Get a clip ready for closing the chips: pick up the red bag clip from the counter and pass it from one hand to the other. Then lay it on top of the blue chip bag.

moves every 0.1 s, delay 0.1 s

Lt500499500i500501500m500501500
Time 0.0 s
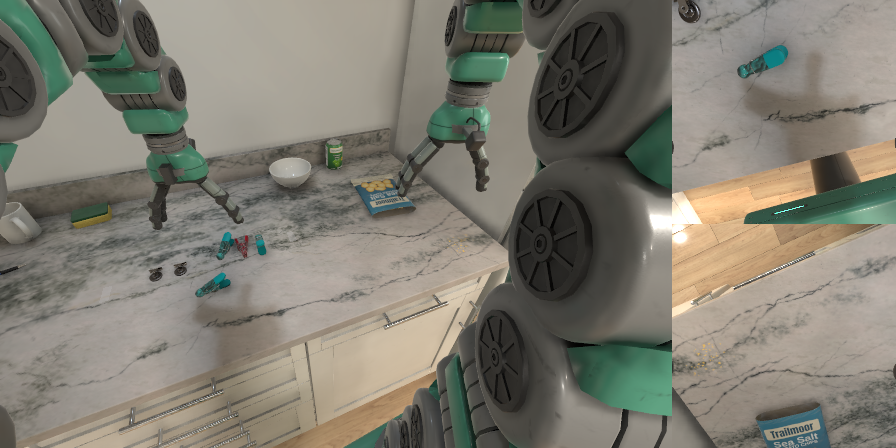C540 R550570360500600500400500495126t500425646i512574647m488574647e543497298 L435586356500600500600500505126t500575645i512426647m488426647e439509294

Rt500506500i500494500m500494500 L500503505500499500500t500494500i500506500m500506500
Rt500512500i500489500m500489500 L500507511500497499500t500488500i500512500m500512500
Rt500511500i500489500m500489500 L500513519500496498500t500489500i500511500m500511500
Rt500509499i500490499m500490499 L500519526501494498500t500491500i500511500m500511500
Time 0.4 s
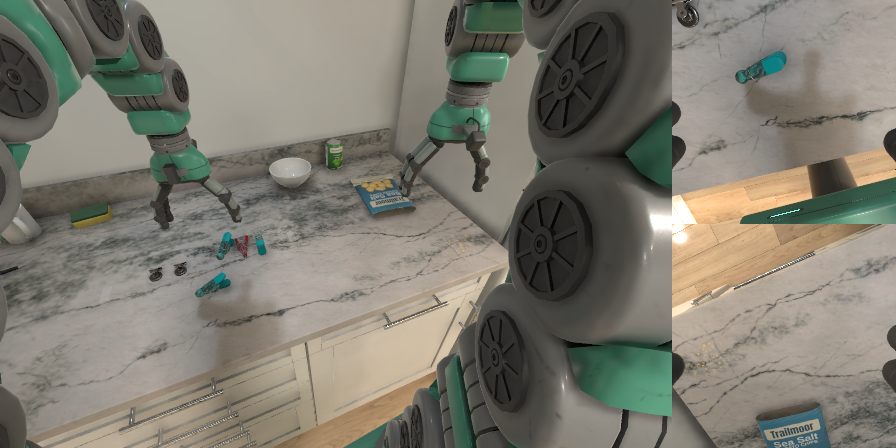C540 R550570360500600500400500495111t500436646i512563647m488563647e543497298 L435589361501600500600499508110t500564646i512437647m488437647e438511299

Rt500507500i500489500m500489500 L501522529501494498500t500493500i500511500m500511500
Rt500506500i500489500m500489500 L501523530501494497500t500495500i500511500m500511500
Rt500506500i500488500m500488500 L500524529501493497500t500494500i500511500m500511500
Rt500506500i500489500m500489500 L500524528502493498500t500493500i500511500m500511500
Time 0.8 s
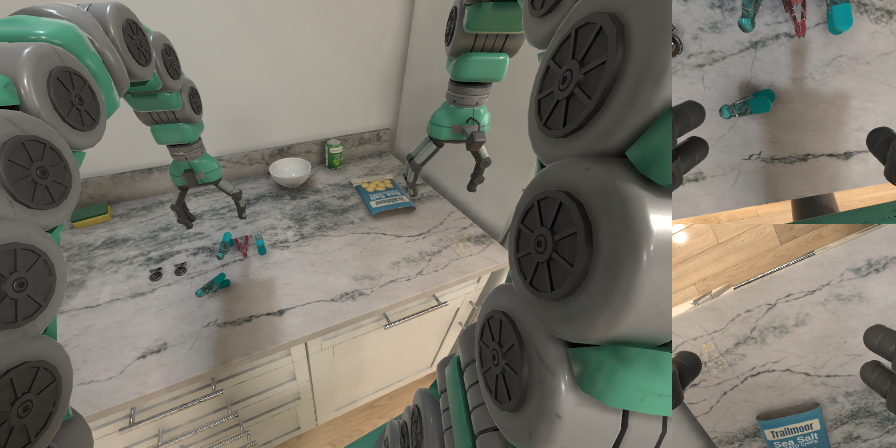C540 R550570360500600500400500495089t500444646i512550647m488550647e543497298 L435599374505600501598495518089t500556646i512450647m488450647e436519311

Rt500507500i500489500m500489500 L500527526501494498500t500492500i500511500m500511500
Rt500508500i500489500m500489500 L501529525501494497500t500492500i500511500m500511500
Rt500509500i500495500m500495500 L501530523502494497500t500492500i500512500m500512500
Rt500509500i500496500m500496500 L500532520502494498500t500491500i500512500m500512500
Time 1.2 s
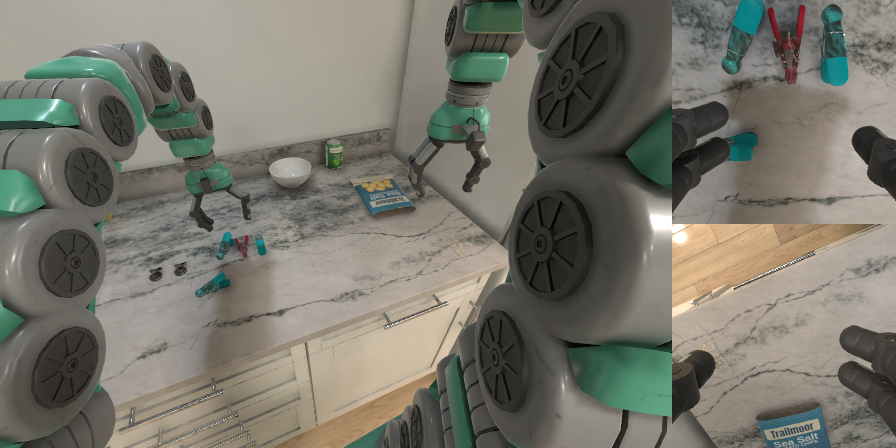C540 R550570360500600500400500495068t500453646i512538647m488538647e543497298 L436611385509600503596491527066t500547646i512464647m488464647e434528321

Rt500509500 L499531514501493498500t500491500i500512500m500512500
Rt500501500i500496500m500496500 L500527508501493498500t500491500i500506500m500506500
Rt500509498i500490498m500490498 L500521504501494498500t500489500i500505500m500505500
Rt500504500i500499500m500499500 L500516501501495498500t500488500
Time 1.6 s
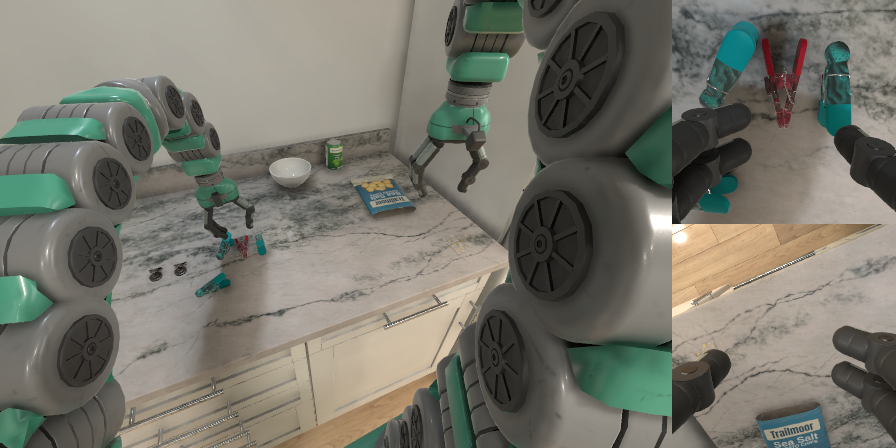C540 R550570360500600500400500495056t500461646i512533646m488533646e543497298 L436623389511599504593488536044t500535646i512474647m488474647e432535326

Rt500508499i500497499m500497499 L500509500t500496499i500505499m500505499
Rt500499501i500504501m500504501 L500503500501499499500t500489496i500510497m500510497
Rt500498500 Lt500497499i500501499m500501499
Lt500492498i500503499m500503499
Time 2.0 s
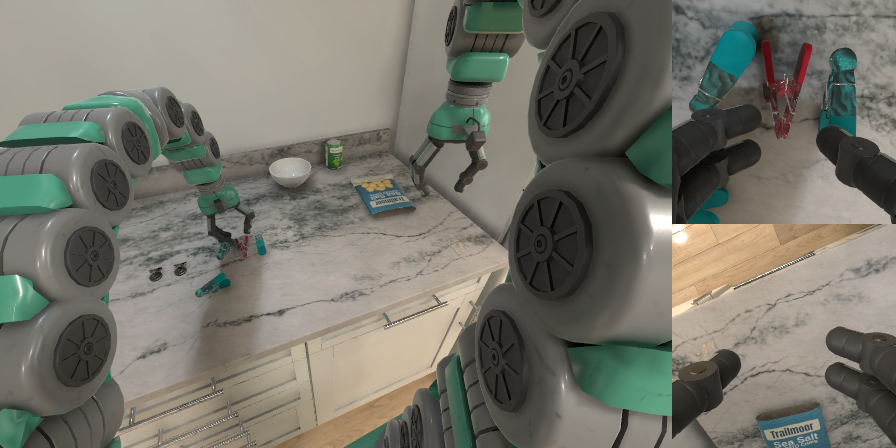C540 R550570360500600500400500495052t500464646i512534647m488534647e543497298 L436626389513599505591486538027t500525644i512481645m488481645e431535326

Ri500502500m500502500 Lt500503502i500496502m500496502
L501505497500500501500t500502501i500497501m500497501
L503513494499501503500t500501501i500497501m500497501
L504520492499501503500
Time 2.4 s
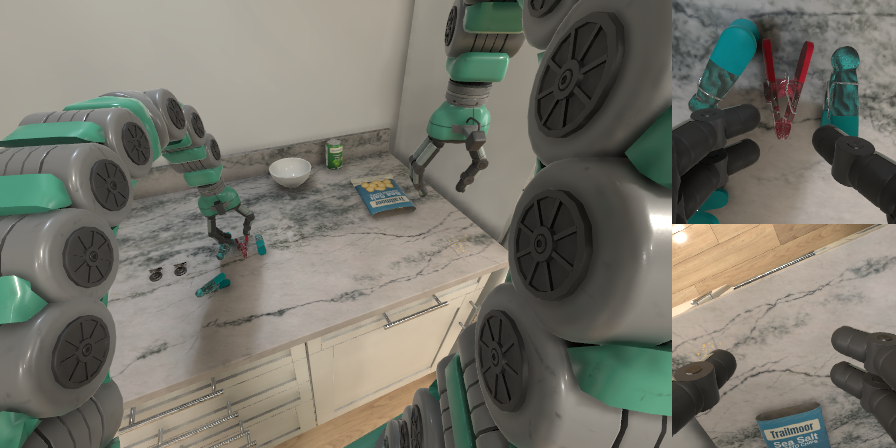C540 R550570360500600500400500495055t500463645i512535647m488535647e543497298 L436628388511599505592488538031t500525645i512478646m488478646e433536326

L504524493499500502500t500501500i500500501m500500501
L504522497t500496500i500505500m500505500
L503517499
L501511500i500506500m500506500
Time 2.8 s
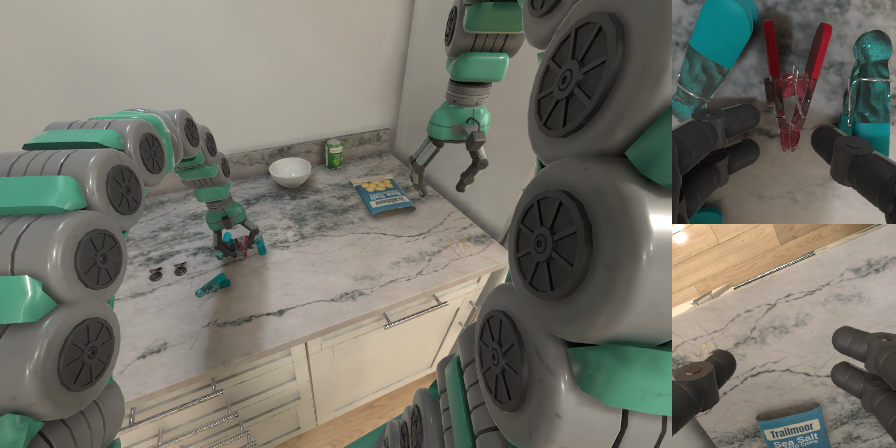C540 R550570360500600500400500495056t500463645i512536647m488536647e543497298 L438637386509599504592490538025t500522645i512480647m488480647e435539327

Lt500496501i500505500m500505500
Lt500496501i500505500m500505500
Lt500496500i500506500m500506500
Lt500494500i500506500m500506500
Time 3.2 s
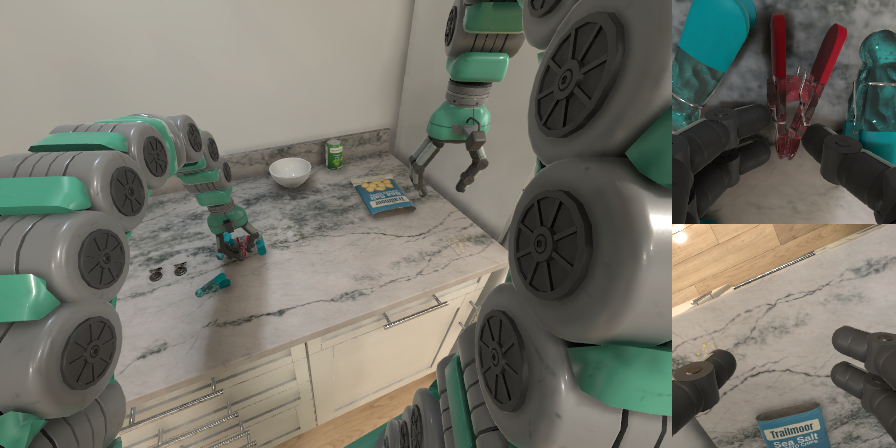C540 R550570360500600500400500495056t500463645i512536647m488536647e543497298 L438638386509599504592490538014t500518646i512486647m488486647e435540327

Lt500494500i500506500m500506500
Lt500498499i500502499m500502499
Lt500495497i500505497m500504497
Lt500490495i500508496m500507496
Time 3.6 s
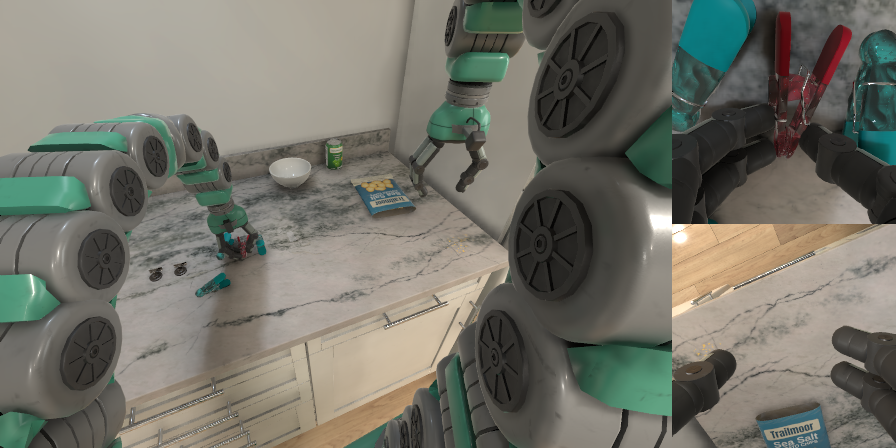C540 R550570360500600500400500495056t500463645i512536647m488536647e543497298 L438638386509599504592490538011t500517646i512488647m488489647e435540327

Lt500488495i500509496m500508497
Ri500499500m500499500
R495502503 L500497500
R488506507t500507499i500495499m500495499 L500494499
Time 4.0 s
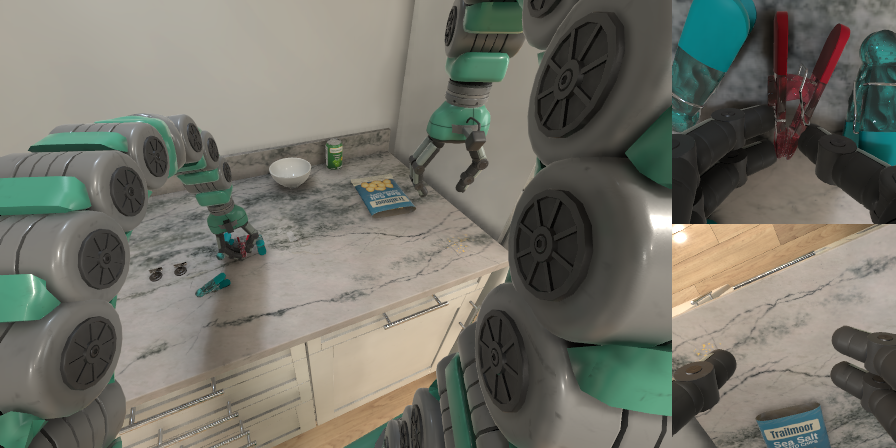C540 R549570361500600500400500495055t500463645i512535647m488535647e543497298 L438638386509599504592490538010t500516645i512488647m488490646e435540327

R482510510499501503500t500503500i500497500m500497500 L499489499500500497500
R477512513497501508500t500505500i500496500m500496500 L498484500500499493500
R475513515496502513500t500511498i500490499m500490499 L498482500500498489500
R476514515495503516500t500500501i500500501m500500501 L499482499499497485500
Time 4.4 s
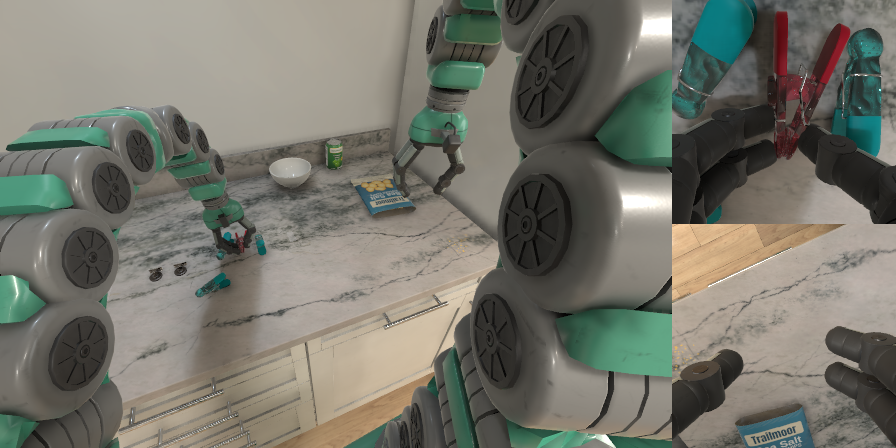C540 R539575366490599496401489497042t500471645i512529646m488529646e544499306 L437632386518598504590481539010t500516645i512488647m488490646e429537325

R476514515494504517500i500502500m500502500 L500481499499497483500
R475514515494504518500t500494501 L500481500499497483500
R476514516494503518500i500502500m500502500 L502483498499497484500
R476513515494503518500 L504484498499497484500
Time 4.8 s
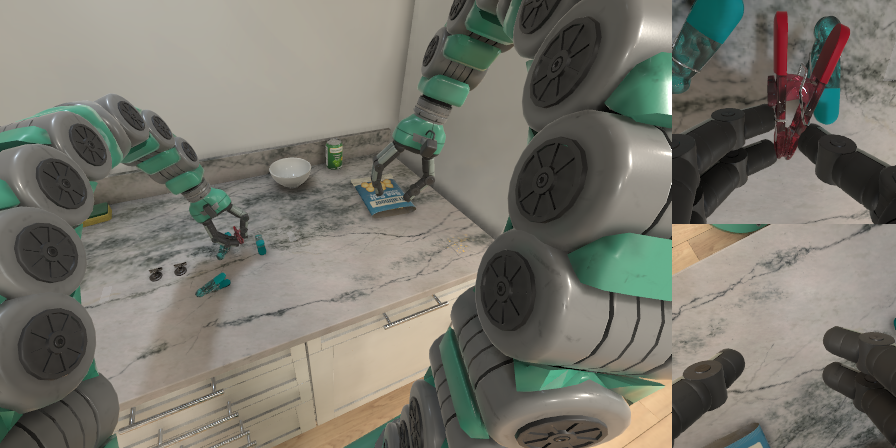C540 R528581372464593488407464505047t500467646i512531647m488531647e555504319 L438624385541591505581461544010t500516645i512488647m488490646e416538323

R475514515494503518500 L505484499499497483500
R475515515494504518500 L506484498498497483500
R476514515495504518500 L507485498498496483500
R476514514495504518500 L508485499499496483500
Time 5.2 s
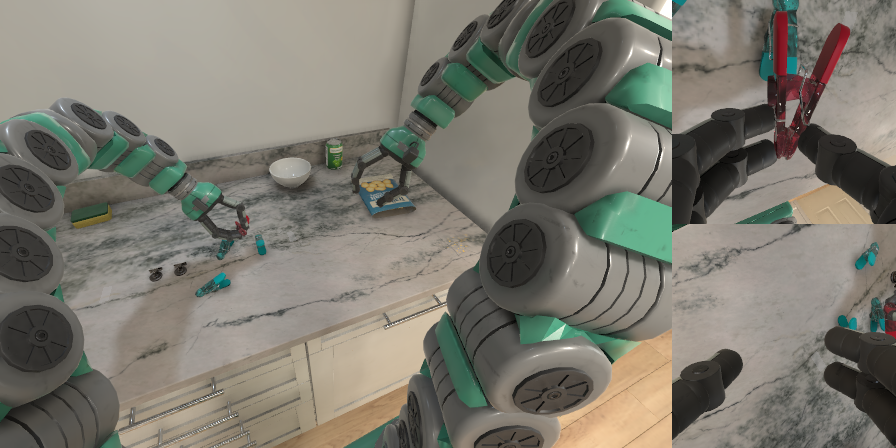C540 R517587379440578483420442513048t500467645i512531647m488531647e565514331 L441617384562578506567443548010t500516645i512488647m488490646e405541321

R475515515494504518500e518528526 L509486499499497484500
R475515515494504518500 L510487498499497484500
R475514514495504518500 L511488498499497483500
R475514514495503518500 L512488498499497483500
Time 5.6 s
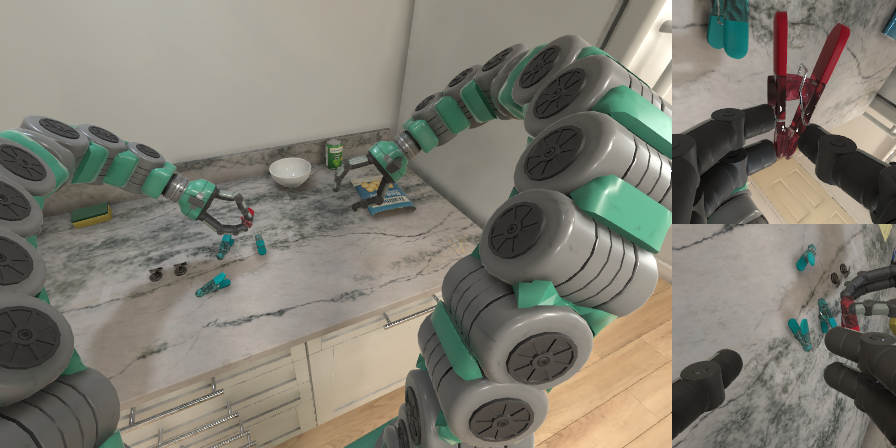C540 R505593385421558480439425523048t500467645i512531647m488531647e573527342 L446610384579561509549430552010t500516645i512488647m488490646e398546319

R475515515494503518500 L512489498499497483500
R474515514494504517500 L513490498499497483500
R473513512494504517500 L514491498499497484500
R472514511494504518500 L514491498499497484500
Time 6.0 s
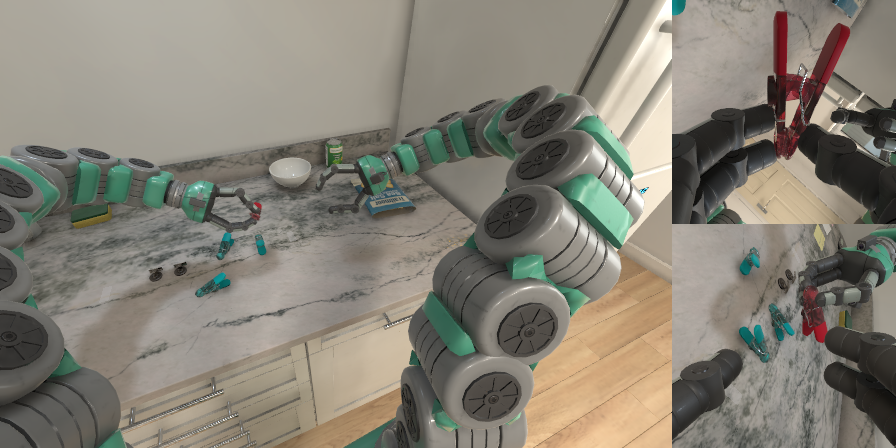C540 R494598391408534479461414533048t500467645i512531647m488531647e577545353 L452605383591540512528421555010t500516645i512488647m488490646e393553316

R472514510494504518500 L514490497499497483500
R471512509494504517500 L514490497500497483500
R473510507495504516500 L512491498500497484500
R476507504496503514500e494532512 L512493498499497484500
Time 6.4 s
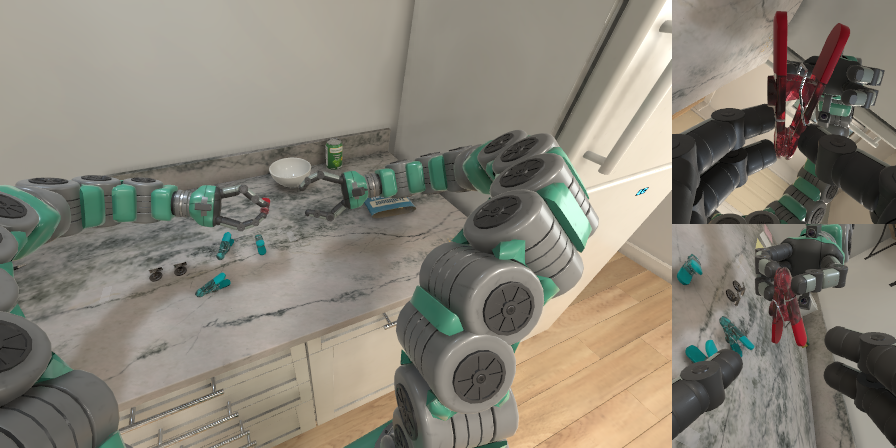C540 R481603395402507483486411543048t500467645i512531647m488531647e577564361 L458601382597517516505417556010t500516645i512488647m488490646e389562314

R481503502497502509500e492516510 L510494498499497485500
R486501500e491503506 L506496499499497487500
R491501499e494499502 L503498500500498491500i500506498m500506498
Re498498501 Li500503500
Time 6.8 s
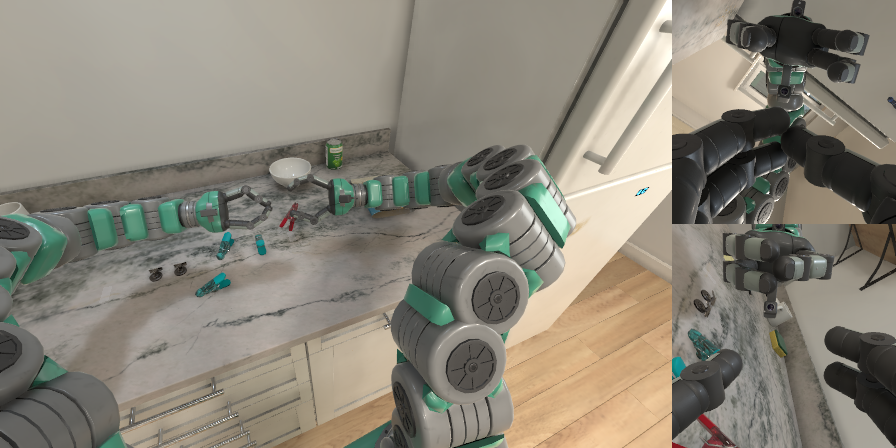C540 R475603395401498484494411546048t500467645i512531647m488531647e574568364 L461598382598499520487419557000t500506642i512496644m488496644e388570312

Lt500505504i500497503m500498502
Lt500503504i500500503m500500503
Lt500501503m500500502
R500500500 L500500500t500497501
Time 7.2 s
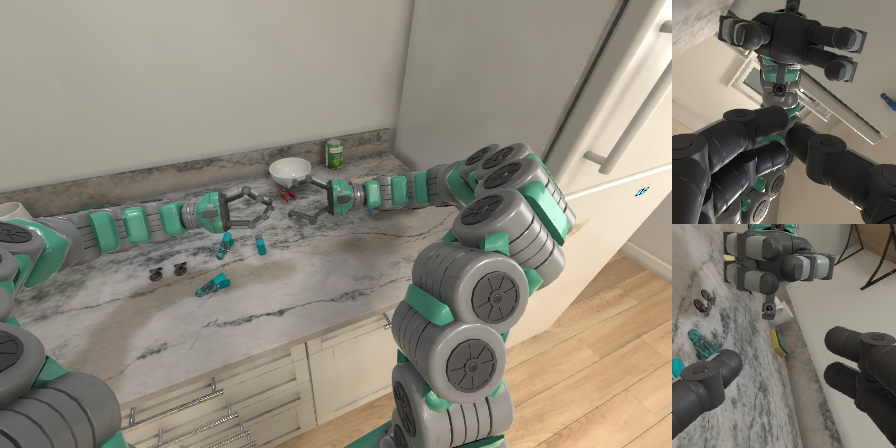C540 R475604395401499484494411546048t500467645i512531647m488531647e574568364 L462598382598498520487419557000t500509645i512495647m488495647e388570312

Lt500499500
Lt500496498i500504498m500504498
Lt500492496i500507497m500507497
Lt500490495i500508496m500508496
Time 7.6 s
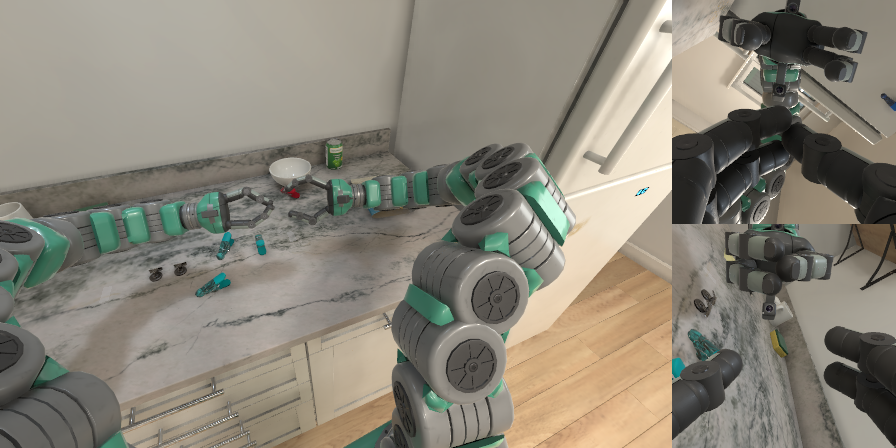C540 R475604395401499484494411546048t500467645i512531647m488531647e574568364 L462598382598498520487419557000t500506645i512497646m488497646e388570312

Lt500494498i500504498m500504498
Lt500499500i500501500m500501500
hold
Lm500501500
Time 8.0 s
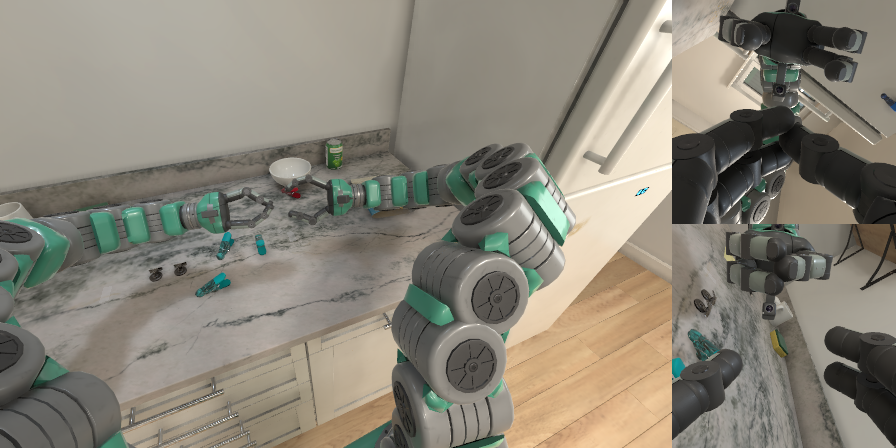C540 R475604395401499484494411546048t500467645i512531647m488531647e574568364 L462598382598498520487419557000t500506645i512497646m488497646e388570312

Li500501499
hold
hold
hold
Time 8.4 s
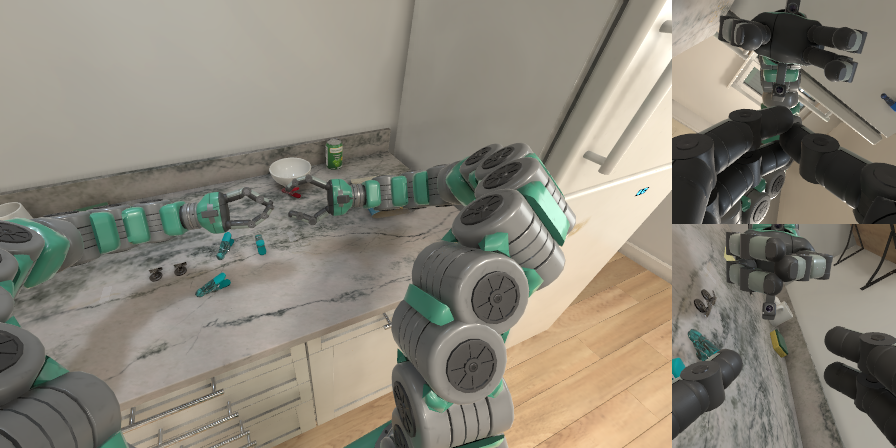C540 R475604395401499484494411546048t500467645i512531647m488531647e574568364 L462598382598498520487419557000t500506645i512497646m488497646e388570312

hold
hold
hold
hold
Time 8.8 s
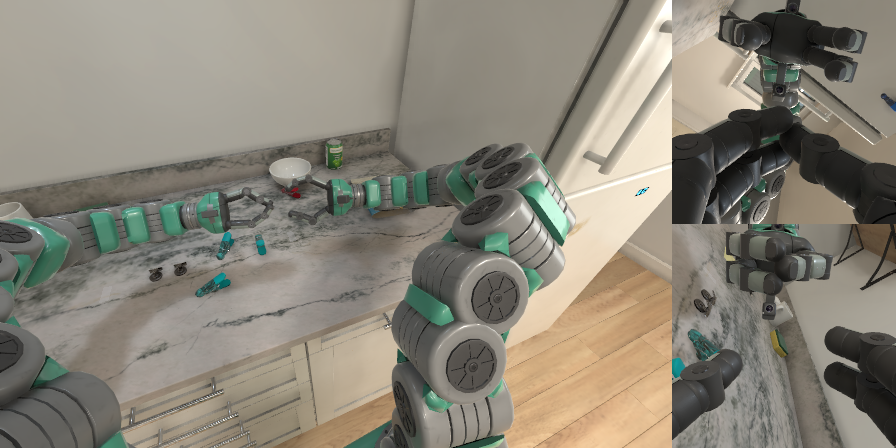C540 R475604395401499484494411546048t500467645i512531647m488531647e574568364 L462598382598498520487419557000t500506645i512497646m488497646e388570312

hold
R506501496 L501500505501499505500t500499499m500501499
R514502492 L503501511502498511500t500503500i500496500m500496500
R522503489 L505502517503498515500t500512501i500487501m500487501
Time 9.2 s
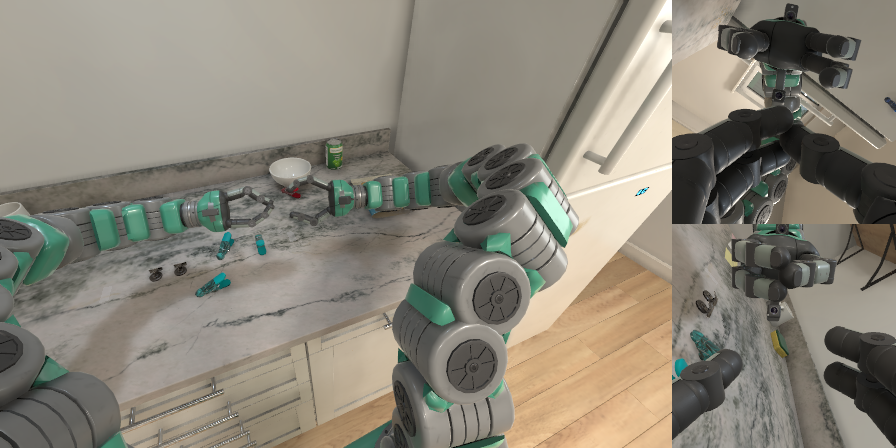C540 R477604393401499484494411546048t500467645i512531647m488531647e576568363 L462599384598505521493417555000t500507645i512496646m488496646e389567313

R528503486 L507502521504497518500t500517501i500482501m500482501
R531504484 L507503523504497519500i500484500m500484500
R531504483 L507503523504496519500
R530504483 L508503523504496519500
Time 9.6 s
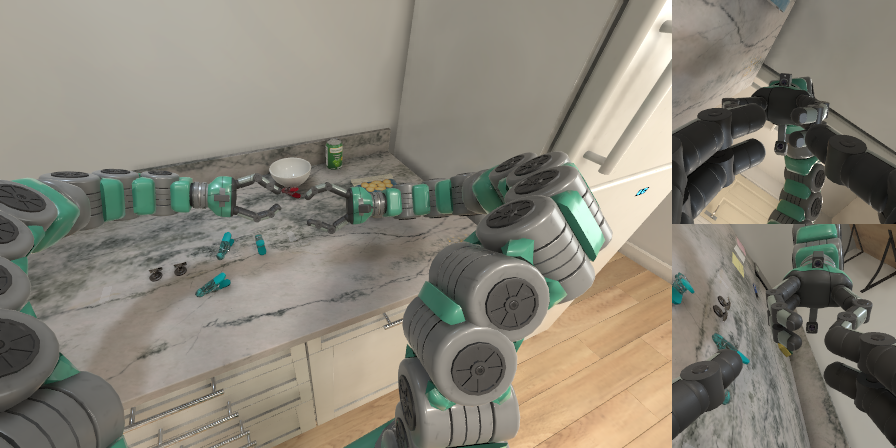C540 R490606387401499485494411546048t500467645i512531647m488531647e588569355 L465601394592530526513415551027t500523646i512479646m488479646e398555318

R530504483 L508503523504496519500i500498500
R531504483 L508504524504496519500
R531504483e521498485 L508504523504497519500
R531504484 L508504523504496520500
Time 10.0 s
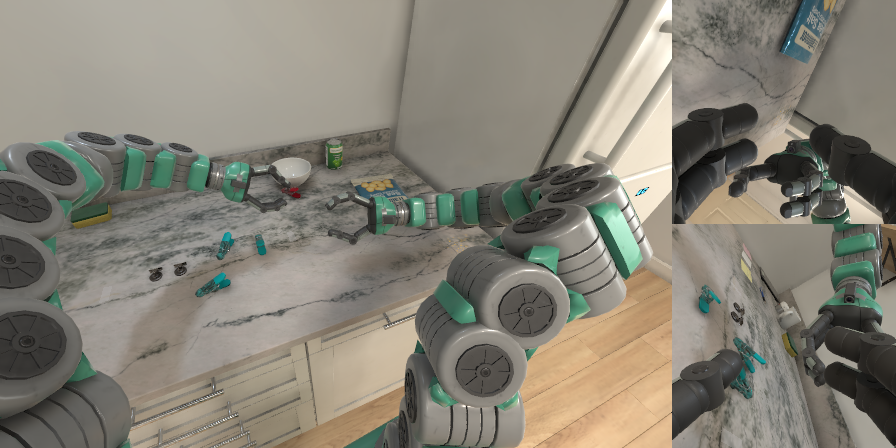C540 R503608379401499485494411546048t500467645i512531647m488531647e598569348 L468603404579552532535419547030t500524646i512477646m488477646e411545322

R530504484 L508504523504496520500
R527503485 L509504523504497519500
R523503487 L508505523504496519500
R520503489 L508505523504496519500
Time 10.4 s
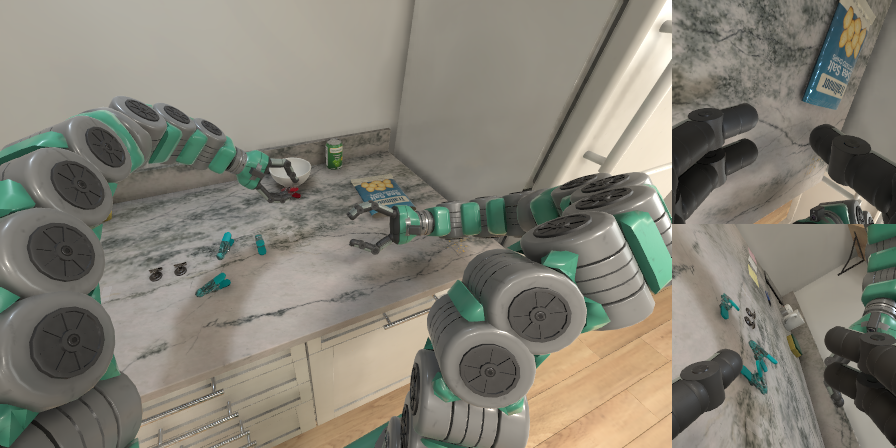C540 R515609373401499485494411546048t500467645i512531647m488531647e606570340 L471605415560570538555429545030t500524646i512477646m488477646e427539327

R516502491 L507506523504496519500
R512501493 L507507523504496520500
R508501496 L507508523504496520500
R504501498 L507509523504497519500
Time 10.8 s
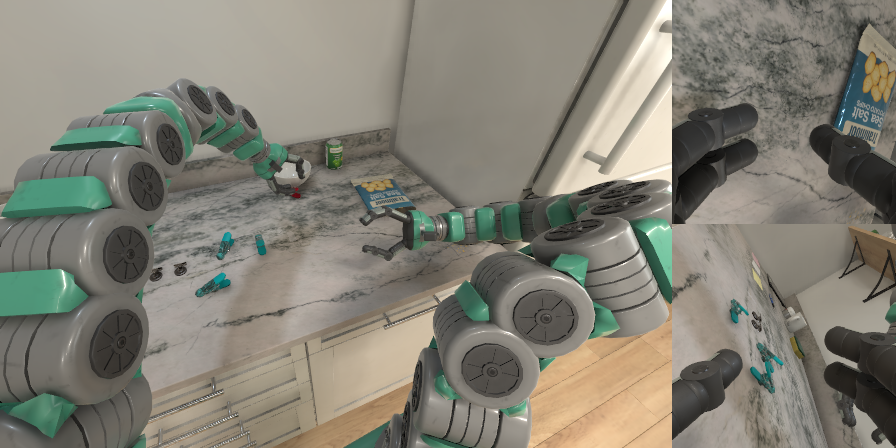C540 R521610370401499485494411546048t500467645i512531647m488531647e610570337 L473608425535582545571445544030t500524646i512477646m488477646e444538331

L506508523505497519500
L505510523505496519500
L506511523504497519500
L506512522504497519500
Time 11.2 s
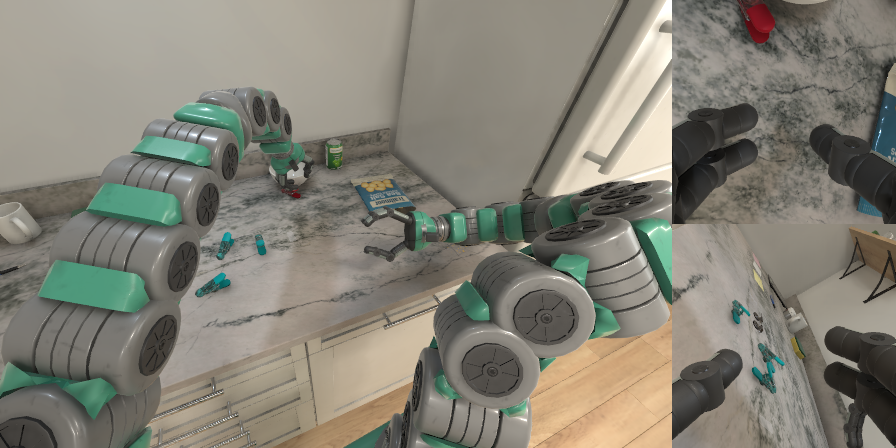C540 R521610370401499484494411546048t500467645i512531647m488531647e610570337 L475612435510586550582465545030t500524646i512477646m488477646e458546337

L505512522505497519500
L504515521504497519500
L503514521505497519500
L501517520505497519500
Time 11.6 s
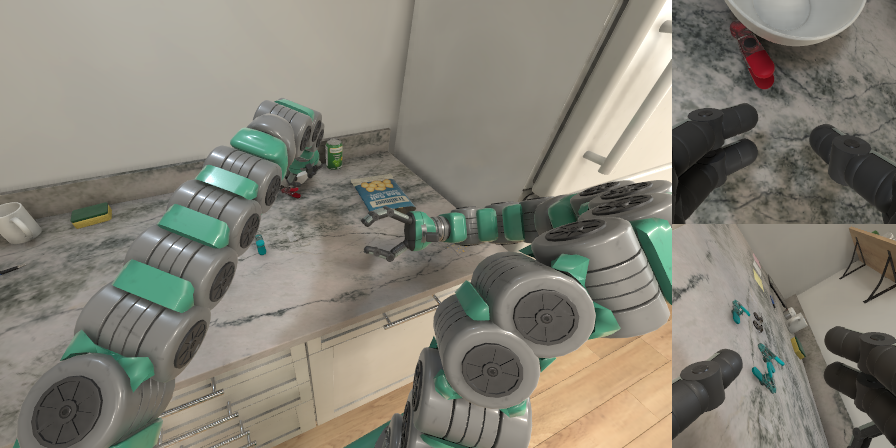C540 R521610370401499484494411546048t500467645i512531647m488531647e610570337 L476617444483582555587486547030t500524646i512477646m488477646e469562345

L500517518505497519500
R501500500 L500516514505497519500
L499516510504496519500
L499512508503497517500
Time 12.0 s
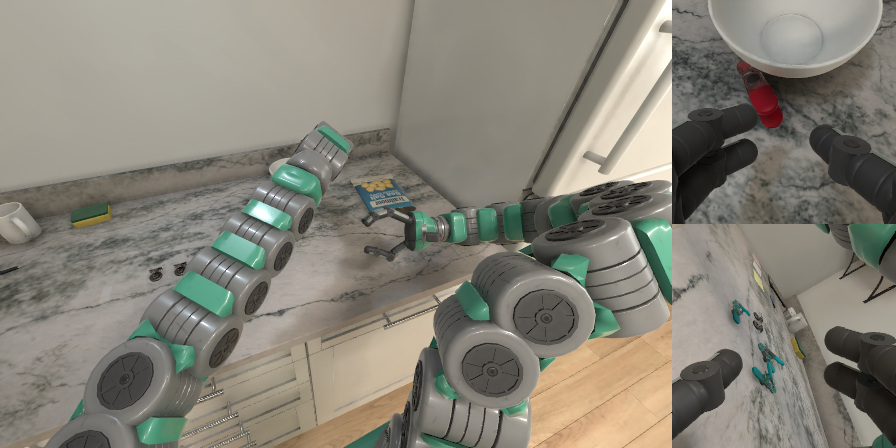C540 R521610370401499484494411546048t500467645i512531647m488531647e610570337 L475623451460571558586507551030t500524646i512477646m488477646e481581351

L499509505503498514500
L499506502502499509500
hold
R500500500 L499500500
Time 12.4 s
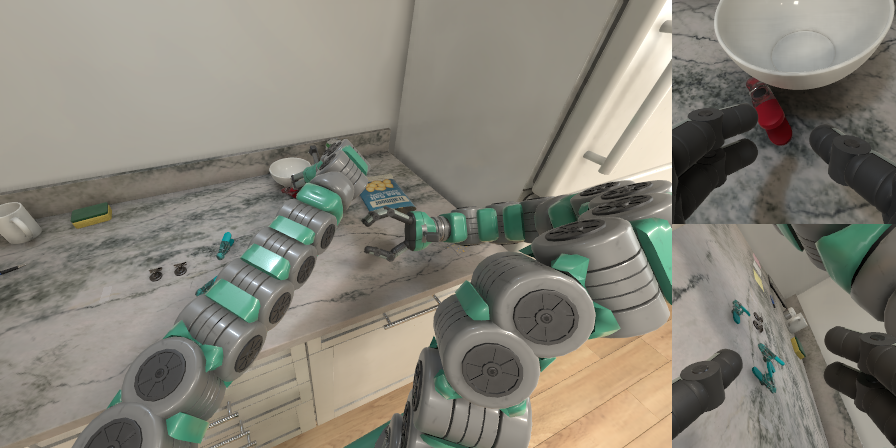C540 R521610370401499484494411546048t500467645i512531647m488531647e610570337 L475626452450563560583517552030t500524646i512477646m488477646e488587351

hold
L499501501
L496504503501499500500
L491508506
L488511509502499500500
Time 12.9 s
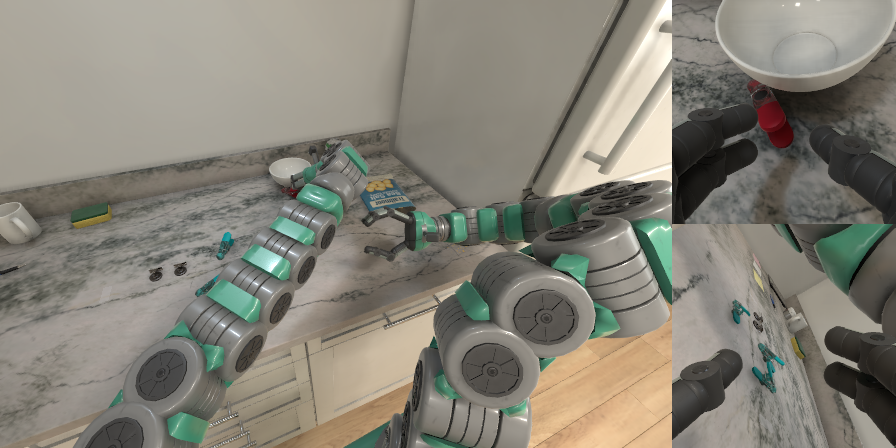C540 R521610370401499484494411546048t500467645i512531647m488531647e610570337 L474627453449562560583516553030t500524646i512477646m488477646e487589352

L486513510502499500500
L486513510
L487512509
L491510506
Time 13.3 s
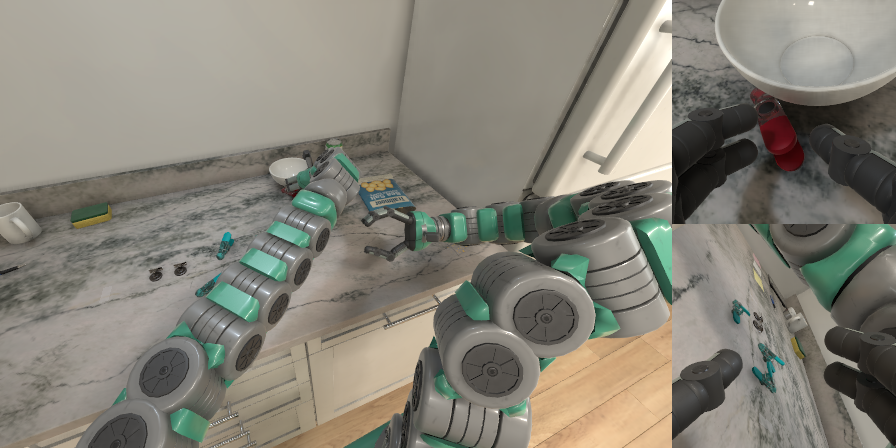C540 R521610370401499484494411546048t500467645i512531647m488531647e610570337 L467632457449561560582515555030t500524646i512477646m488477646e484595355

L493507504t500497500i500502500m500502500
L495504503t500495500i500504500m500505500
Lt500495500i500504500
L499500501t500495500i500504500m500505500
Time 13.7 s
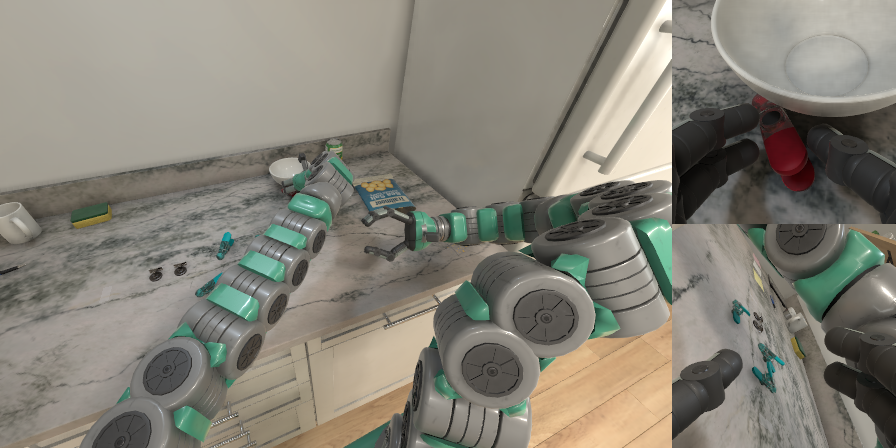C540 R521610370401499484494411546048t500467645i512531647m488531647e610570337 L465635459449561560582516554024t500520646i512479646m488480646e482596356

Lt500495500i500504500m500505500
L500500500t500497500i500504500m500502500
Lt500500499i500504501m500499500
Li500504500
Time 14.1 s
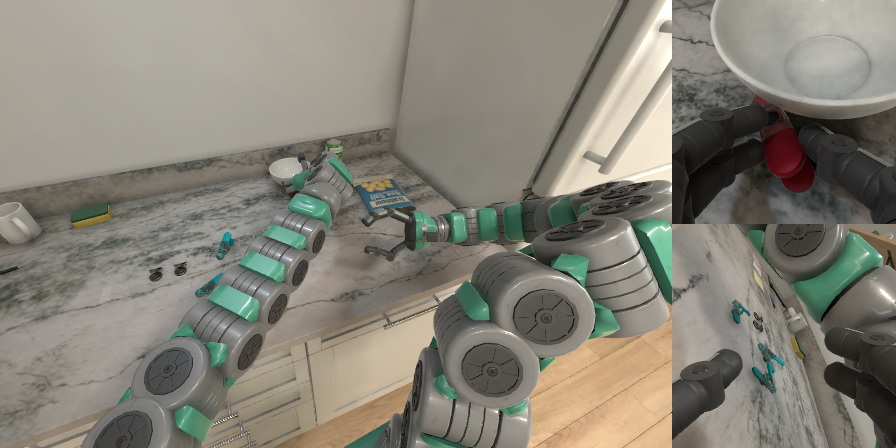C540 R521610370401499484494411546048t500467645i512531647m488531647e610570337 L465635459449561560582515554017t500517646i512484646m488482647e482597356

Lt500501500i500505500
Lt500496499i500502499m500504499
Lt500493498i500503498m500506498
Lt500495499
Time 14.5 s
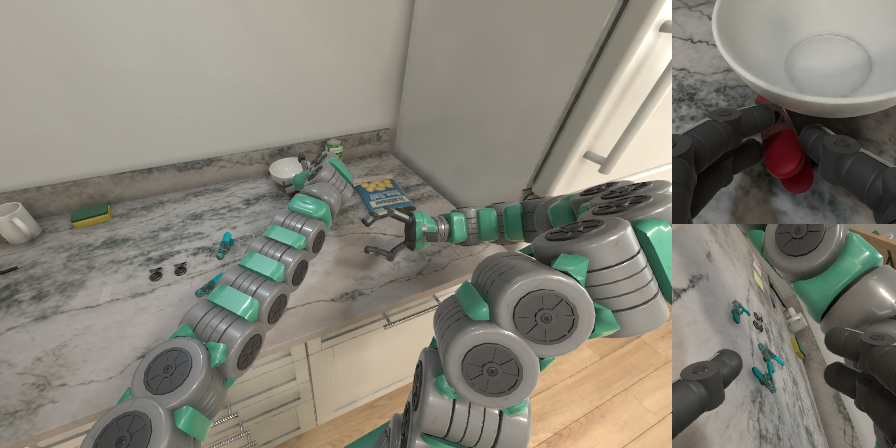C540 R521610370401499484494411546048t500467645i512531647m488531647e610570337 L465635459449561560582515554015t500516645i512487647m488481647e482597356

Lt500496499m500506498
Rt500503500i500497500m500497500 Lt500497499m500505498
R499501502t500505500i500495500m500495500 L500498497
R497501504t500505500i500495500m500495500 L499495492m500505499
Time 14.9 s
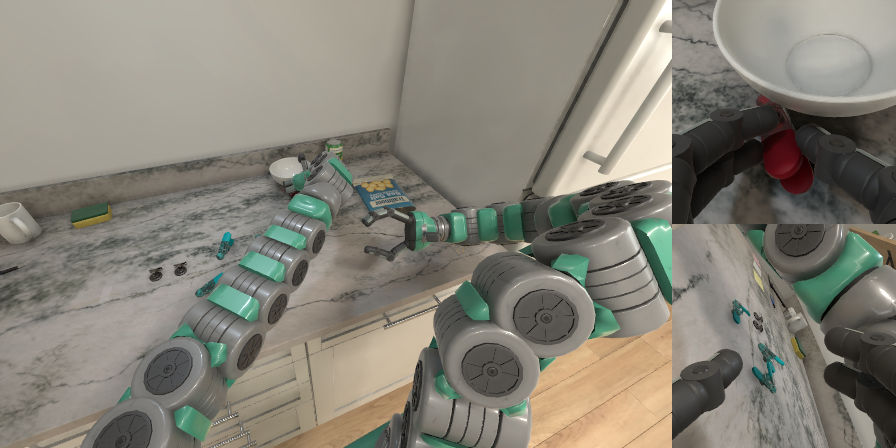C540 R521610370401499484494411546045t500468646i512530647m488530647e610570337 L465635459449561560582515554013t500515645i512489645m488481647e482596356

R495501506497501500500t500505500i500495500m500495500 L499492487
R494501507494502499500t500503499i500498499m500498499 L499492483500500499500
R493502509492503499500t500509497i500493498m500493498 L498487480499499495500t500496499m500506498
R492503512491503498500t500502500i500499500m500499500 L497488478496499490500t500495499i500501500m500507498e483466485
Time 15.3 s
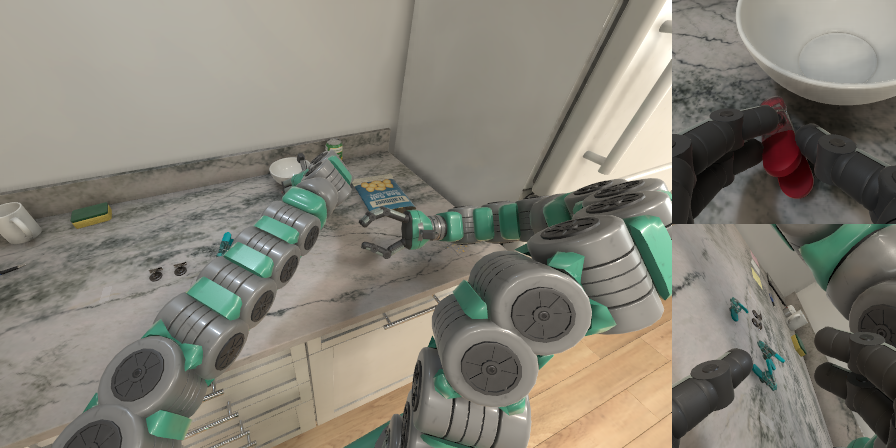C540 R519610373401499486494414551034t500474645i512525646m488525646e608570340 L464631452449561560582514555013t500515645i512489645m488481647e478584350

R490502514490503498500t500506499i500495499m500495499 L497485477496499485500t500494498i500502500m500508498e479461485
R489502515490504499500t500497502i500502501m500502501 L496488477494498482500t500494497i500503499m500509497e478458485
R489503515490504499500 L498486477494498481500t500493497m500510497
R488504515490504498500t500497501i500502501m500502501 L499486478494498481500i500502499
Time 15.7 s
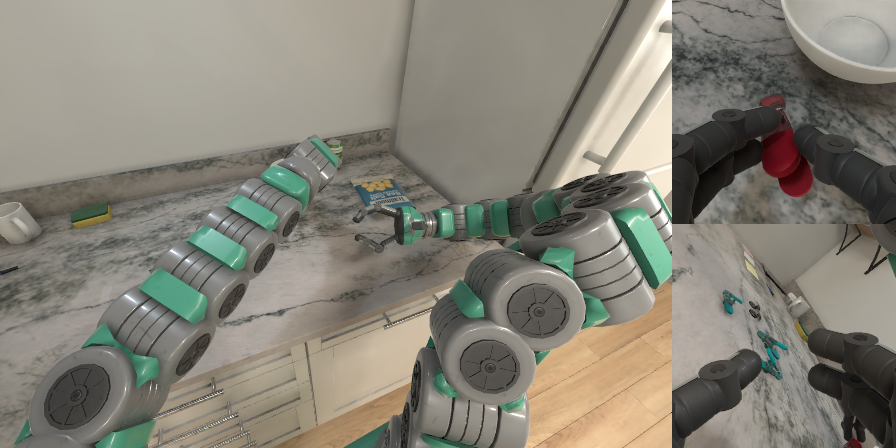C540 R515611379400499491495422563028t500477645i512522646m488522646e605570344 L463626443463574555583500556011t500514645i512491645m488481647e470566343

R488504516490504498500 L500488478494498481500m500511496
R488503516490504498500e489496511 L500487477494499481500t500493498
R487503515490504498500 L500488477494499481500i500501500
R487503515490504499500 L500487477495498481500
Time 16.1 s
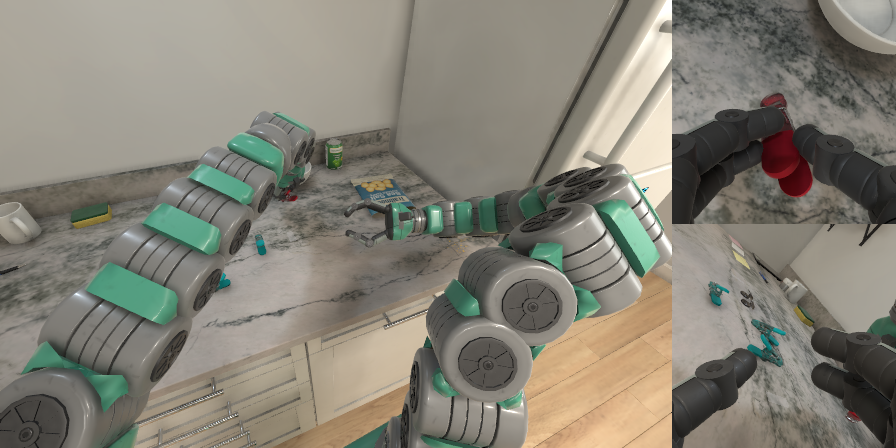C540 R509613386400501496496433574032t500475645i512524647m488524647e600569349 L464620433484586549579481559010t500514645i512492644m488481647e462550336

R488503515490504499500 L502489476495498482500
R488503515490504498500 L501490476494498482500
R487502515490504498500 L502490477494499482500
R486502515490503498500 L502490477494499482500
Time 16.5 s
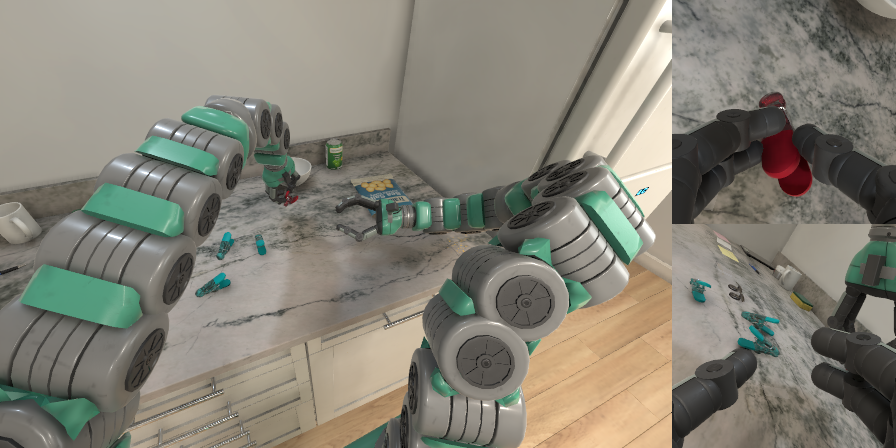C540 R504615393400503501499445583032t500475645i512524647m488524647e595569353 L465616422507590542569465563010t500514645i512493644m488481647e453539330

R486503514490503499500 L503489477495499482500
R486503514490504499500 L504492477494498481500
R485503513490504498500 L504492476494498481500
R485503512491504498500 L503491478495499482500
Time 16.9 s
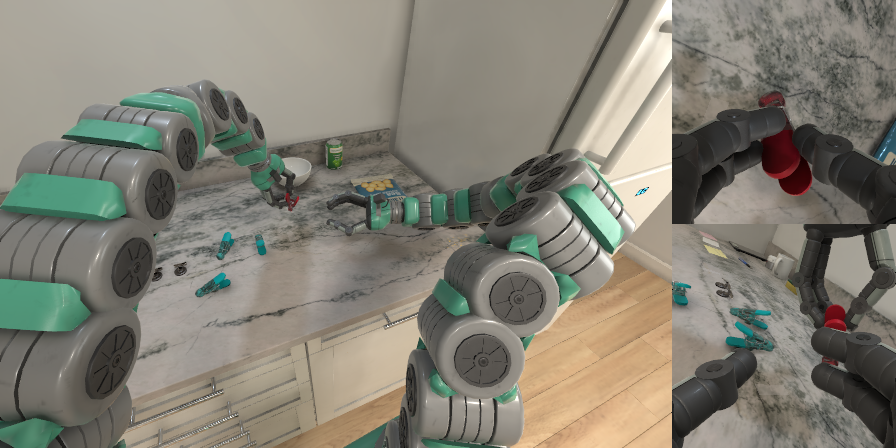C540 R498616399400506505502458591032t500475645i512524647m488524647e590568357 L467612412531588536556452568010t500514645i512493644m488481647e442534325

R486502509492504498500 L503492480495499482500
R487501506493503499500 L502495483494499482500
R490501503 L501496488495499484500
R493501502 L500498492496499487500
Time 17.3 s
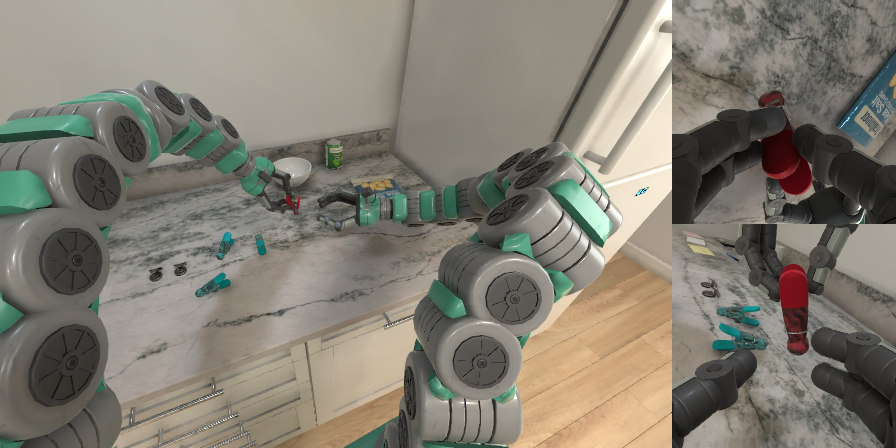C540 R492617403401508508505469595032t500475645i512524647m488524647e586567359 L469609403552579531541444572010t500514645i512493644m488481647e429534321

R496500501 L500499496t500494498
L500500498499500498500t500497499i500498501m500509497
Lt500498500i500497502m500508498
Lt500498499i500497501
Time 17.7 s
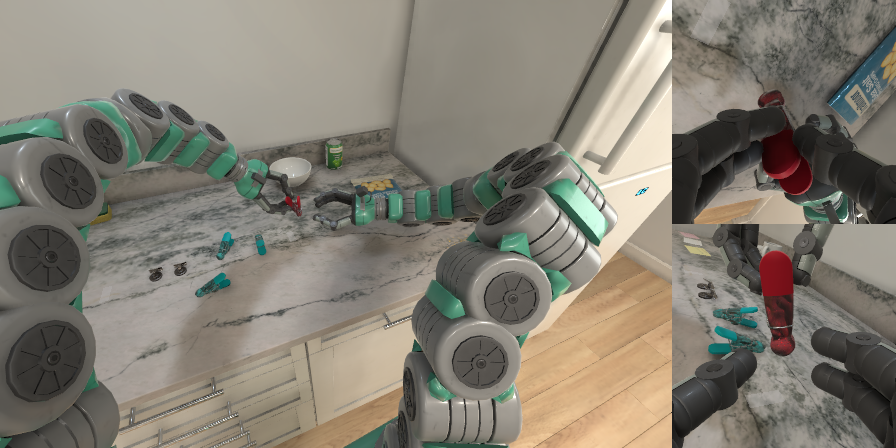C540 R490617403401508508505469595032t500475645i512524647m488524647e585567359 L469608402559575530535443574011t500514645i512492645m488481647e426535321

R499501500 Lt500497499m500507498
R491501500
R482502499499500499500
R477502500e484499505
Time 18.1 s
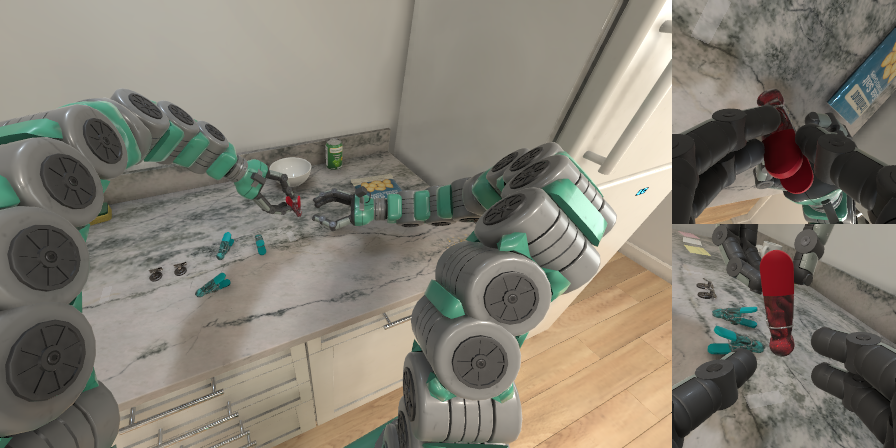C540 R488617403401509508505469595032t500475645i512524647m488524647e583567360 L469608402559575530535443574013t500515646i512490645m488482647e426535321

R476502500t500503500i500497500m500497500e484500506
R480502501t500505500i500495500m500495500e487501505
R486502501t500505500i500495500m500495500
R493501501t500505500i500495500m500495500
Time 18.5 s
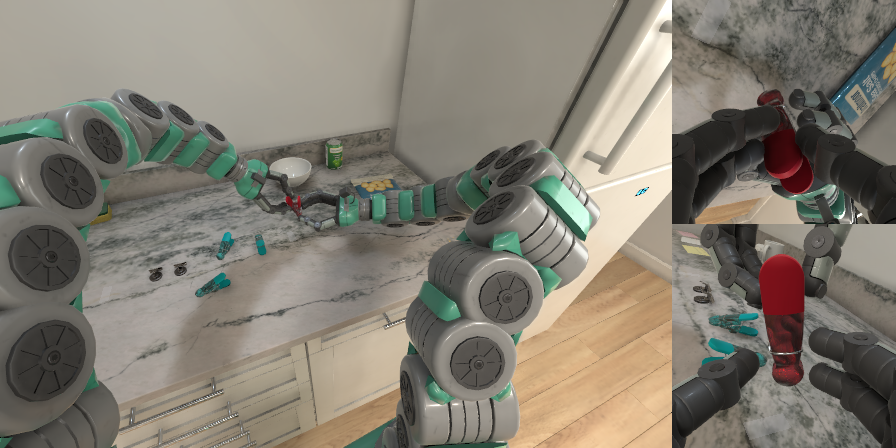C540 R479618403401509508505470595025t500479645i512520647m488520647e577568362 L469608402559575530536443574013t500515646i512489645m488482647e426535321

R498500501500501500500t500505500i500495500m500495500
Rt500505500i500495500m500495500
Rt500505500i500501500m500495500
Rt500502499i500498499m500498499
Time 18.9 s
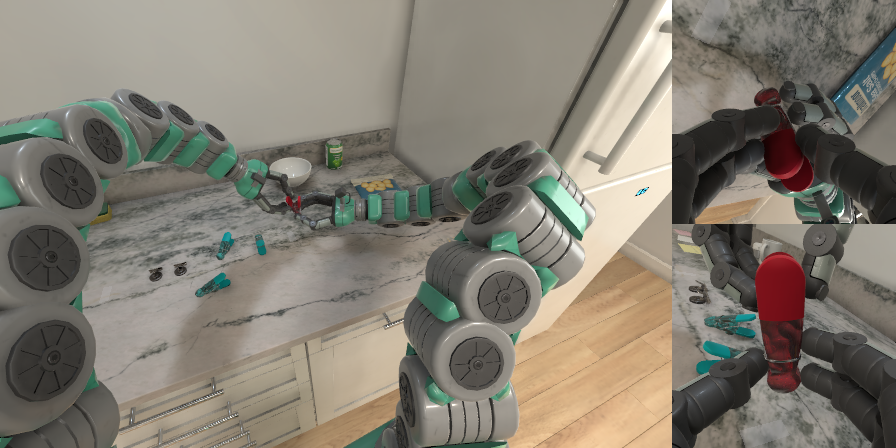C540 R477618403401509509506470595016t500483646i512516647m488516647e576568362 L469608402559575530536443574013t500515646i512489645m488482647e426535321

Rt500505497i500495498m500495498
Rt500509496i500492498m500492497
Ri500493498
Rt500507497i500494498
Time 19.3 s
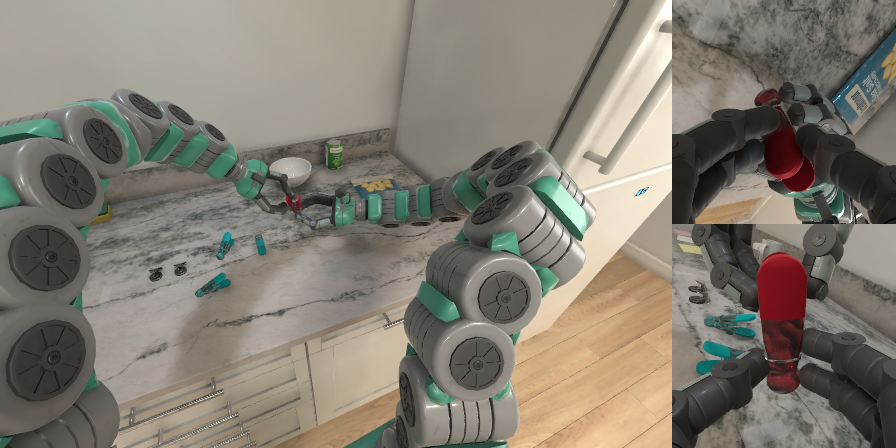C540 R478618403401509509506469595014t500485645i512515646m488515647e577568362 L469608402559575530535443574013t500515646i512489645m488482647e426535321

Rt500506498i500496499m500495498
Lt500497499m500505499
Lt500499500m500502500
Lt500501500m500499500
Lt500502500i500498500
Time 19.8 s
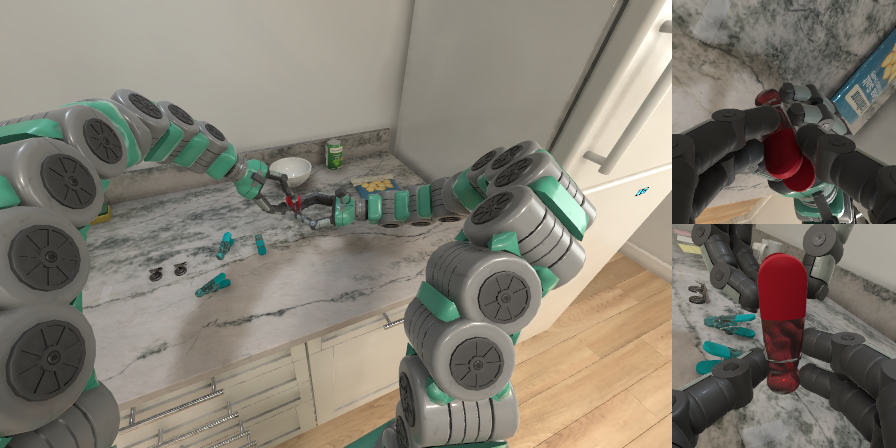C540 R478618403401509509506469595014t500485645i512516647m488516647e577568362 L469608402559575530535443574014t500516646i512489645m488481648e426535321

Lt500502500i500497500m500498500
Lt500503500i500496500m500498500
Lt500506500i500493501m500495500
Li500492501m500496499
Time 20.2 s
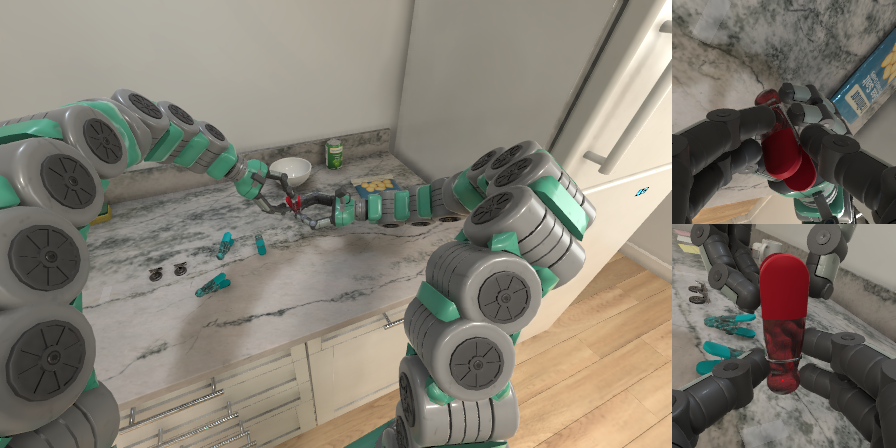C540 R478618403401509509506469595014t500485645i512516647m488515647e577568362 L469608402559575530535443574021t500520646i512485646m488478648e426535321

Lm500499499
Lm500501499
R501500500500500499500 L499500500t500502500i500496501m500499500
R509499501500500495500 L495494498t500505499i500494500m500496500
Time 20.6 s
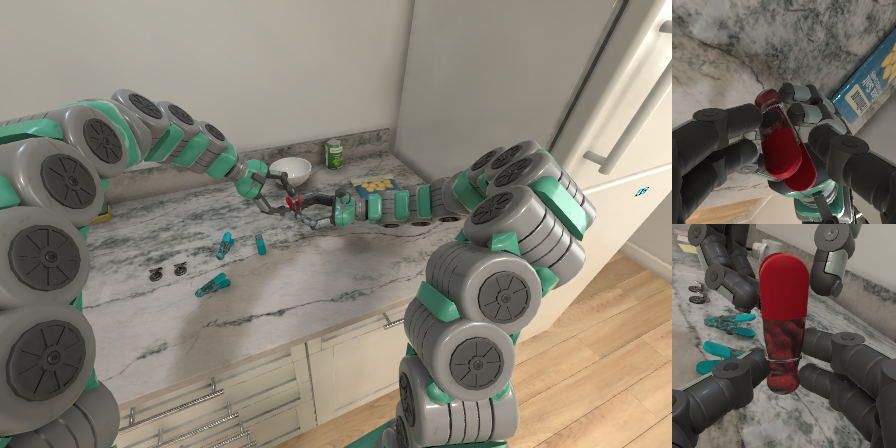C540 R478618403401510509506469595014t500485645i512516647m488515647e577568362 L469608402559575530536443574029t500523646i512479646m488477647e426535321

R519497503499500490500 L489487495
R529496509498500485500 L483478491t500503500i500496500
R535496516498500482500 L478472489
R537497521498500481500i500494498m500494498 L479472489
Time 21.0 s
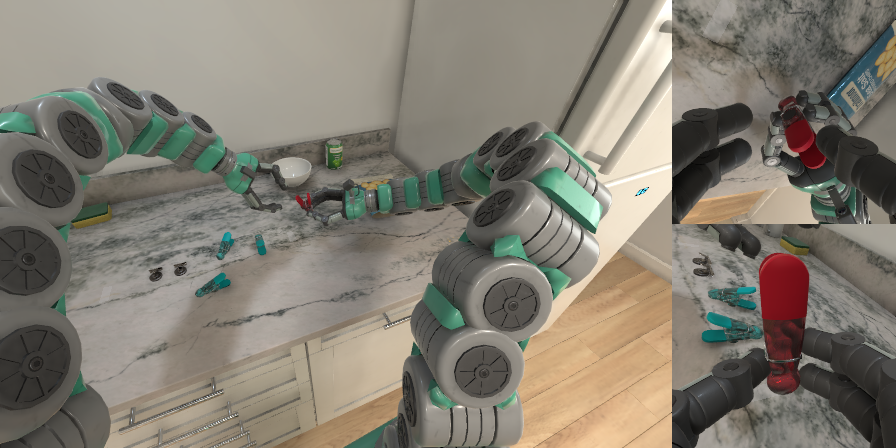C540 R489617407405530508499471596014t500485645i512516647m488515647e575553359 L462600398559575530535443574038t500528646i512473647m488473647e422530317

R537498525497501481500t500507498m500493498 L482477492
R535498526497500481500t500508497i500493497m500492497 L487483494
R534498528498500481500 L491488495
R532499529498501481500 L495494498
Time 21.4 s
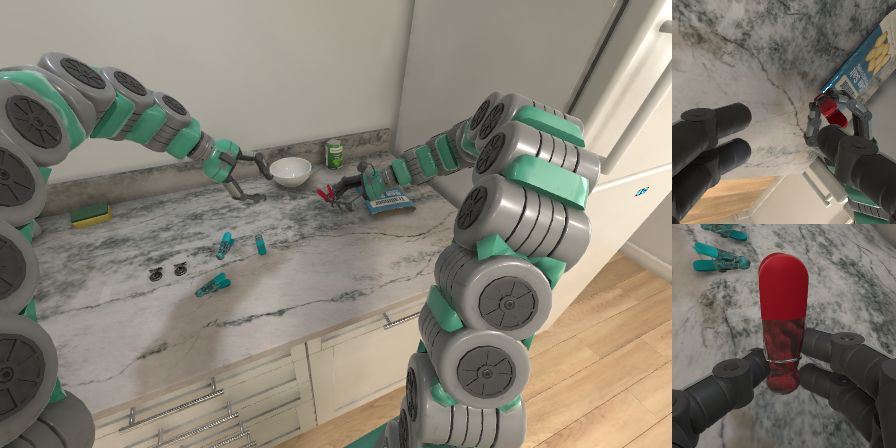C540 R505617418417555507492476597013t500485645i512515646m488515646e568541363 L456592395559575530535443574038t500528646i512473647m488473647e419526312

R532499529498501481500
R532499531498501481500
R532500530497500481500
R532501530497500481500 L500500500
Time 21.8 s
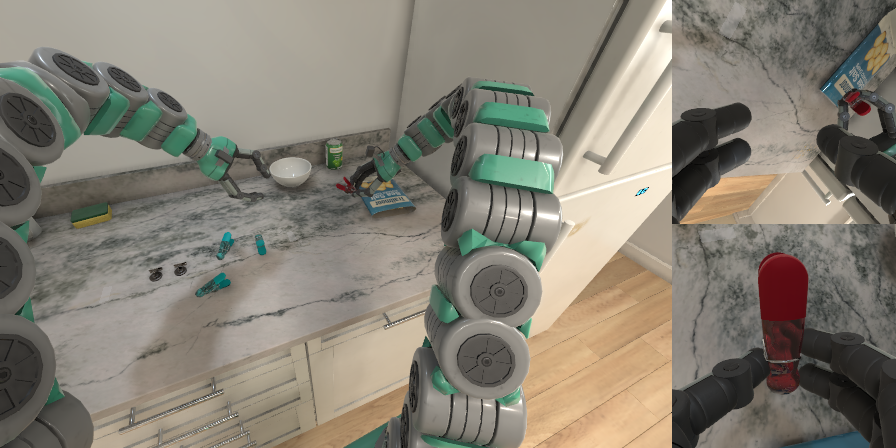C540 R520617431436577504486483598013t500485645i512515646m488515646e562538370 L456591395559575530535443574038t500528646i512473647m488473647e418526312

R531502530498501482500
R531505530498501481500
R531506529498500481500
R530510529498500481500
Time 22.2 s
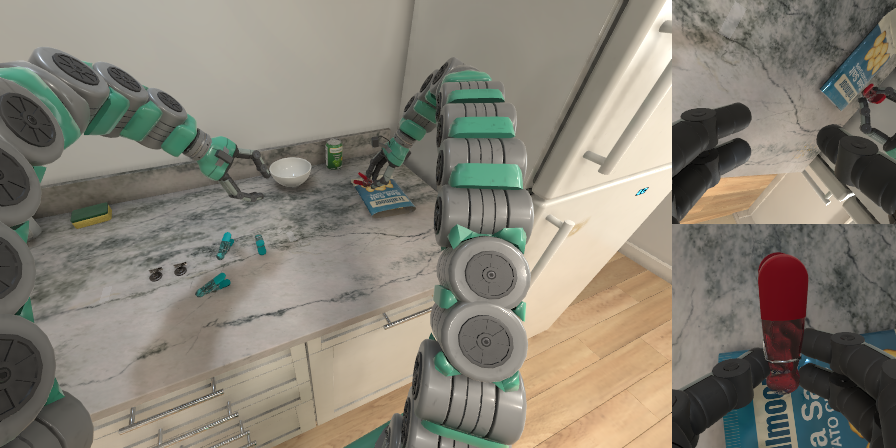C540 R534619444460591501483491598013t500485645i512515646m488515646e559543381 L456591395559575530535443574038t500528646i512473647m488473647e418526312

R529514528498501482500
R525518524499501484500
R519521518499500487500
R513522512499500492500
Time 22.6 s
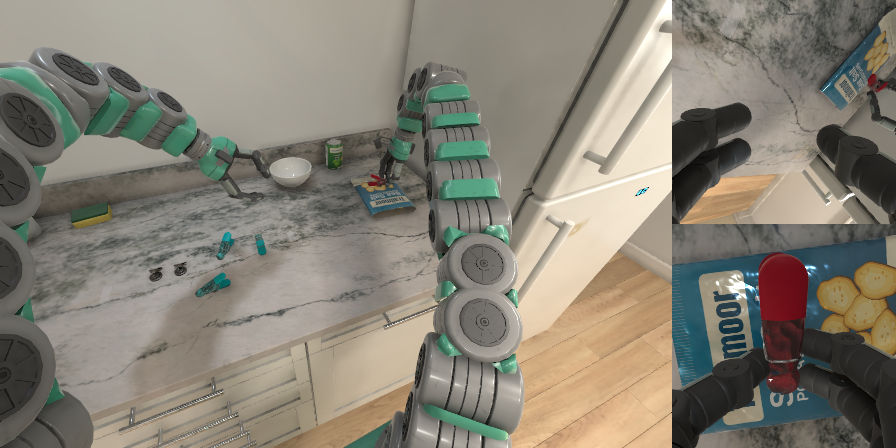C540 R545626454482598499482498598013t500485645i512515646m488515646e557556392 L456591395559575530535443574038t500528646i512473647m488473647e418526312

R508521507t500505498i500496499m500495498
R504517503
R501512501
R500507500
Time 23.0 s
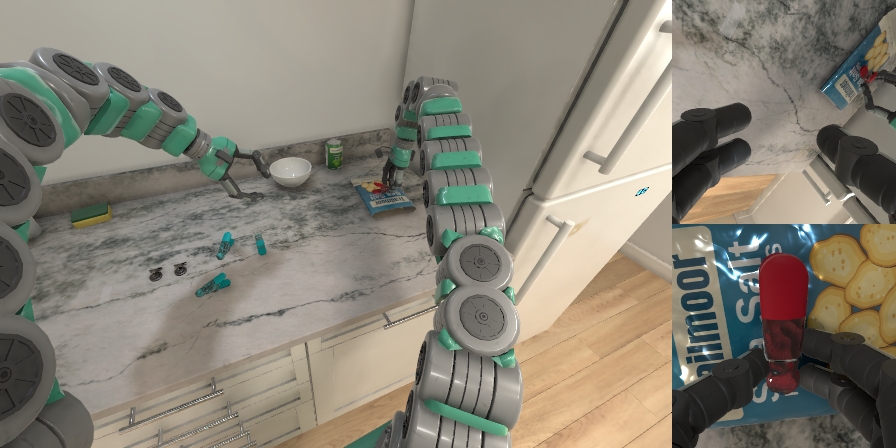C540 R547633456485599498482499598014t500485645i512516647m488515646e557561394 L456591395559575530535443574038t500528646i512473647m488473647e418526313

hold
hold
hold
hold
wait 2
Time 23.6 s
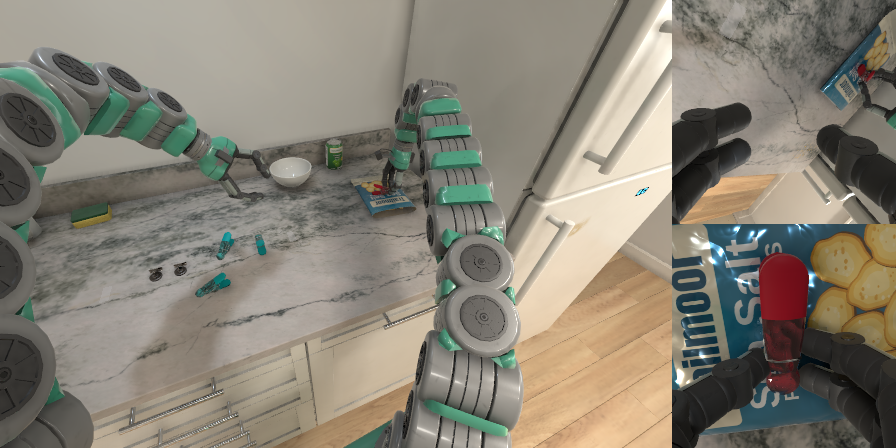C540 R547634456485599499482499598014t500485645i512516647m488515646e557561394 L456591395559575530535443574038t500528646i512473647m488473647e418526313

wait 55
Rm500496498
Rt500501499i500499499m500499499
Rt500495500i500504500m500504500
Rt500493500i500506500m500506500
Rt500493501
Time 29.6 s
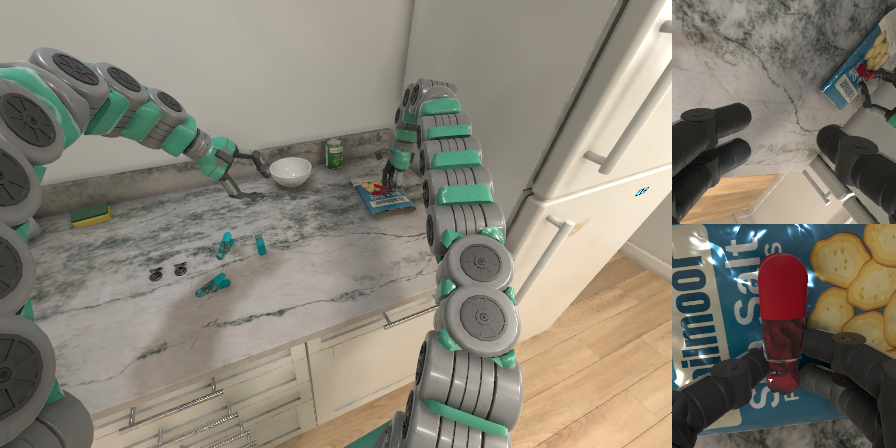C540 R547634456485599499482499598019t500482645i512518646m488517646e557561394 L456591395559575530535443574038t500528646i512473647m488473647e418526313

Rt500496500
R501497500t500496500i500504500m500504500
R502489500t500495500i500505500m500505500
R502480497
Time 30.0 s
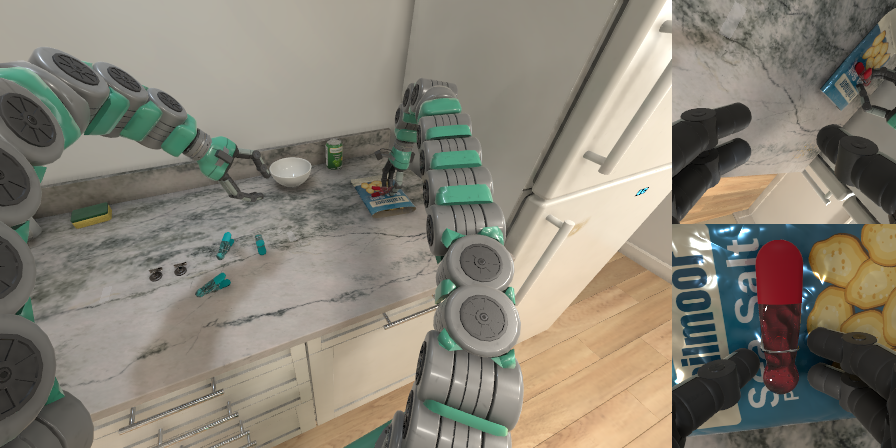C540 R547633456485599499482499598030t500476645i512523647m488523646e558560394 L456591395559575530536443574038t500528646i512473647m488473647e418526313

R500471492
R497468485
R493472477
R490478470
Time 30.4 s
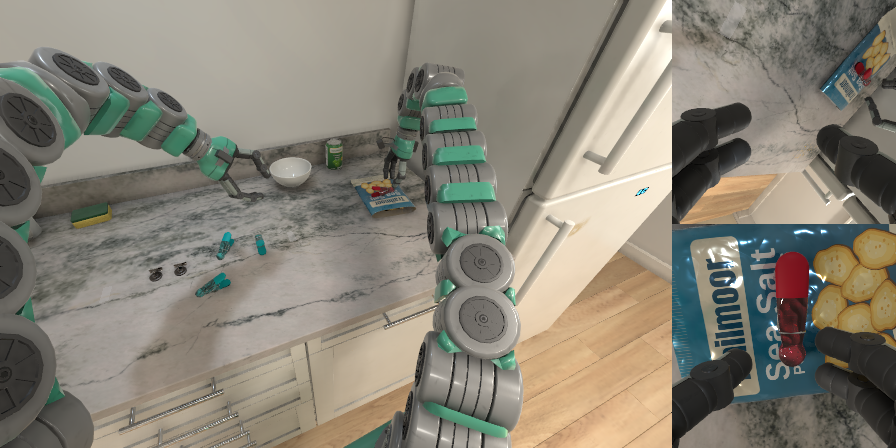C540 R547621451485599499482498598037t500473645i512526647m488526646e556549388 L456591395559575530536443574038t500528646i512473647m488473647e418526313

R488478465
R486480463
R487483467
R489486473
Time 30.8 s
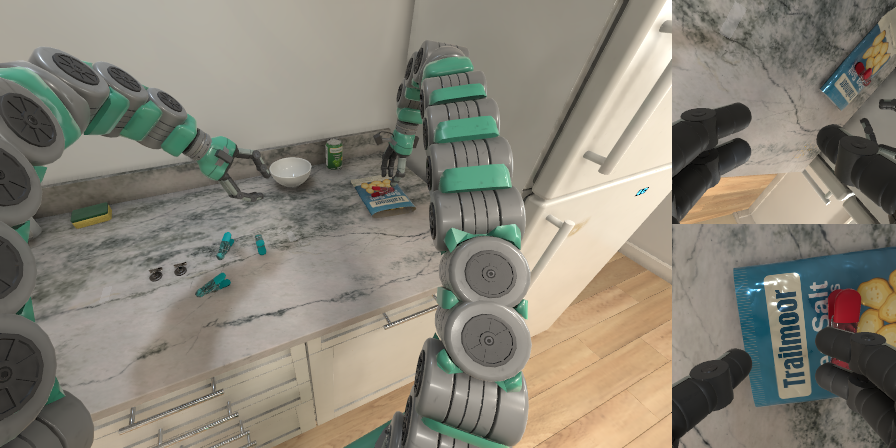C540 R541612436485599499482498598037t500472645i512526647m488526646e548533373 L456591395559575530536443574038t500528646i512473647m488473647e418526313

R494491484
R498497494
hold
hold
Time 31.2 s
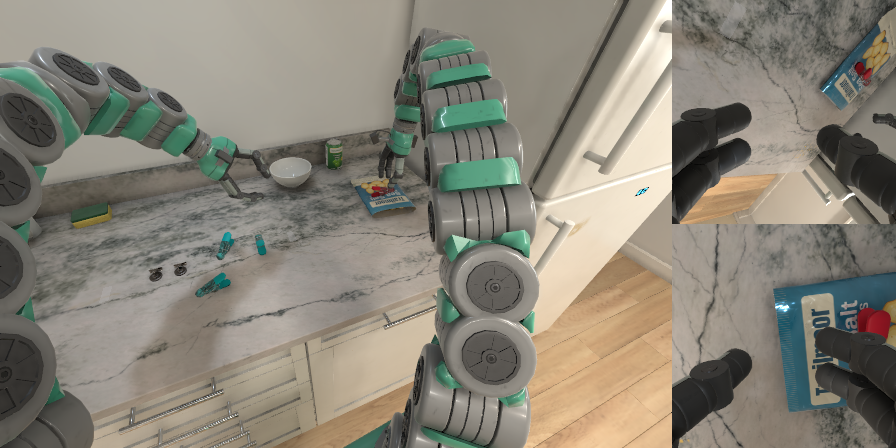C540 R539609430485599499482498598037t500472645i512526647m488526646e546530369 L456591395559575530536443574038t500528646i512473647m488473647e418526313

hold
hold
hold
hold
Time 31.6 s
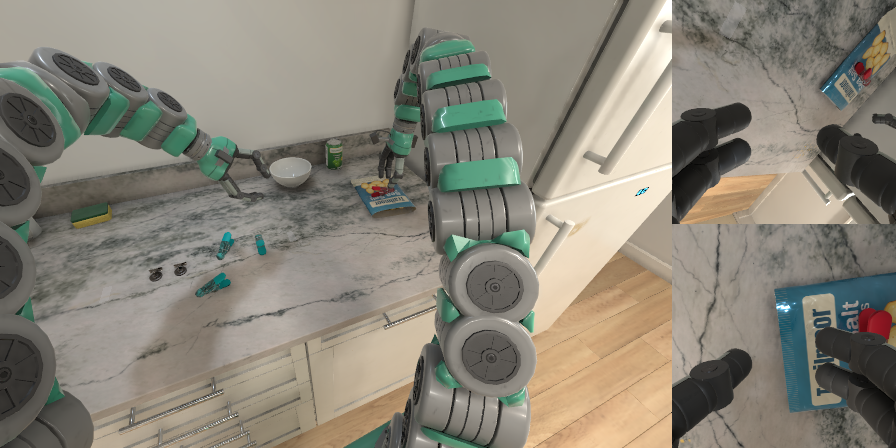C540 R539609430485599499482499598037t500472645i512526647m488526646e547530369 L456591395559575530536443574038t500528646i512473647m488473647e418526313

hold
hold
hold
hold
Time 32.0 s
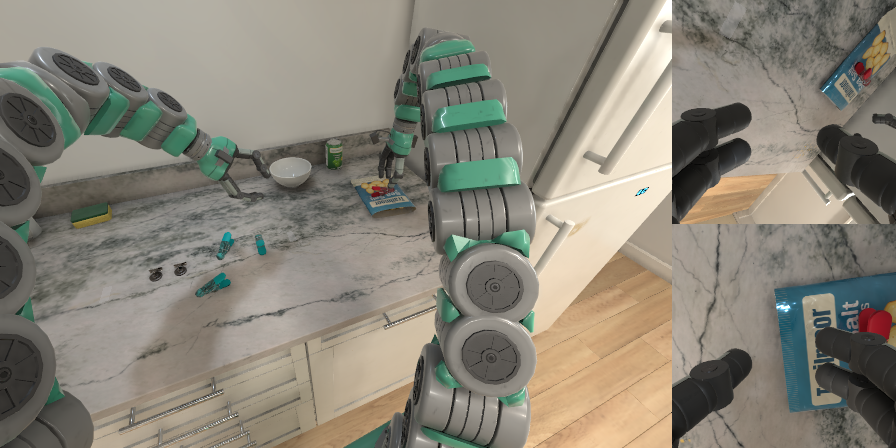C540 R539609431485599499482499598037t500472645i512526647m488526646e547530369 L456591395559575530536443574038t500528646i512473647m488473647e418526313

done
